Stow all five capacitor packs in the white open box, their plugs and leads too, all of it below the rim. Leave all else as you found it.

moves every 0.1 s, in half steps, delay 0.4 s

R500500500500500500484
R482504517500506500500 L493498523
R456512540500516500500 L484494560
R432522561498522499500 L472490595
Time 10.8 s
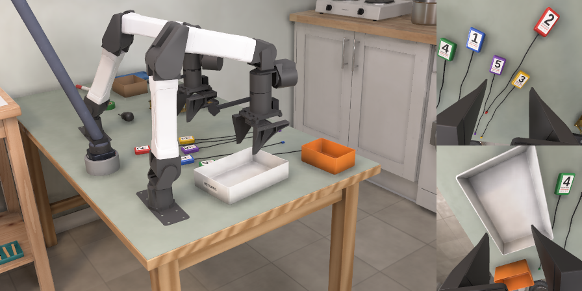C524 R514639551498600500451499587075 L467639616499600499451500587075

R424526571499526497500 L471486609
R422528574500526496500 L471486614500500496500
R422530574500526496500 L470486615
R427534568500522496500 L469488615
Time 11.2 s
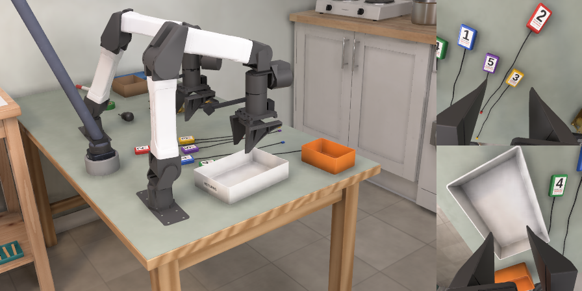C524 R509641556497600500457499590059 L465640623497600500451499587075

R436540556500516496500 L467490612502500496500
R454534538500510496500 L469492608
R477518519 L471492603
L479494578502502496500
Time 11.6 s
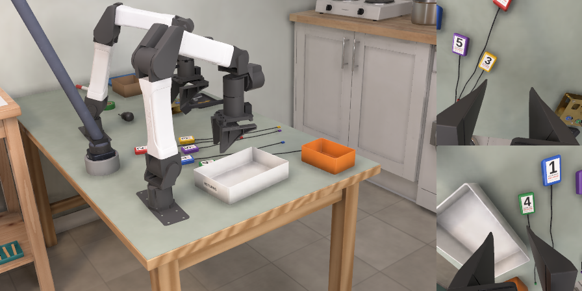C524 R494647571498600500472499596059 L460638645498600499451499587075

R501506498499502497500 L489496543
hold
R501504498
R503502499499500497489
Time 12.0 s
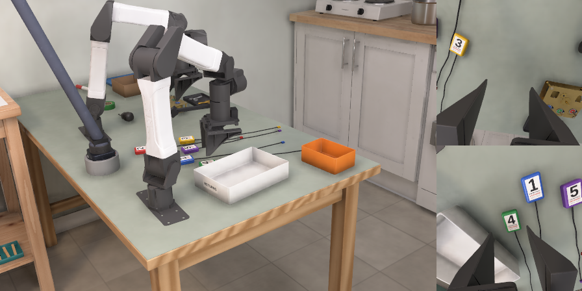C524 R486652577499600501478499598059 L454637664499600499451500587075

R506522502499496497500
R507552509500488496500
R507570509499486497500
R501566503
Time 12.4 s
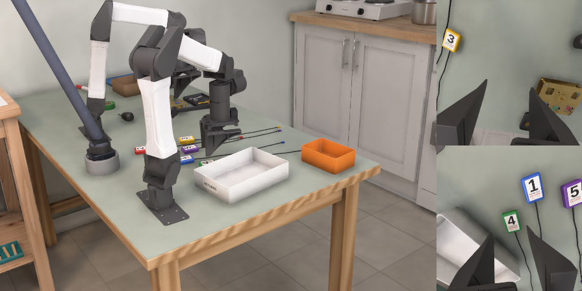C524 R486652577498600500479499598059 L453637667499600499451500587075

R502546496
R500526496
hold
R500510496496498498460
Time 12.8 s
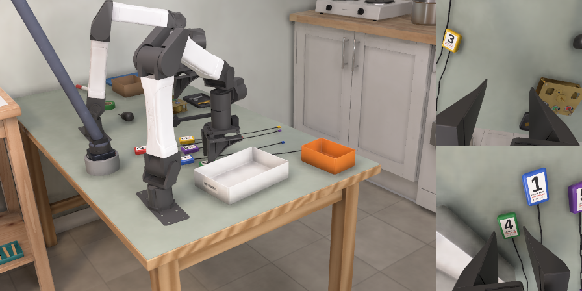C524 R487660579499600501473498596048 L453637667499600499451500587075

R500510496496498498460
R498510495496498500465
hold
hold
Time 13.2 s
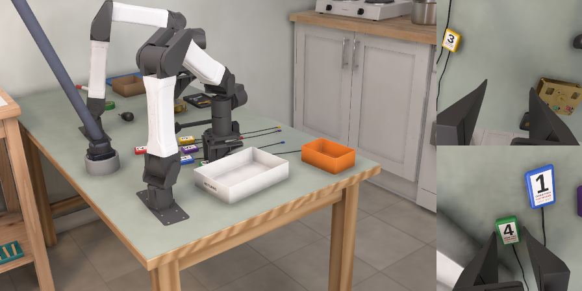C524 R487664579500600502473498596046 L453637667499600499451500587075

R500510496
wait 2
R500472496
R499432497498500499500
R502398501507502492500
R507380505517504485500
R509376504523508481500
R512380503525510480500
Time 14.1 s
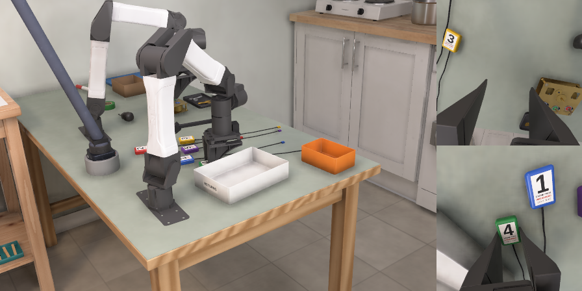C524 R487663579499600500473499596034 L453637667499600499451500587075

R512386498525514480500
R511392494525516482500
R510396491525516482500
R510398491525516482500
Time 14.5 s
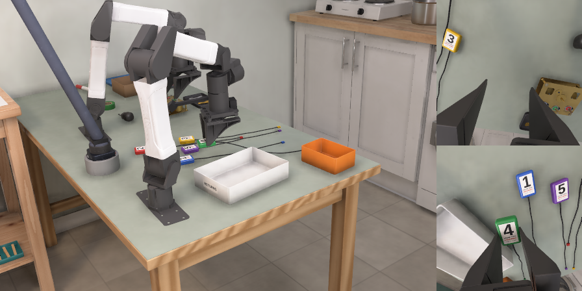C524 R488643579505600508475493597034 L453637667499600499451500587075

R510400491524518484500
R510404491523520486500
R511398489526522485500
R508390486528522483500
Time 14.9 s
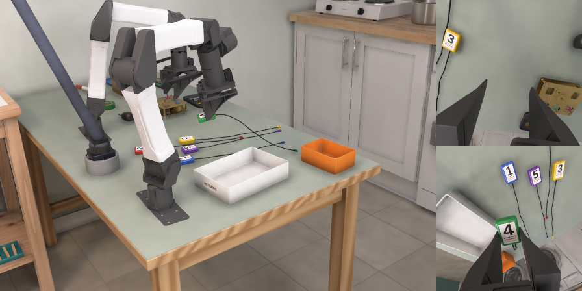C524 R489624579517596524481479596034 L453637667499600499451500587075

R508382480529522482500
R506388470527520481500
R491418453518512482500
R474462436509506484500
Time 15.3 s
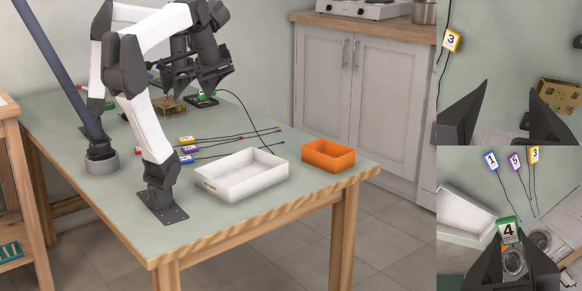C524 R491606579529589536489466593034 L453637667499600499451500587075

R465520432493496491500
R468570440481490499500
R481604447467486506500
R496608451463486511500
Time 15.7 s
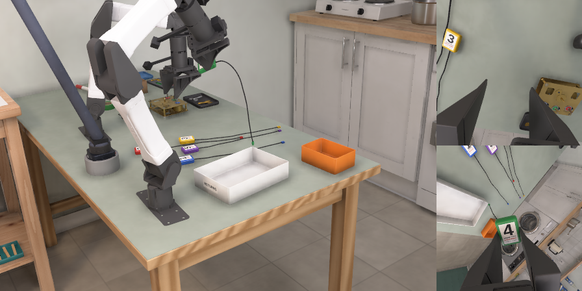C524 R492587574543578546494451587034 L453637667499600499451500587075

R511594457465486512500
R517584464466488514500
R518570471468488520500
R519556480473490524500
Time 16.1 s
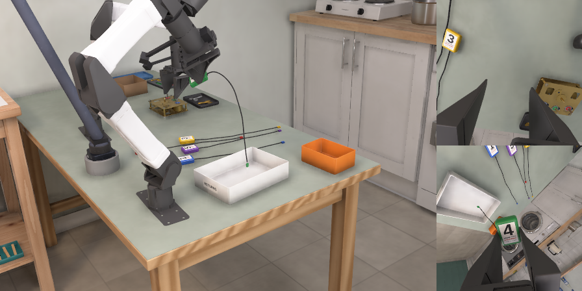C524 R487597562543581540489461591034 L453637667499600499451500587075

R514536486482494517500
R503522493491496511500
hold
hold
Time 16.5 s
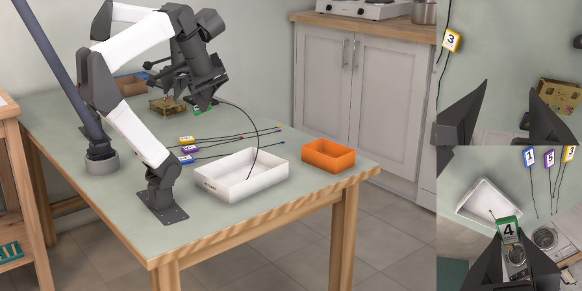C524 R489613555531592523483482597034 L453637667499600499451500587075

hold
hold
hold
hold
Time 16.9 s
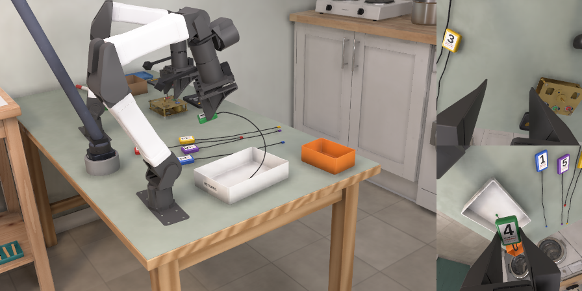C524 R491617554524596517482488598034 L453637667499600499451500587075

hold
R503528486490490509500
R508550475483480515500
R512566470480474518500
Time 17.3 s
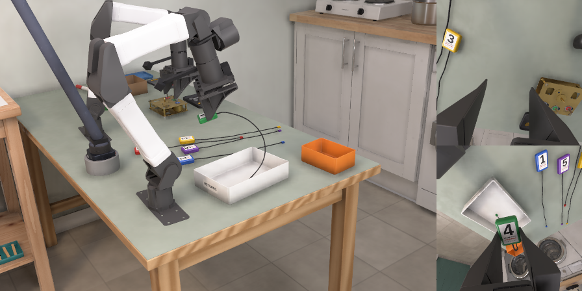C524 R491617554525596516482488598034 L453637667499600499451500587075

R513568473483470515500
R513572477486468514500
R513574479487468516500
R511578489489468517500
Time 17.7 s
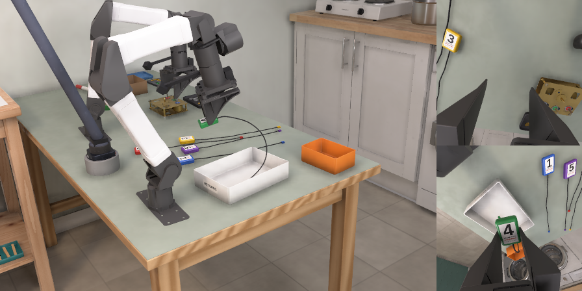C524 R491620552521597513478491597034 L453637667499600499451500587075

R507582499491468516500
R503588508494470510500
R499592513496472505500
R497586514498478504500
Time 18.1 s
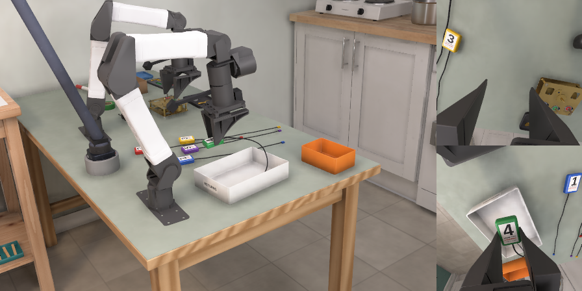C524 R494634546508600504457500590034 L453637667499600499451500587075

R496576509499486502500
R498562506
R497548503499494502510
R497528501499496502509
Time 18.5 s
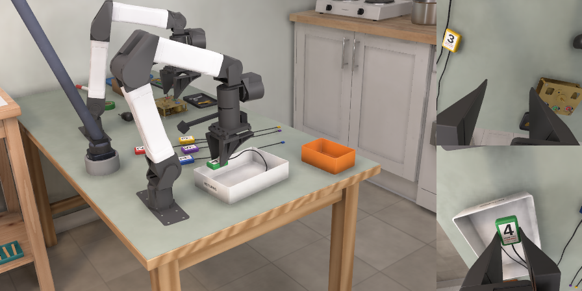C524 R495650547501600500441500581034 L453637667499600499451500587075

R496516498
R496508498
hold
hold
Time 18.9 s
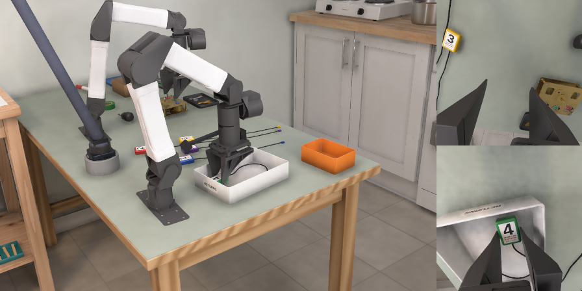C524 R495662549500600500436500577044 L453637667499600499451500587075

R498466499
R495426502
R492398519501502498500
R485398537502506496515
R463430565502514496500
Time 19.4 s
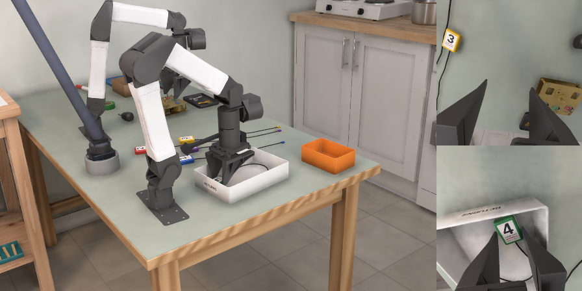C524 R495663549500600500436500577043 L453637667499600499451500587075

R444464590501520498500
R435490601501526498500
R437504602498530499500
R439518598498530499500
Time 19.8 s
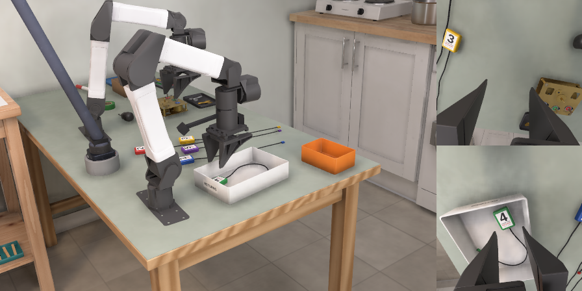C524 R493648551499600499437500578057 L453637667499600499451500587075

R443528598498526499500
R452540591501520498500
R463546580502512496500
R479534552502506496500
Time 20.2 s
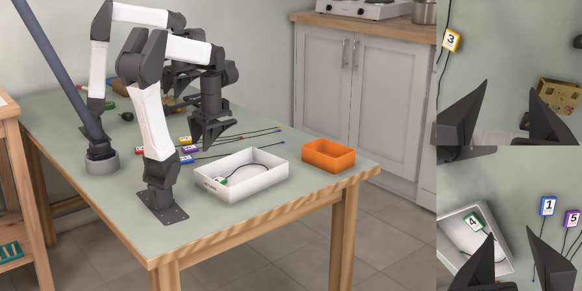C524 R481644569499600500451499587058 L453637667499600499451500587075

R494516526
hold
hold
R505532509
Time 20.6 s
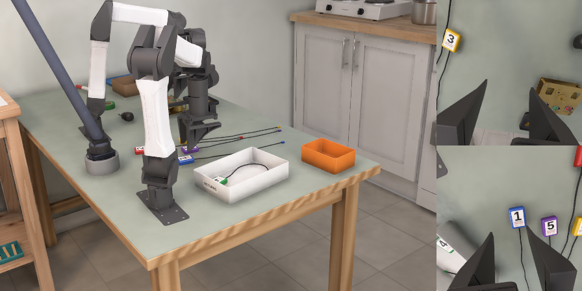C524 R471651586499600500463500593058 L453637667499600499451500587075

R505560509501502498500
R504568502
R502556496
R502534496
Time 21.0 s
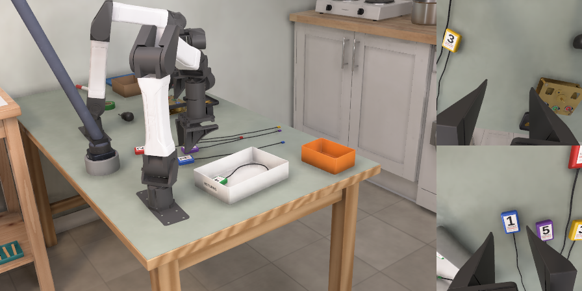C524 R469653588499600500464500593058 L453637667499600499451500587075

hold
hold
R502510494496500498460
R502510494496500498460
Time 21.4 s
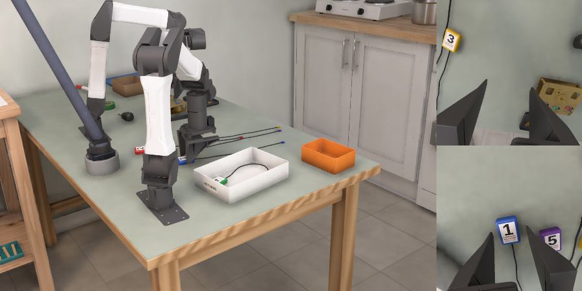C524 R470663589499600501464499593058 L453637667499600499451500587075

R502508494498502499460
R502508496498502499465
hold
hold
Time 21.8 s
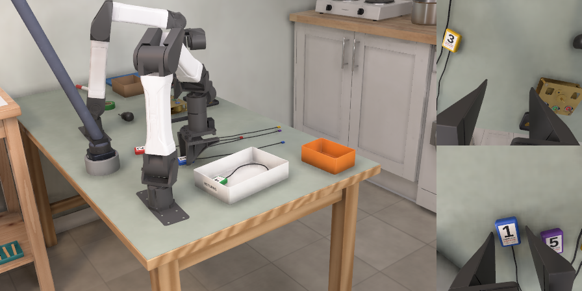C524 R470664589499600501464499593044 L453637667499600499451500587075

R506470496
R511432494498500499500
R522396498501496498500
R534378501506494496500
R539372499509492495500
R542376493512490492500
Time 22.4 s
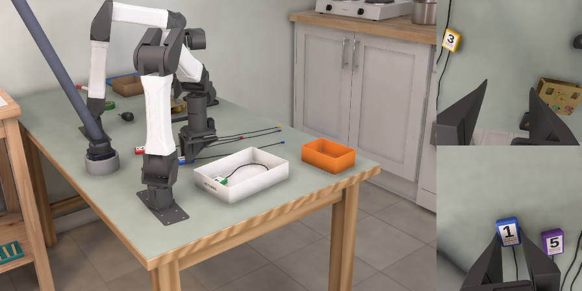C524 R470663588499600499464500593034 L453637667499600499451500587075

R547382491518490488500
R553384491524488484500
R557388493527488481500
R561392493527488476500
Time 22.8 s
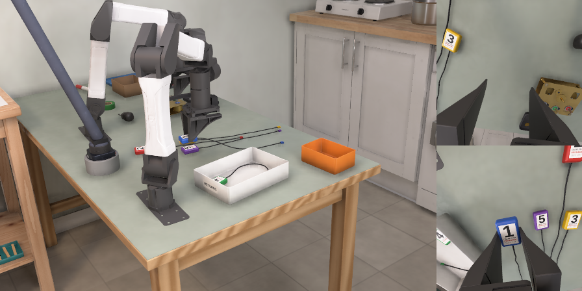C524 R475643588499600500461499592034 L453637667499600499451500587075

R565398494523488475500
R570404498521488474500
R578414504518486473500
R584432506511486472500
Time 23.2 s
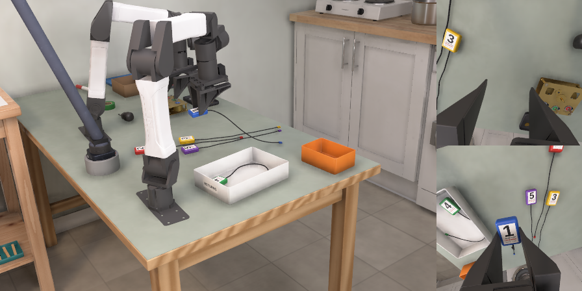C524 R484623588507599515454490588034 L453637667499600499451500587075

R583446497504486474500
R574450476502486473500
R549446449503488471500
R524440425506492470500
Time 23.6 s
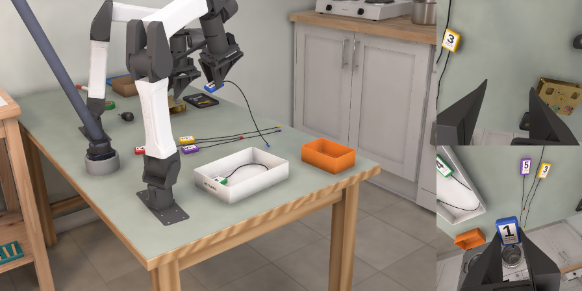C524 R497604588522593531444486582034 L453637667499600499451500587075

R500432414508496469500
R486432408509498467500
R476440410505498467500
R475450412502500468500
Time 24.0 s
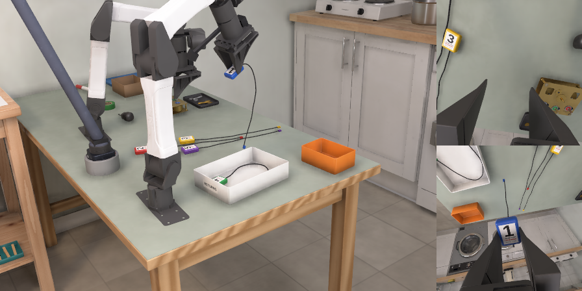C524 R511595585534587536435494576034 L453637667499600499451500587075

R475460412499502471500
R473468407494506472500
R470478404490508472500
R466492402485510474500
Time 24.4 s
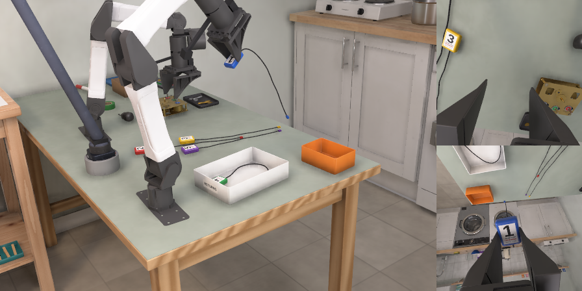C524 R509582569550576542433504574034 L453637667499600499451500587075

R466518402479512483500
R467542407474514494500
R470570419474514507500
R472588437479512515500
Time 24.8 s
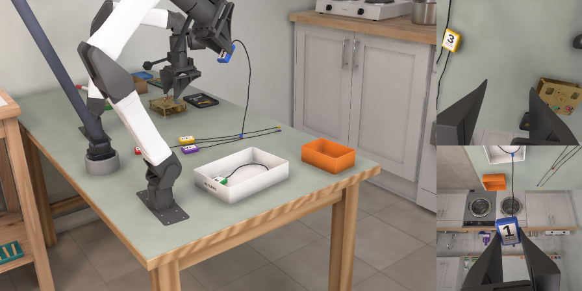C524 R505575552565565539437518576034 L453637667499600499451500587075

R486608471487508527500
R500616500495506535500
R514608523503504536500
R520592536505504535500
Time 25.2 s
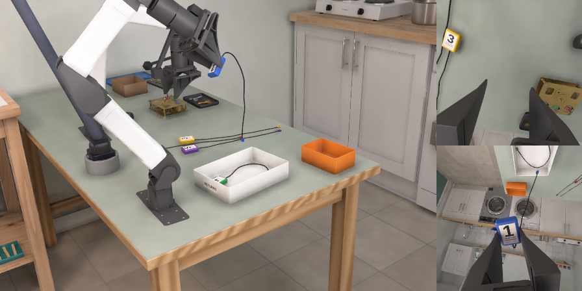C524 R499582534572565522446533578034 L453637667499600499451500587075

R521574539502504538500
R518558535496504542500
R517544528492504542500
R511532522491504539500
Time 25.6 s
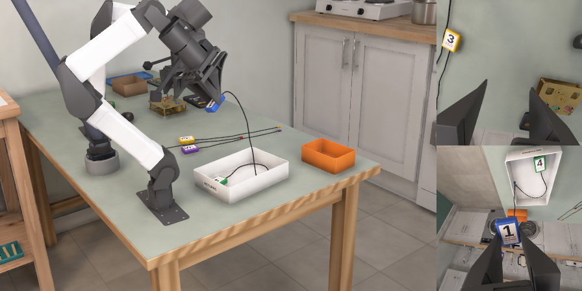C524 R498603532557581515444526579034 L453637667499600499451500587075

R507514514492502525500
hold
R499494502
hold
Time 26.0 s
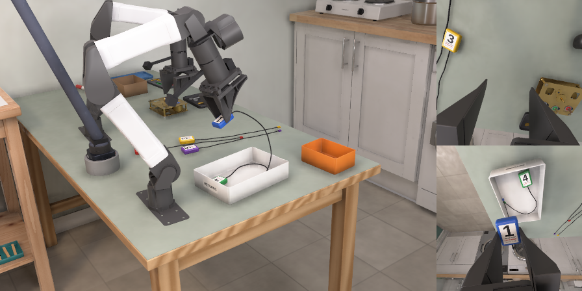C524 R501615538534593513441511580034 L453637667499600499451500587075

hold
R502496501
R497506503498502504500
R485540511495504513500
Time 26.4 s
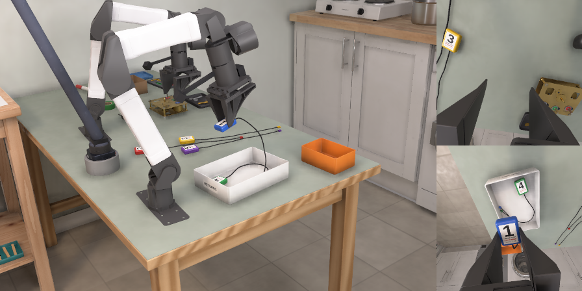C524 R502618540523597510440507580034 L453637667499600499451500587075

R474578517492504525500
R465606522487504532500
R468614526486500529500
R475614529489494521500
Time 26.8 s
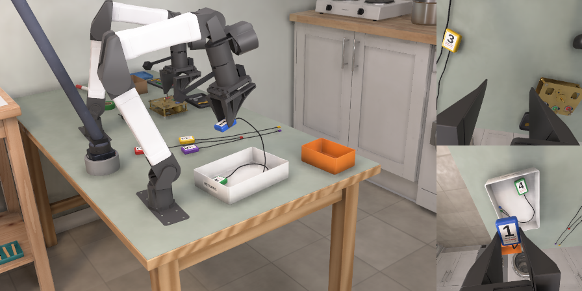C524 R502618540523597510440506580034 L453637667499600499451500587075

R485608526493490512500
R492598520496492505500
R493584512497494503500
R494568504
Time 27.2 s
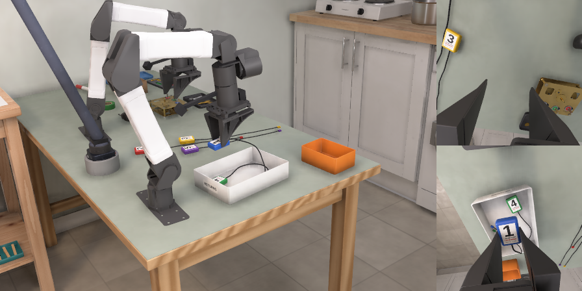C524 R497632544508600504441501581034 L453637667499600499451500587075

R496550500497500501510
R497528501498500499509
R497514501
hold
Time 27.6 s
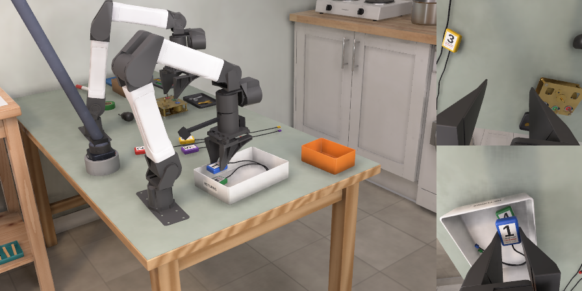C524 R494654549500600501436499577034 L453637667499600499451500587075

hold
hold
hold
hold
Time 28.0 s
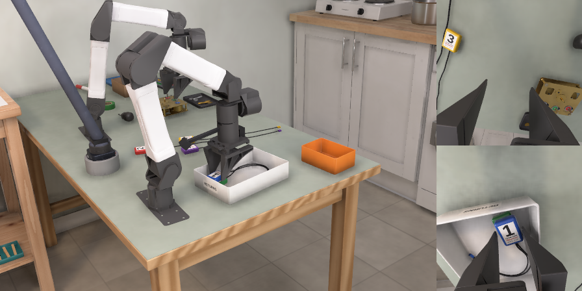C524 R494659550500600501436500577044 L453637667499600499451500587075

R498466495
R498428499497502501516
R493408527499504497500
R486416561502508496500
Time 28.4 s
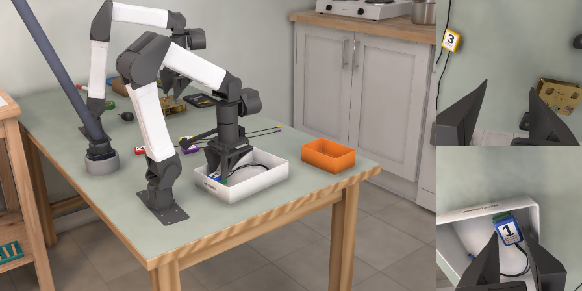C524 R494659550500600501436499577043 L453637667499600499451500587075

R469444591502510496500
R463470606499514497500
R459494611497516501500
R460502613497518501500
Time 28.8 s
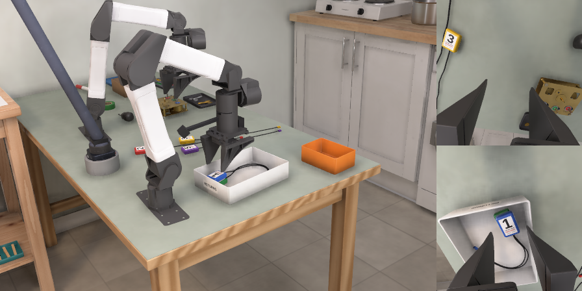C524 R493652549498600500436499577059 L453637667499600499451500587075

R460508613498516499500
R461512618499516497500
R460518620499516497500
R462526616499514497500
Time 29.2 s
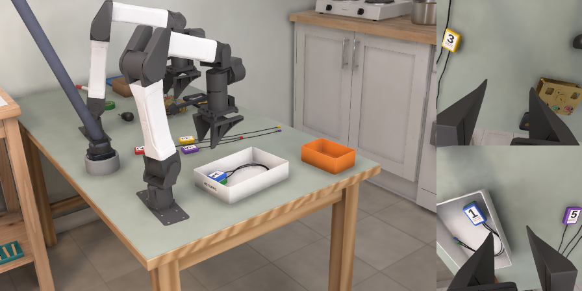C524 R486643570500600501443499582059 L453637667499600499451500587075

R466538605501510498500
R472544590501508498500
R485534559
hold
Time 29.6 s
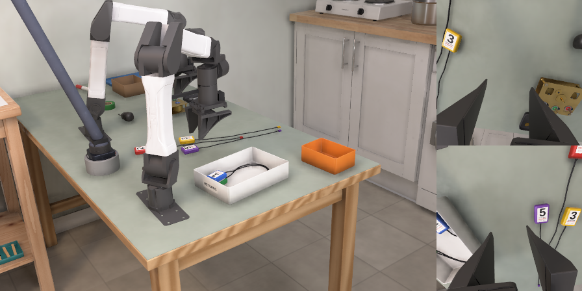C524 R478645592499600500453500588059 L453637667499600499451500587075

hold
hold
R502536512
R500566511
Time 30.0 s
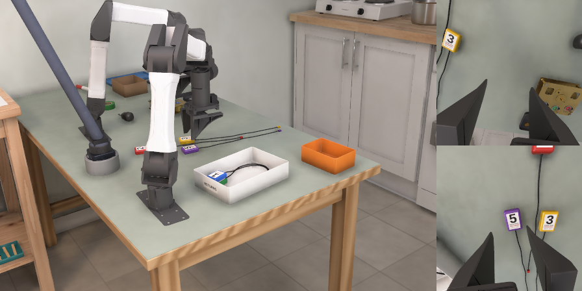C524 R472651607499600499458500591059 L453637667499600499451500587075

R498576504
R499562497
R500540496
hold
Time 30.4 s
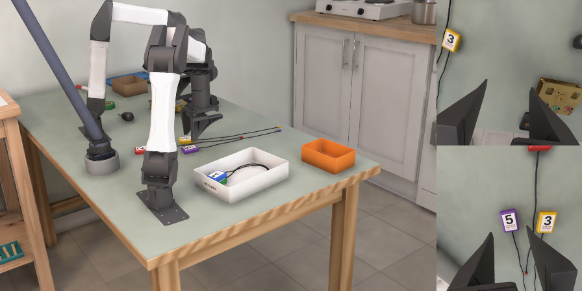C524 R472655609499600501458499591059 L453637667499600499451500587075

hold
R499512497496500498460
R499512497496500498460
R499512497498500499460
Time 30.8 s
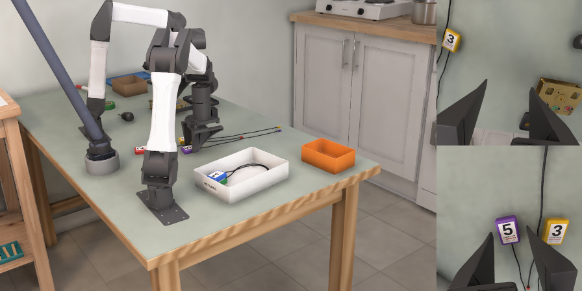C524 R472663609499600501458498591059 L453637667499600499451500587075

R501510498499500497490
R501510498499500497490
R501510498498500499490
hold
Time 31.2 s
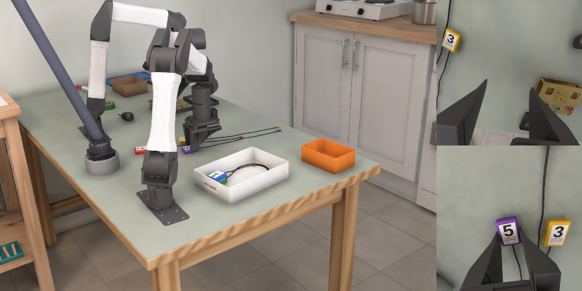C524 R472663609499600501458499591034 L453637667499600499451500587075

hold
hold
hold
R501472498499502497500
R501434498
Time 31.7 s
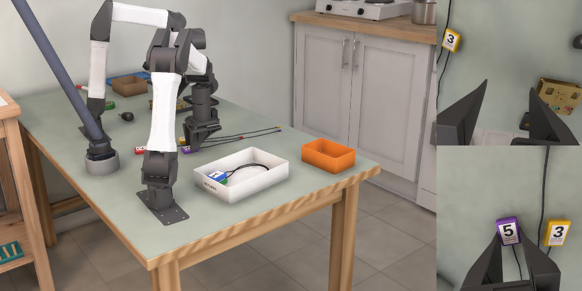C524 R472663609499600501458499591034 L453637667499600499451500587075

R503396499501504498500
R504374502508506497500
R502368501518508492500
R502370496525510491500
R504378491527512492500
R503384488530512490500
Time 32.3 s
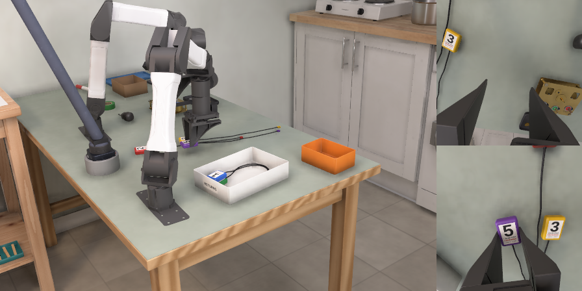C524 R472655608498600497459502591034 L453637667499600499451500587075

R508388486530512490500
R510390487529512492500
R513396488529514492500
R512402487529514492500
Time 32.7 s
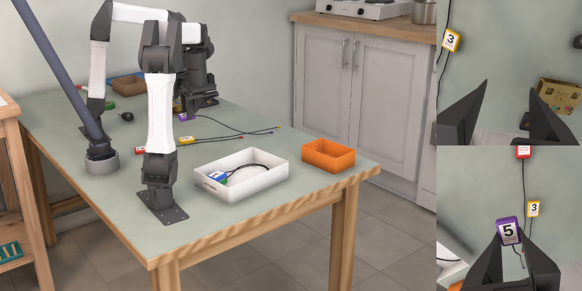C524 R472633608502599511464491593034 L453637667499600499451500587075

R510402485528516494500
R511400483528516494500
R515400480528518494500
R518404473528520494500
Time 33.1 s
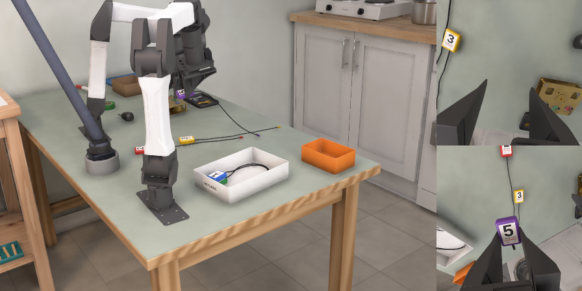C524 R473614606508596528470475592034 L453637667499600499451500587075

R521410453529522492500
R523416432529522488500
R525426411526520483500
R524438399522518479500
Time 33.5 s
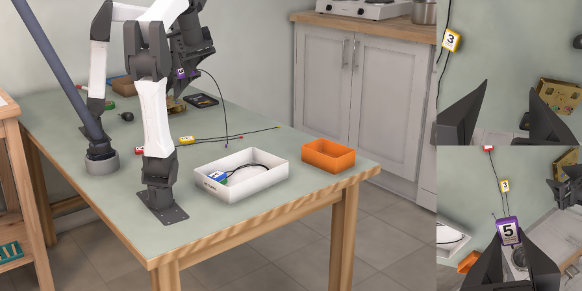C524 R476597604514589543477460589034 L453637667499600499451500587075

R519466389512514475500
R512496386502512475500
R507534393487506478500
R502564404478502485500
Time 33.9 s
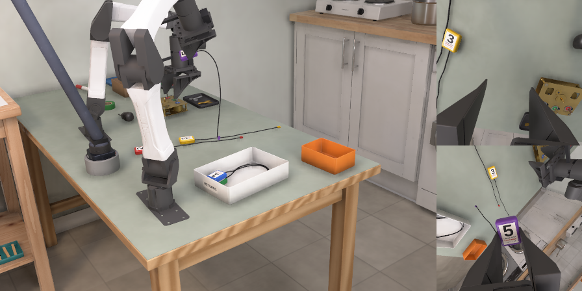C524 R480582594526578556485446583034 L453637667499600499451500587075

R504590420469496492500
R507600434464492498500
R511604446462488502500
R517600459463486506500
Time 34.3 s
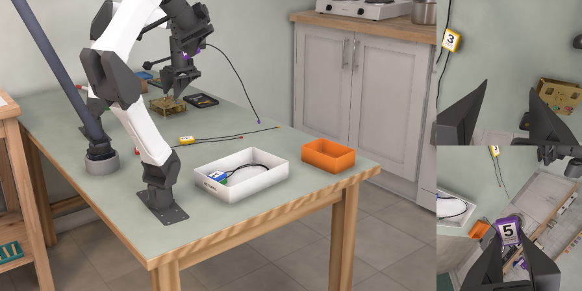C524 R483579573543570558481445581034 L453637667499600499451500587075

R521588474464484514500
R524574484466486519500
R525564493469488524500
R519554495472490525500
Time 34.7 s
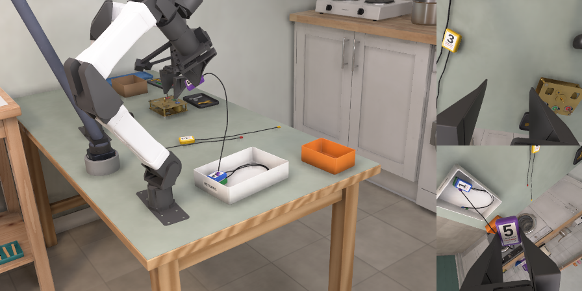C524 R485597560544580541476466591034 L453637667499600499451500587075

R510536496482494518500
hold
R498508495
hold
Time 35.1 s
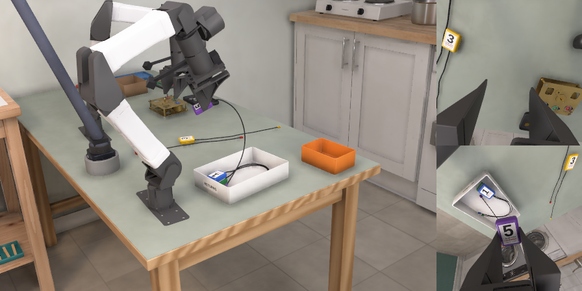C524 R488611555533591526471484594034 L453637667499600499451500587075

hold
hold
R503522482489488506500
R511540468480474511500
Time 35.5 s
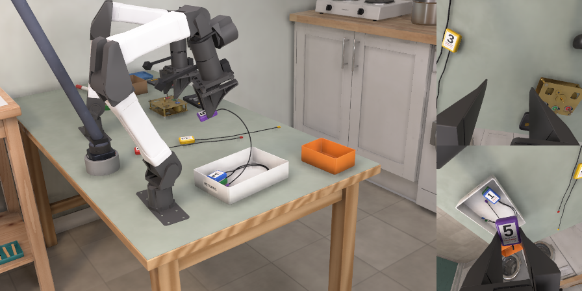C524 R491616556524595518469490595034 L453637667499600499451500587075

R514554460478466513500
R516558461480464511500
R518564462484464513500
R524570462485466516500
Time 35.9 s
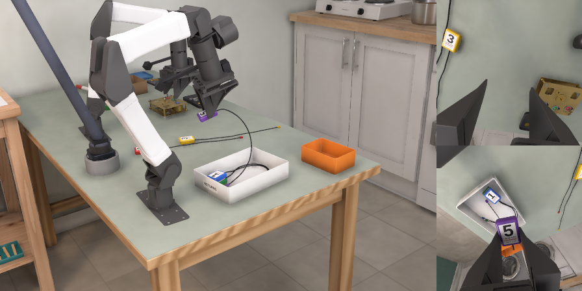C524 R491617555523596517467491594034 L453637667499600499451500587075

R525580459486470518500
R527588459488476519500
R525596465
R525600471497500507500
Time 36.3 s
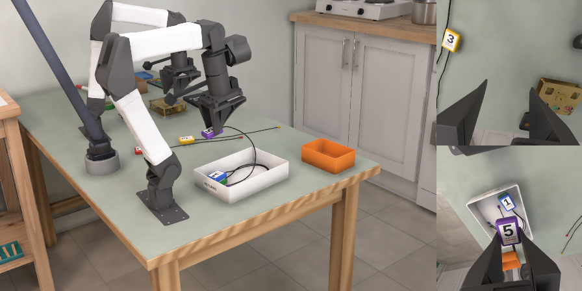C524 R494627547512599507446500584034 L453637667499600499451500587075

R515596478500506504500
R510586487
R503570493
R500554496499500502510
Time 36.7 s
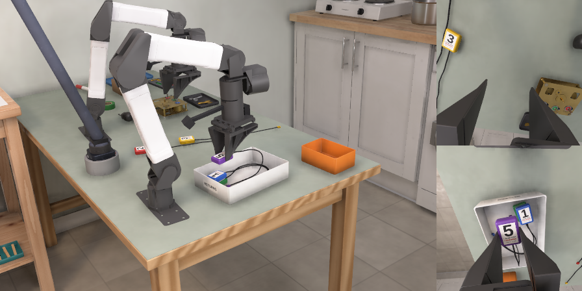C524 R499643540502600500434501575034 L453637667499600499451500587075

R498534499499500502509
hold
hold
hold
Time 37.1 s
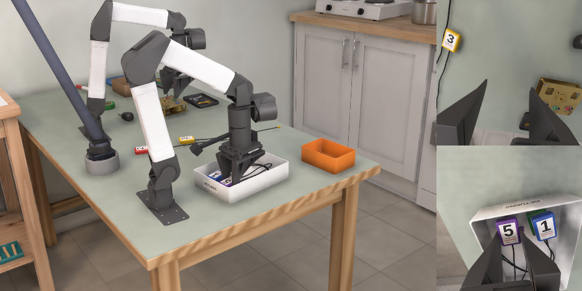C524 R502659537501600500436500577034 L453637667499600499451500587075

hold
R496466500
R491426505501502503500
R482394523501506498500
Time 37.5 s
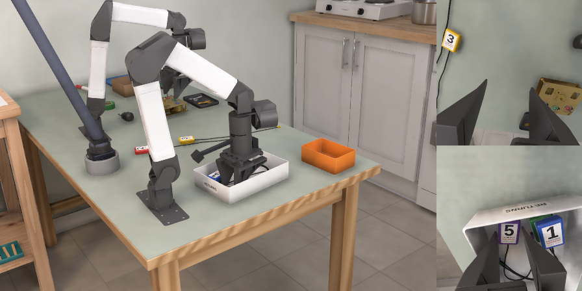C524 R502663537501600500436501577043 L453637667499600499451500587075

R469394544502508494516
R447424567502510496500
R431458580501514498500
R419484588500516500500
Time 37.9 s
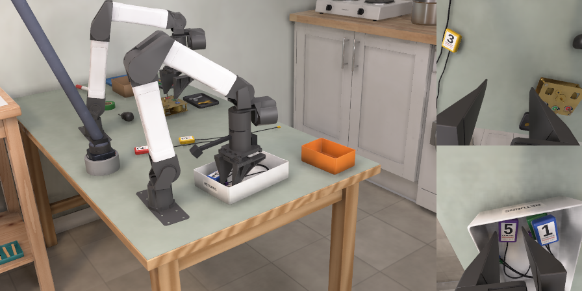C524 R501657536498600499436499577043 L453637667499600499451500587075

R416492591501518498500
R413498592498518499500
R413500592498518499500
R417504594498518499500
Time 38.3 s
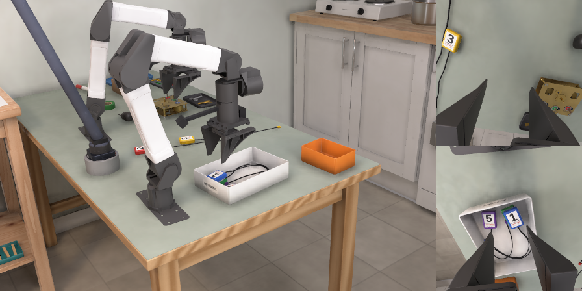C524 R492643548499600500441500581059 L453637667499600499451500587075

R420506597501518498500
R422506598500516496500
R420506601502516496500
R420510601501516498500
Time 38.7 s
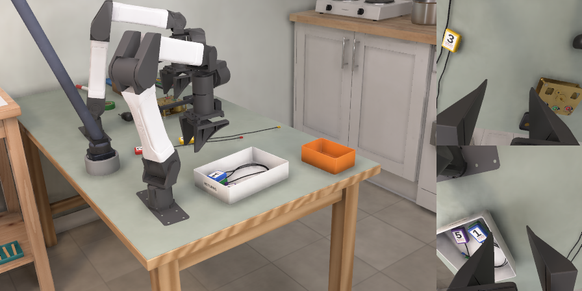C524 R475643566499600500451499587059 L453637667499600499451500587075

R419514599501516498500
R417518598501516498500
R416522595502514496500
R428532587502512496500
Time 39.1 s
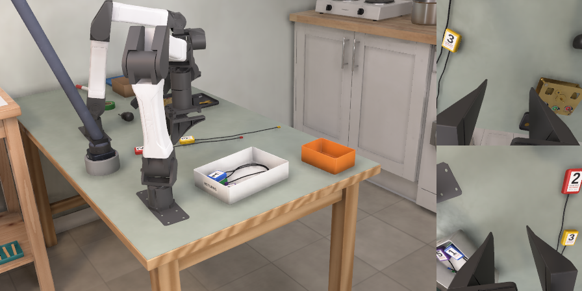C524 R459644584499600500461500592059 L453637667499600499451500587075

R439538575503508499500
R463530550
hold
hold
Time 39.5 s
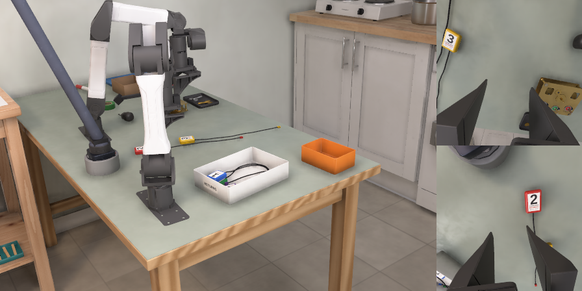C524 R443647601499600499471501596059 L453637667499600499451500587075

hold
R494532509503502499500
R493562506
R496572500
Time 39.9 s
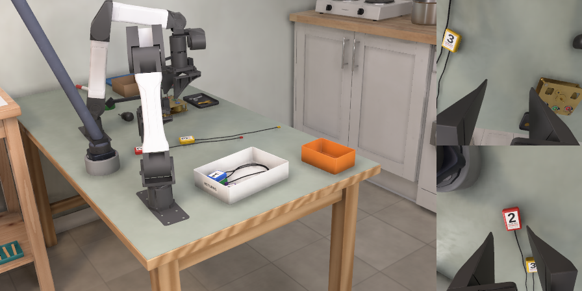C524 R435652610499600499474501597059 L453637667499600499451500587075

R497560497
R499538497
hold
hold
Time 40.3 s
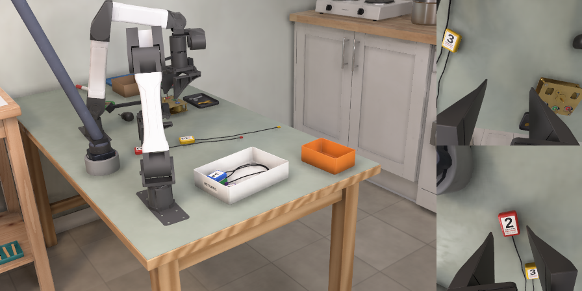C524 R434658611499600501475499597059 L453637667499600499451500587075

R500512496496502498460
R500512496496502498460
R500512496496500498460
R502512496498500499464
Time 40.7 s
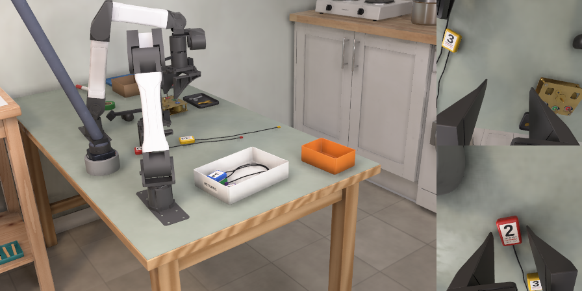C524 R434663611499600501475498597059 L453637667499600499451500587075

hold
hold
hold
R500512496
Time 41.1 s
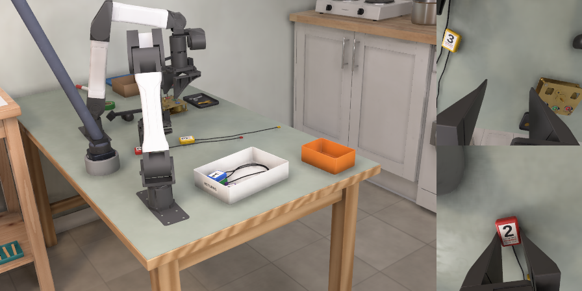C524 R434663611499600501476499597034 L453637667499600499451500587075

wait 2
R504474495
R508438497496496498500
R513400499501492498500
R522378505506488500500
R533370503511486500500
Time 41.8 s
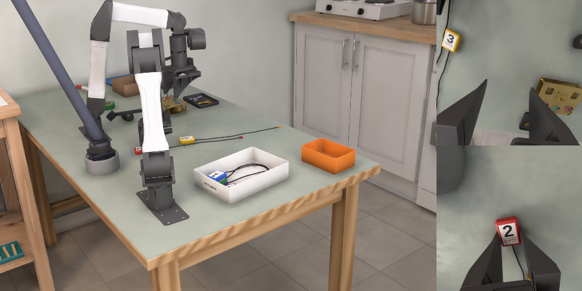C524 R434663611499600501476499597034 L453637667499600499451500587075

R542374498511484500500
R547382491518482499500
R551386491525480497500
R554390490532480496500
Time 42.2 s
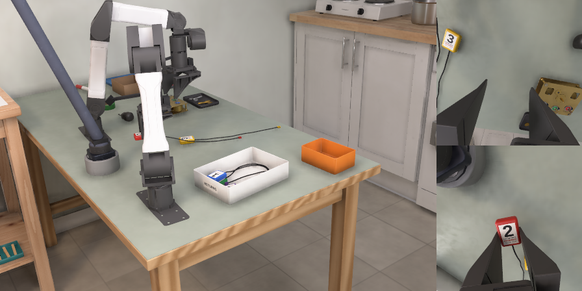C524 R437647610500600498470502595034 L453637667499600499451500587075

R556396490533480494500
R558404485532480491500
R559410483531480487500
R563414478530480484500
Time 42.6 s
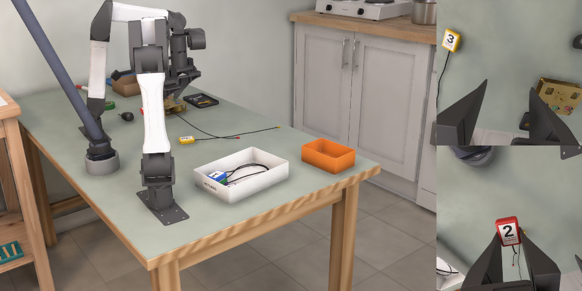C524 R445627609499600510459491591034 L453637667499600499451500587075

R566416475527480481500
R573422469524482477500
R576430466523482475500
R582440458518482473500
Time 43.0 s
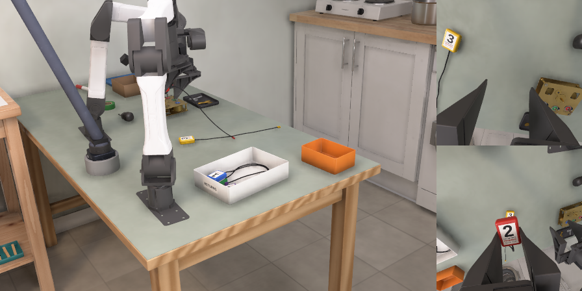C524 R456611608502596529446476581034 L453637667499600499451500587075

R583448450515484469500
R579452437511486468500
R573452426510486465500
R564454416508490464500
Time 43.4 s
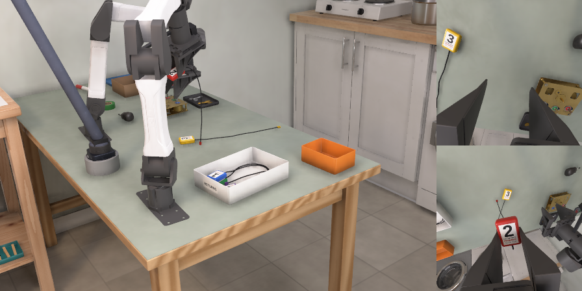C524 R470599603510590543433474569034 L453637667499600499451500587075

R559458407506492464500
R551460400502494462500
R544460397499498461500
R536462396496500462500
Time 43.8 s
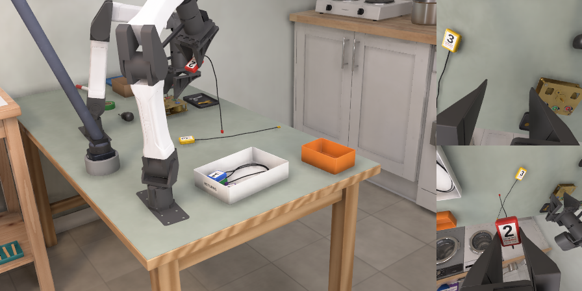C524 R485590592523583551422485560034 L453637667499600499451500587075

R531468392492502460500
R529474391485506462500
R527478392480508464500
R525484396475508466500
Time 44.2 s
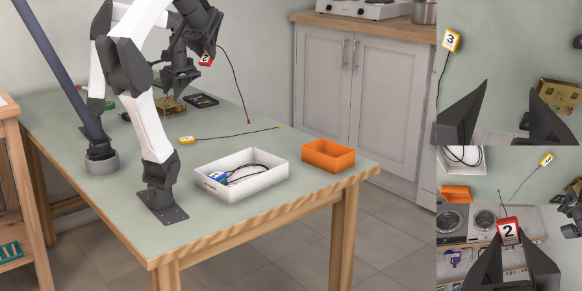C524 R494582574541574554418504557034 L453637667499600499451500587075

R517494399470510473500
R509506402467512480500
R503520406464512488500
R493546411464512498500
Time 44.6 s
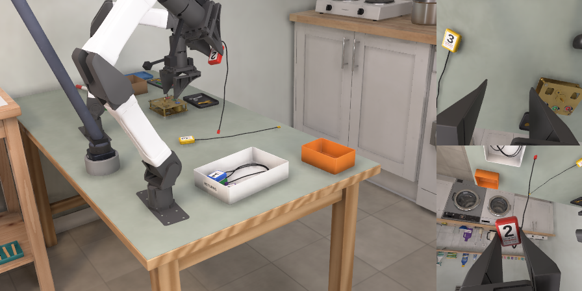C524 R500576554561565545424529559034 L453637667499600499451500587075

R484568422467510508500
R481590451477506519500
R483604484491502529500
R487610521504498534500
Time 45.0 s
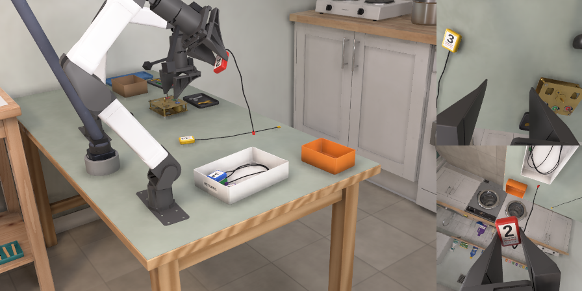C524 R503577537571564528434549556034 L453637667499600499451500587075

R494602547511496537500
R496584559511498537500
R498570558506500537500
R500558554499500539500
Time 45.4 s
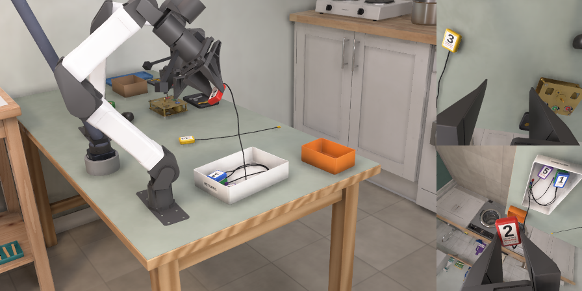C524 R499596527562578511429548552034 L453637667499600499451500587075

R502548544494500536500
R499530528494500526500
R497516512
R496504505
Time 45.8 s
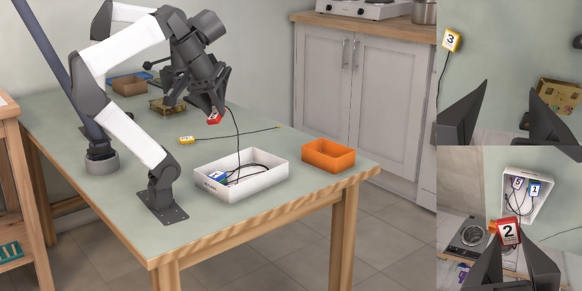C524 R497612536540590516419526553034 L453637667499600499451500587075

hold
R497504503500502504500
R497514501500514511500
R497528501500528517500
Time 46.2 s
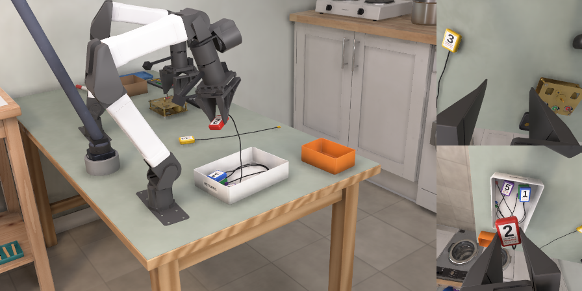C524 R498617541528595513417517553034 L453637667499600499451500587075

R498538499501538520500
R500544500503540519500
R504546502503542514500
R506550507504542512500
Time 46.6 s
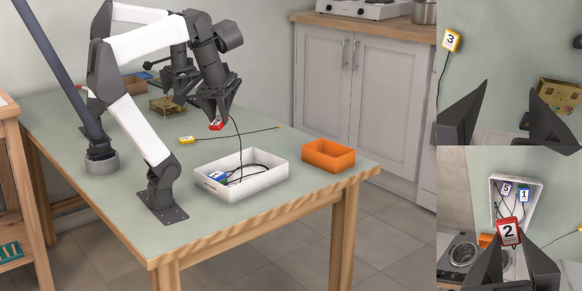C524 R498618541525596512419514557034 L453637667499600499451500587075

R509558510503540514500
R514566512500536517500
R526578521495524522500
R537586530493508523500
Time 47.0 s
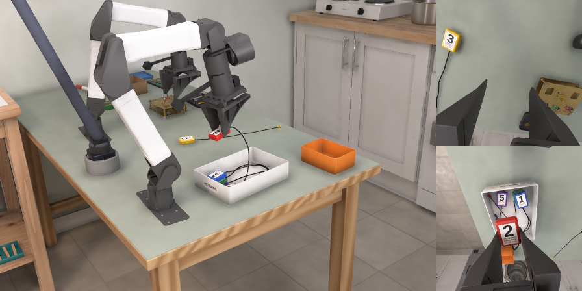C524 R498625541517598507435506576034 L453637667499600499451500587075

R542592534492488519500
R539590537495474511500
R528586531500472506500
R521582522501478503500
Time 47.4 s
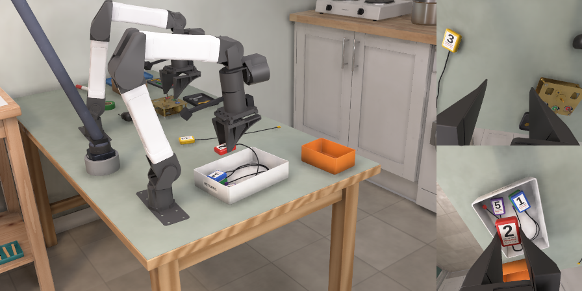C524 R502638544507600502451501587034 L453637667499600499451500587075

R508572512
R501558507499492502510
R497534503499496502509
R497518503
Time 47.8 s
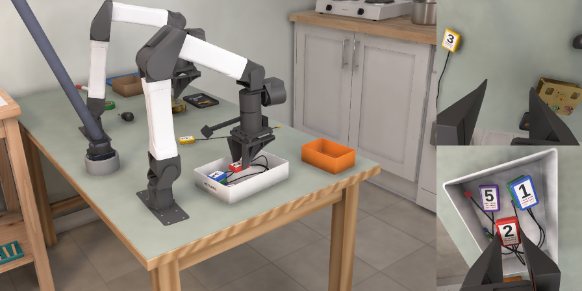C524 R510654550501600500440500580034 L453637667499600499451500587075

hold
hold
hold
R493468501
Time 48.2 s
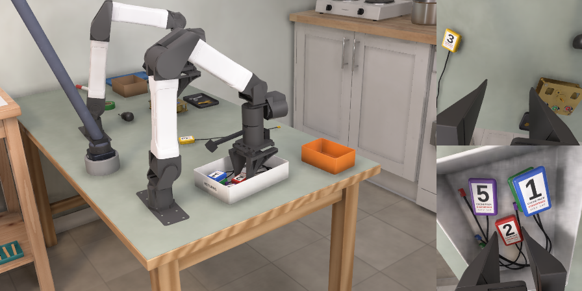C524 R511662551501600500437501578043 L453637667499600499451500587075

R488426508
R486394529500502500500
R482392551503508497516
R465422576503514497500
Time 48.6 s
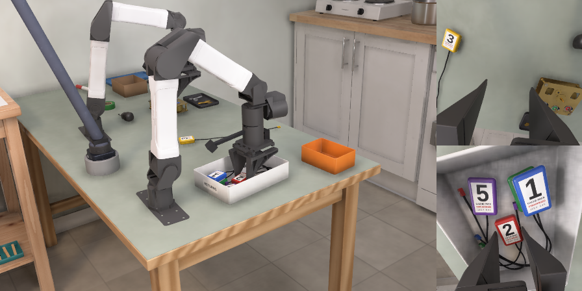C524 R511662551501600500437501577043 L453637667499600499451500587075

R449458594502516496500
R440482605501518498500
R440494610500520500500
R441502608497522501500
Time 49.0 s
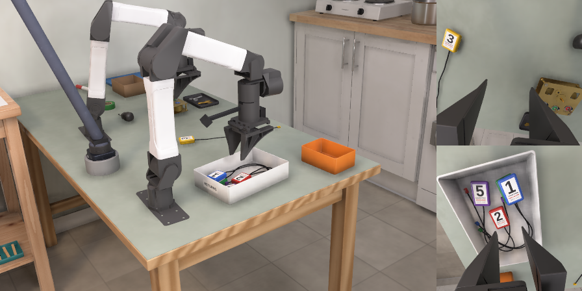C524 R507645557499600499439500579055 L453637667499600499451500587075

R438504604497522501500
R438504604497520501500
R439508607497520501500
R440510610498520499500
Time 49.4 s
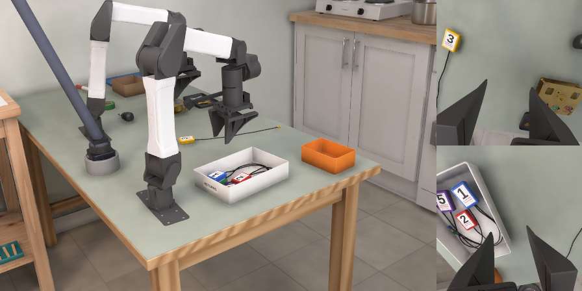C524 R496642577500600501449499586059 L453637667499600499451500587075

R439512609498520499500
R439516607496518498500
R442524606496518500500
R448536596496514500500
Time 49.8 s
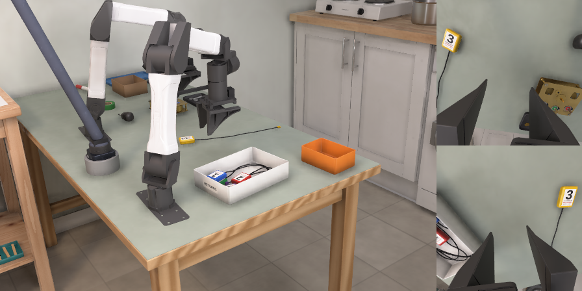C524 R484644598499600501462499593059 L453637667499600499451500587075

R457542580496510498500
R470532546
R486518518
hold
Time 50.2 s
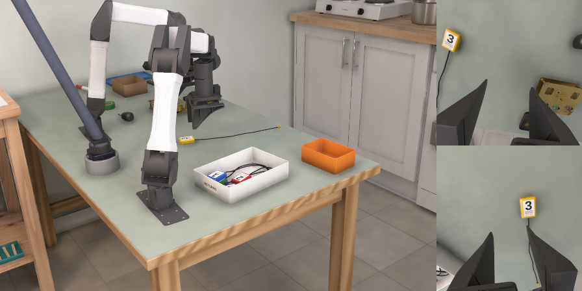C524 R473647619499600501474499597059 L453637667499600499451500587075

hold
R498538504
R497568503498502499500
R498578499
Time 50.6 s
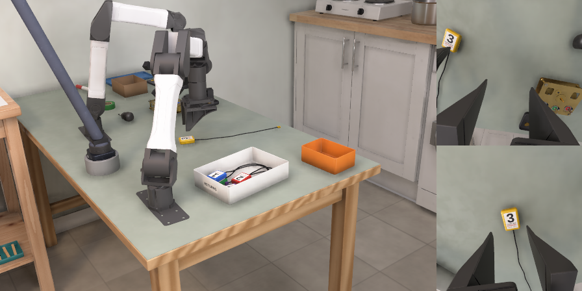C524 R468651627500600501476499597059 L453637667499600499451500587075

R499566497
R499542497
R499526497
hold
R500516496496500498460
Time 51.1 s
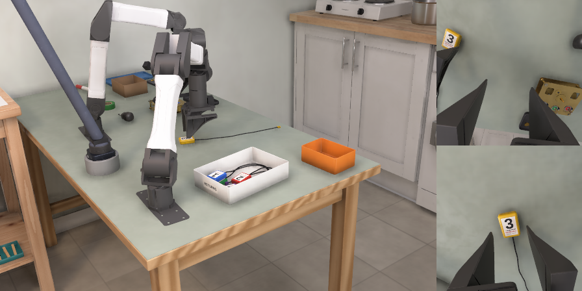C524 R468659628499600501477499597059 L453637667499600499451500587075

R499514497498500499460
R499516497498500499460
R499514497496500498466
hold
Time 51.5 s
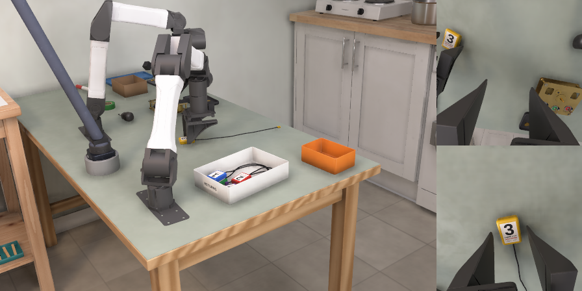C524 R468663628501600498475502597059 L453637667499600499451500587075

hold
R499478497
R502440494498502499500
R505404493
R506380491505502498500
R513368490513504494500
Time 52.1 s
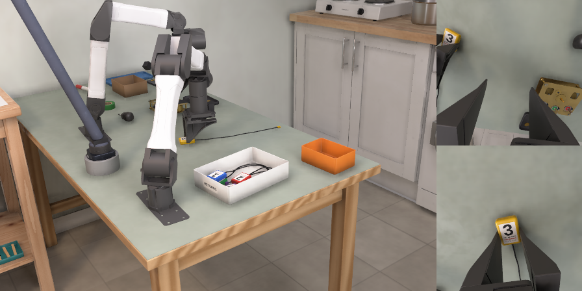C524 R468663628500600501477499597034 L453637667499600499451500587075

R518368488522506494500
R523374486526508493500
R524380484529510492500
R523384481532510491500
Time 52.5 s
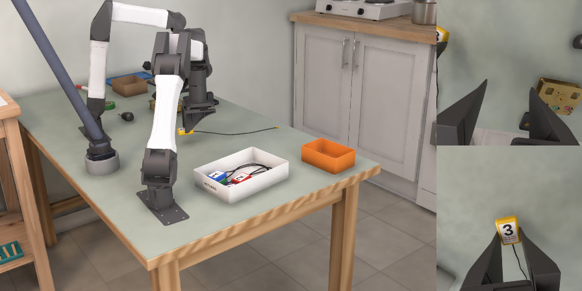C524 R468651626499600498478502597034 L453637667499600499451500587075

R520388478532508491500
R521394476530508490500
R519396475530510490500
R518398473529510492500
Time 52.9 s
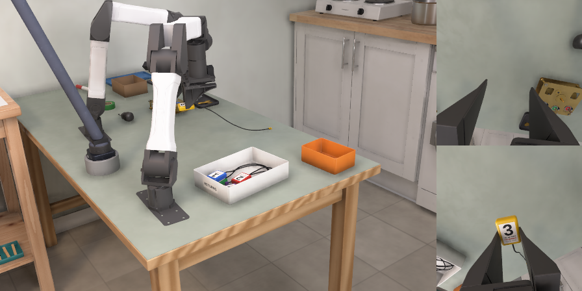C524 R472629624502599512481489598034 L453637667499600499451500587075

R515398467529510492500
R514402456527512492500
R512406444527514492500
R519414426526514489500
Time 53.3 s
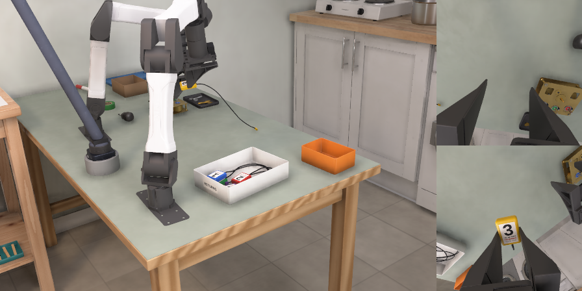C524 R475611621508595530485471595034 L453637667499600499451500587075

R525426411523514486500
R532440399518512483500
R535448398515512480500
R537458392511512474500
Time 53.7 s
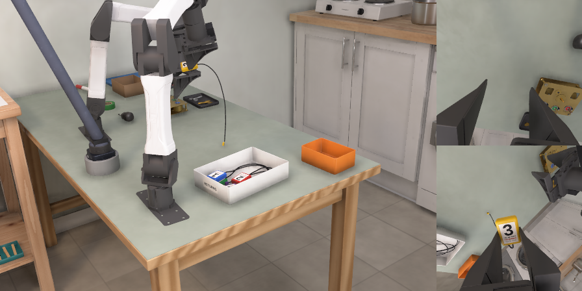C524 R478595614515588545489456589034 L453637667499600499451500587075

R528468388507510473500
R520486383499506471500
R507508382492504473500
R488538391483498478500
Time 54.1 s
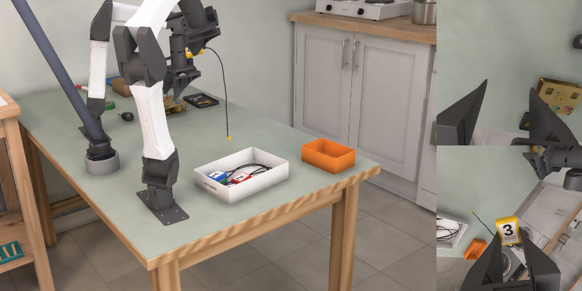C524 R484581597529578556491445583034 L453637667499600499451500587075

R474564405477494487500
R471584421472490495500
R478596431466486499500
R489598442464484503500
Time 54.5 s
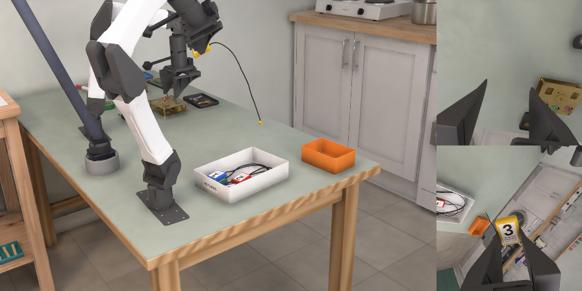C524 R489578576546570555484446583034 L453637667499600499451500587075

R500598452463484506500
R509592463465484512500
R514580471465484516500
R516564481470486520500
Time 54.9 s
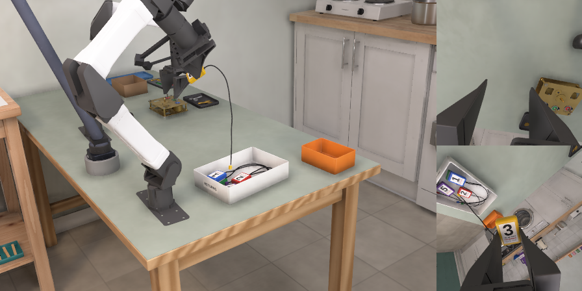C524 R485592559548576544476463590034 L453637667499600499451500587075

R517554490473488524500
R511536494482492518500
hold
R499508497
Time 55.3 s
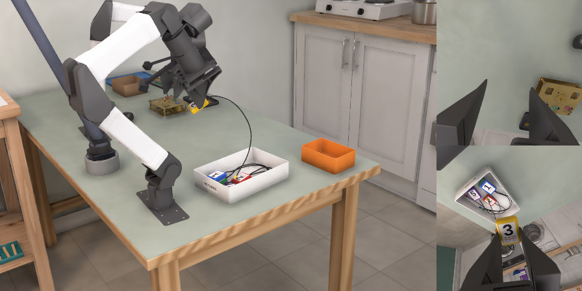C524 R486609551539588528468484594034 L453637667499600499451500587075

hold
hold
hold
hold
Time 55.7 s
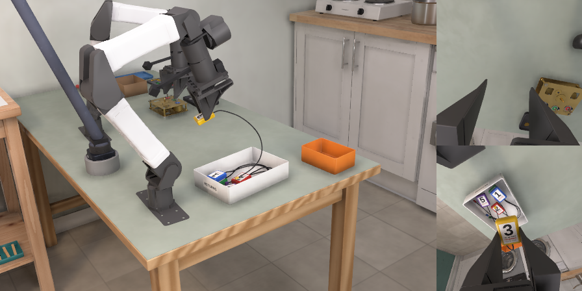C524 R489616550529594519464492593034 L453637667499600499451500587075

hold
hold
hold
hold
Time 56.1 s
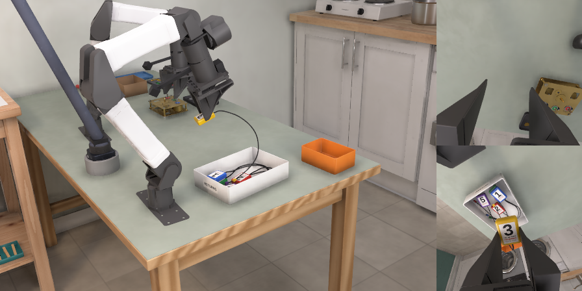C524 R489616550529594519464492593034 L453637667499600499451500587075

hold
hold
R507526488488488508500
R517548479479476515500
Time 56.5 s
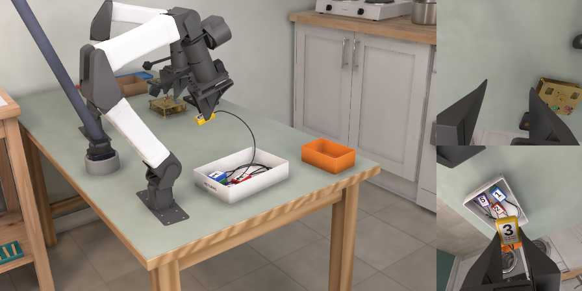C524 R489616550529594519464492593034 L453637667499600499451500587075

R527566470476468516500
R534572469480466513500
R537578468482468517500
R537582468485470520500
R536592469487480523500
R533598472491490522500
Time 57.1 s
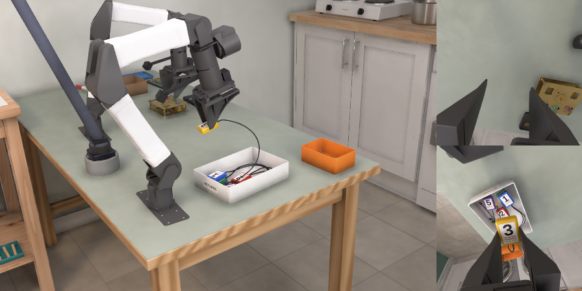C524 R492623546520597511453500588034 L453637667499600499451500587075

R524598479495498517500
R512590486
R502574494
R499558497501500503510
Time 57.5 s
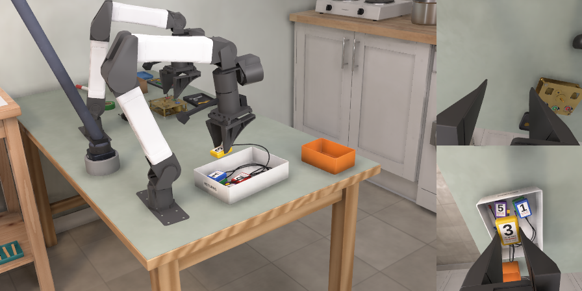C524 R499638540508600502437503578034 L453637667499600499451500587075

R496536498501500503509
hold
hold
hold
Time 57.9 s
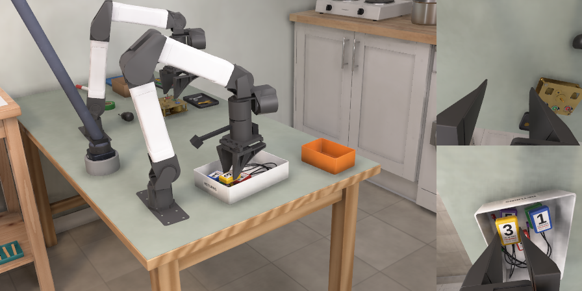C524 R503654537501600500436501577034 L453637667499600499451500587075

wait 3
R498506499501500503460
R498506499501500503460
R499506502502498501464
R499506502
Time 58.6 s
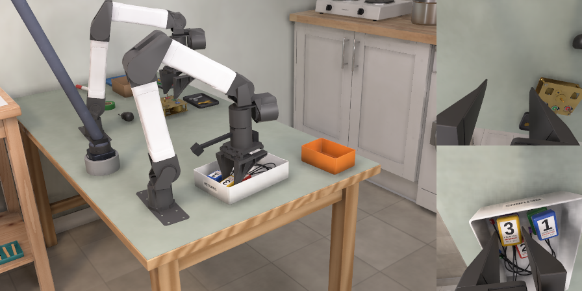C524 R502658537501600500436501577043 L453637667499600499451500587075

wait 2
R494490504495496507500
R489472511488494513500
R485464520484490517500
R484468528485486516500
R483478532487484512500
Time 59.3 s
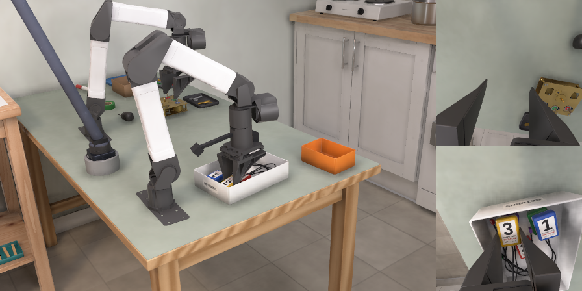C524 R502658537501600500436501577034 L453637667499600499451500587075

R481486531490484509500
R487492521
hold
R500496500497498501500
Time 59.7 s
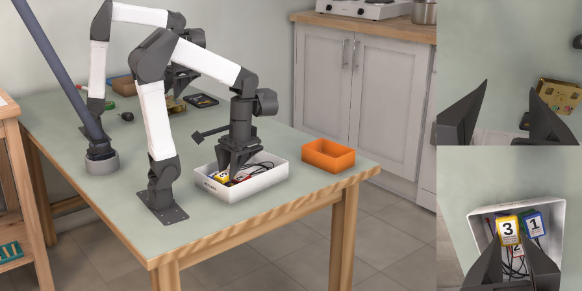C524 R499653540491599491431500573034 L453637667499600499451500587075

hold
hold
R504496500497496501500
R520496508495484502500
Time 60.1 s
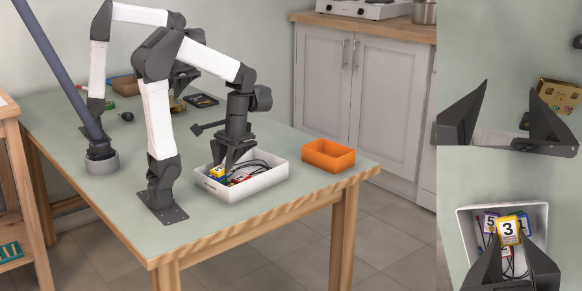C524 R496652544488598488427499568034 L453637667499600499451500587075

R536498519493470506500
R546502525494460504500
R549508524497458503500
R545516523497460501500
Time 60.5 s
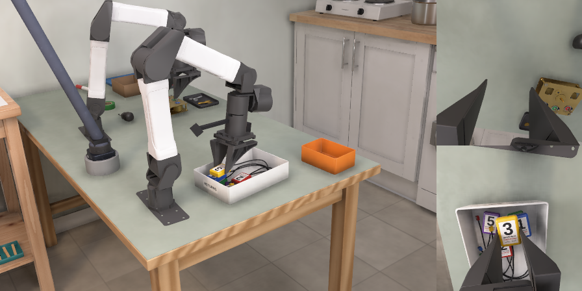C524 R497652544488598488426499567034 L453637667499600499451500587075

R542526524498464499500
R532532517502472494500
R523532513505480493510
R513524505502490494509
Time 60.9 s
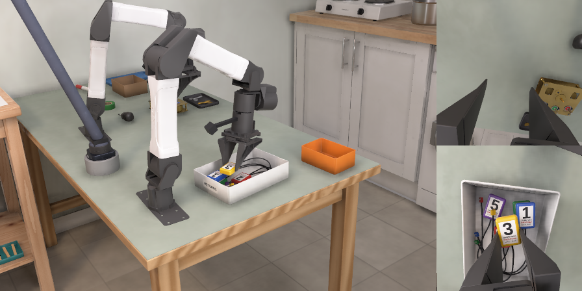C524 R504653548488598483413498550034 L453637667499600499451500587075

R503514499499494497500
hold
hold
hold
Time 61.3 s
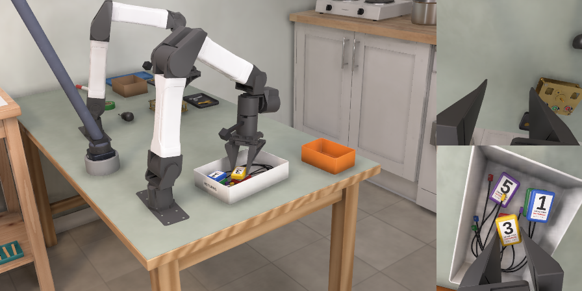C524 R510658552493598483406499533044 L453637667499600499451500587075

R501504498
hold
hold
R501468498501496498500
R503432499506498496532
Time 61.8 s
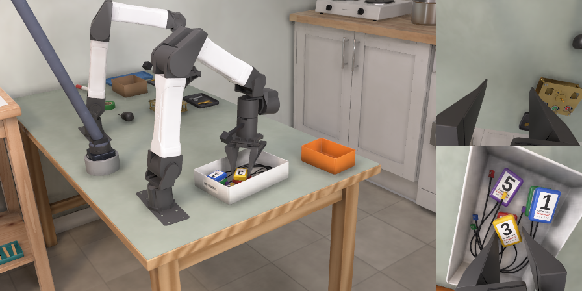C524 R510659552494598484405499532043 L453637667499600499451500587075

R506400502514498493500
R508390507522498489500
R505390504523498490500
R499404502522500494500
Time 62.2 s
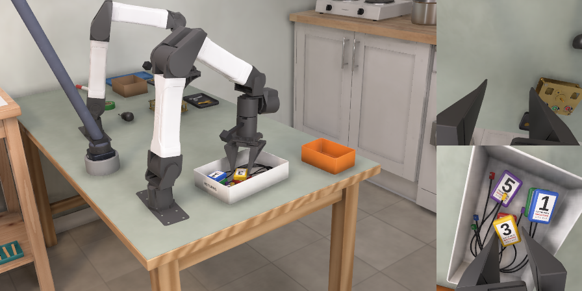C524 R509656551493598483405499532043 L453637667499600499451500587075

R496438498514500497500
R496470498
hold
hold
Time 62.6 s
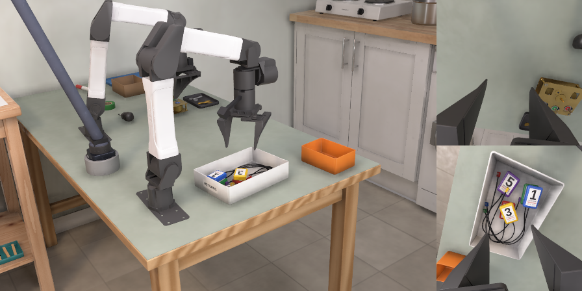C524 R511637552499600495405501531075 L453637667499600499451500587075

hold
hold
hold
hold
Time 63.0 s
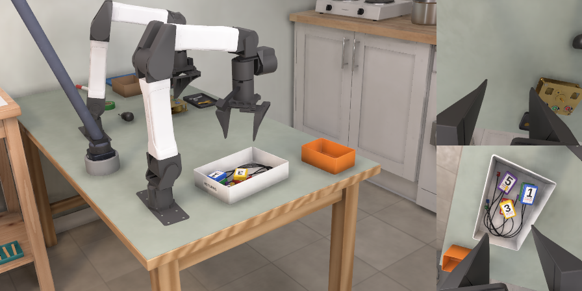C524 R510633552499600498405500531075 L453637667499600499451500587075

hold
hold
hold
hold
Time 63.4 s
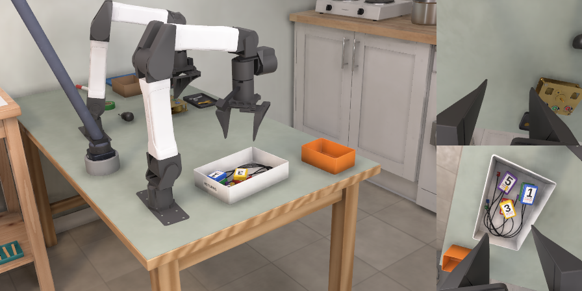C524 R510633552500600498405500531075 L453637667499600499451500587075

hold
hold
hold
hold
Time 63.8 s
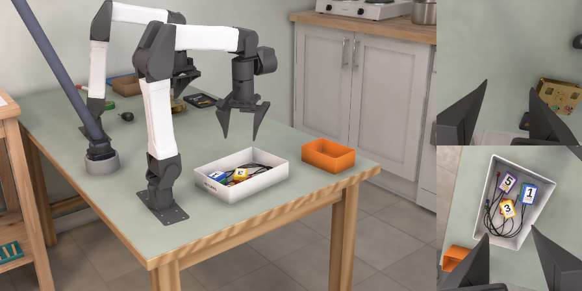C524 R510633552500600498405500531075 L453637667499600499451500587075

done
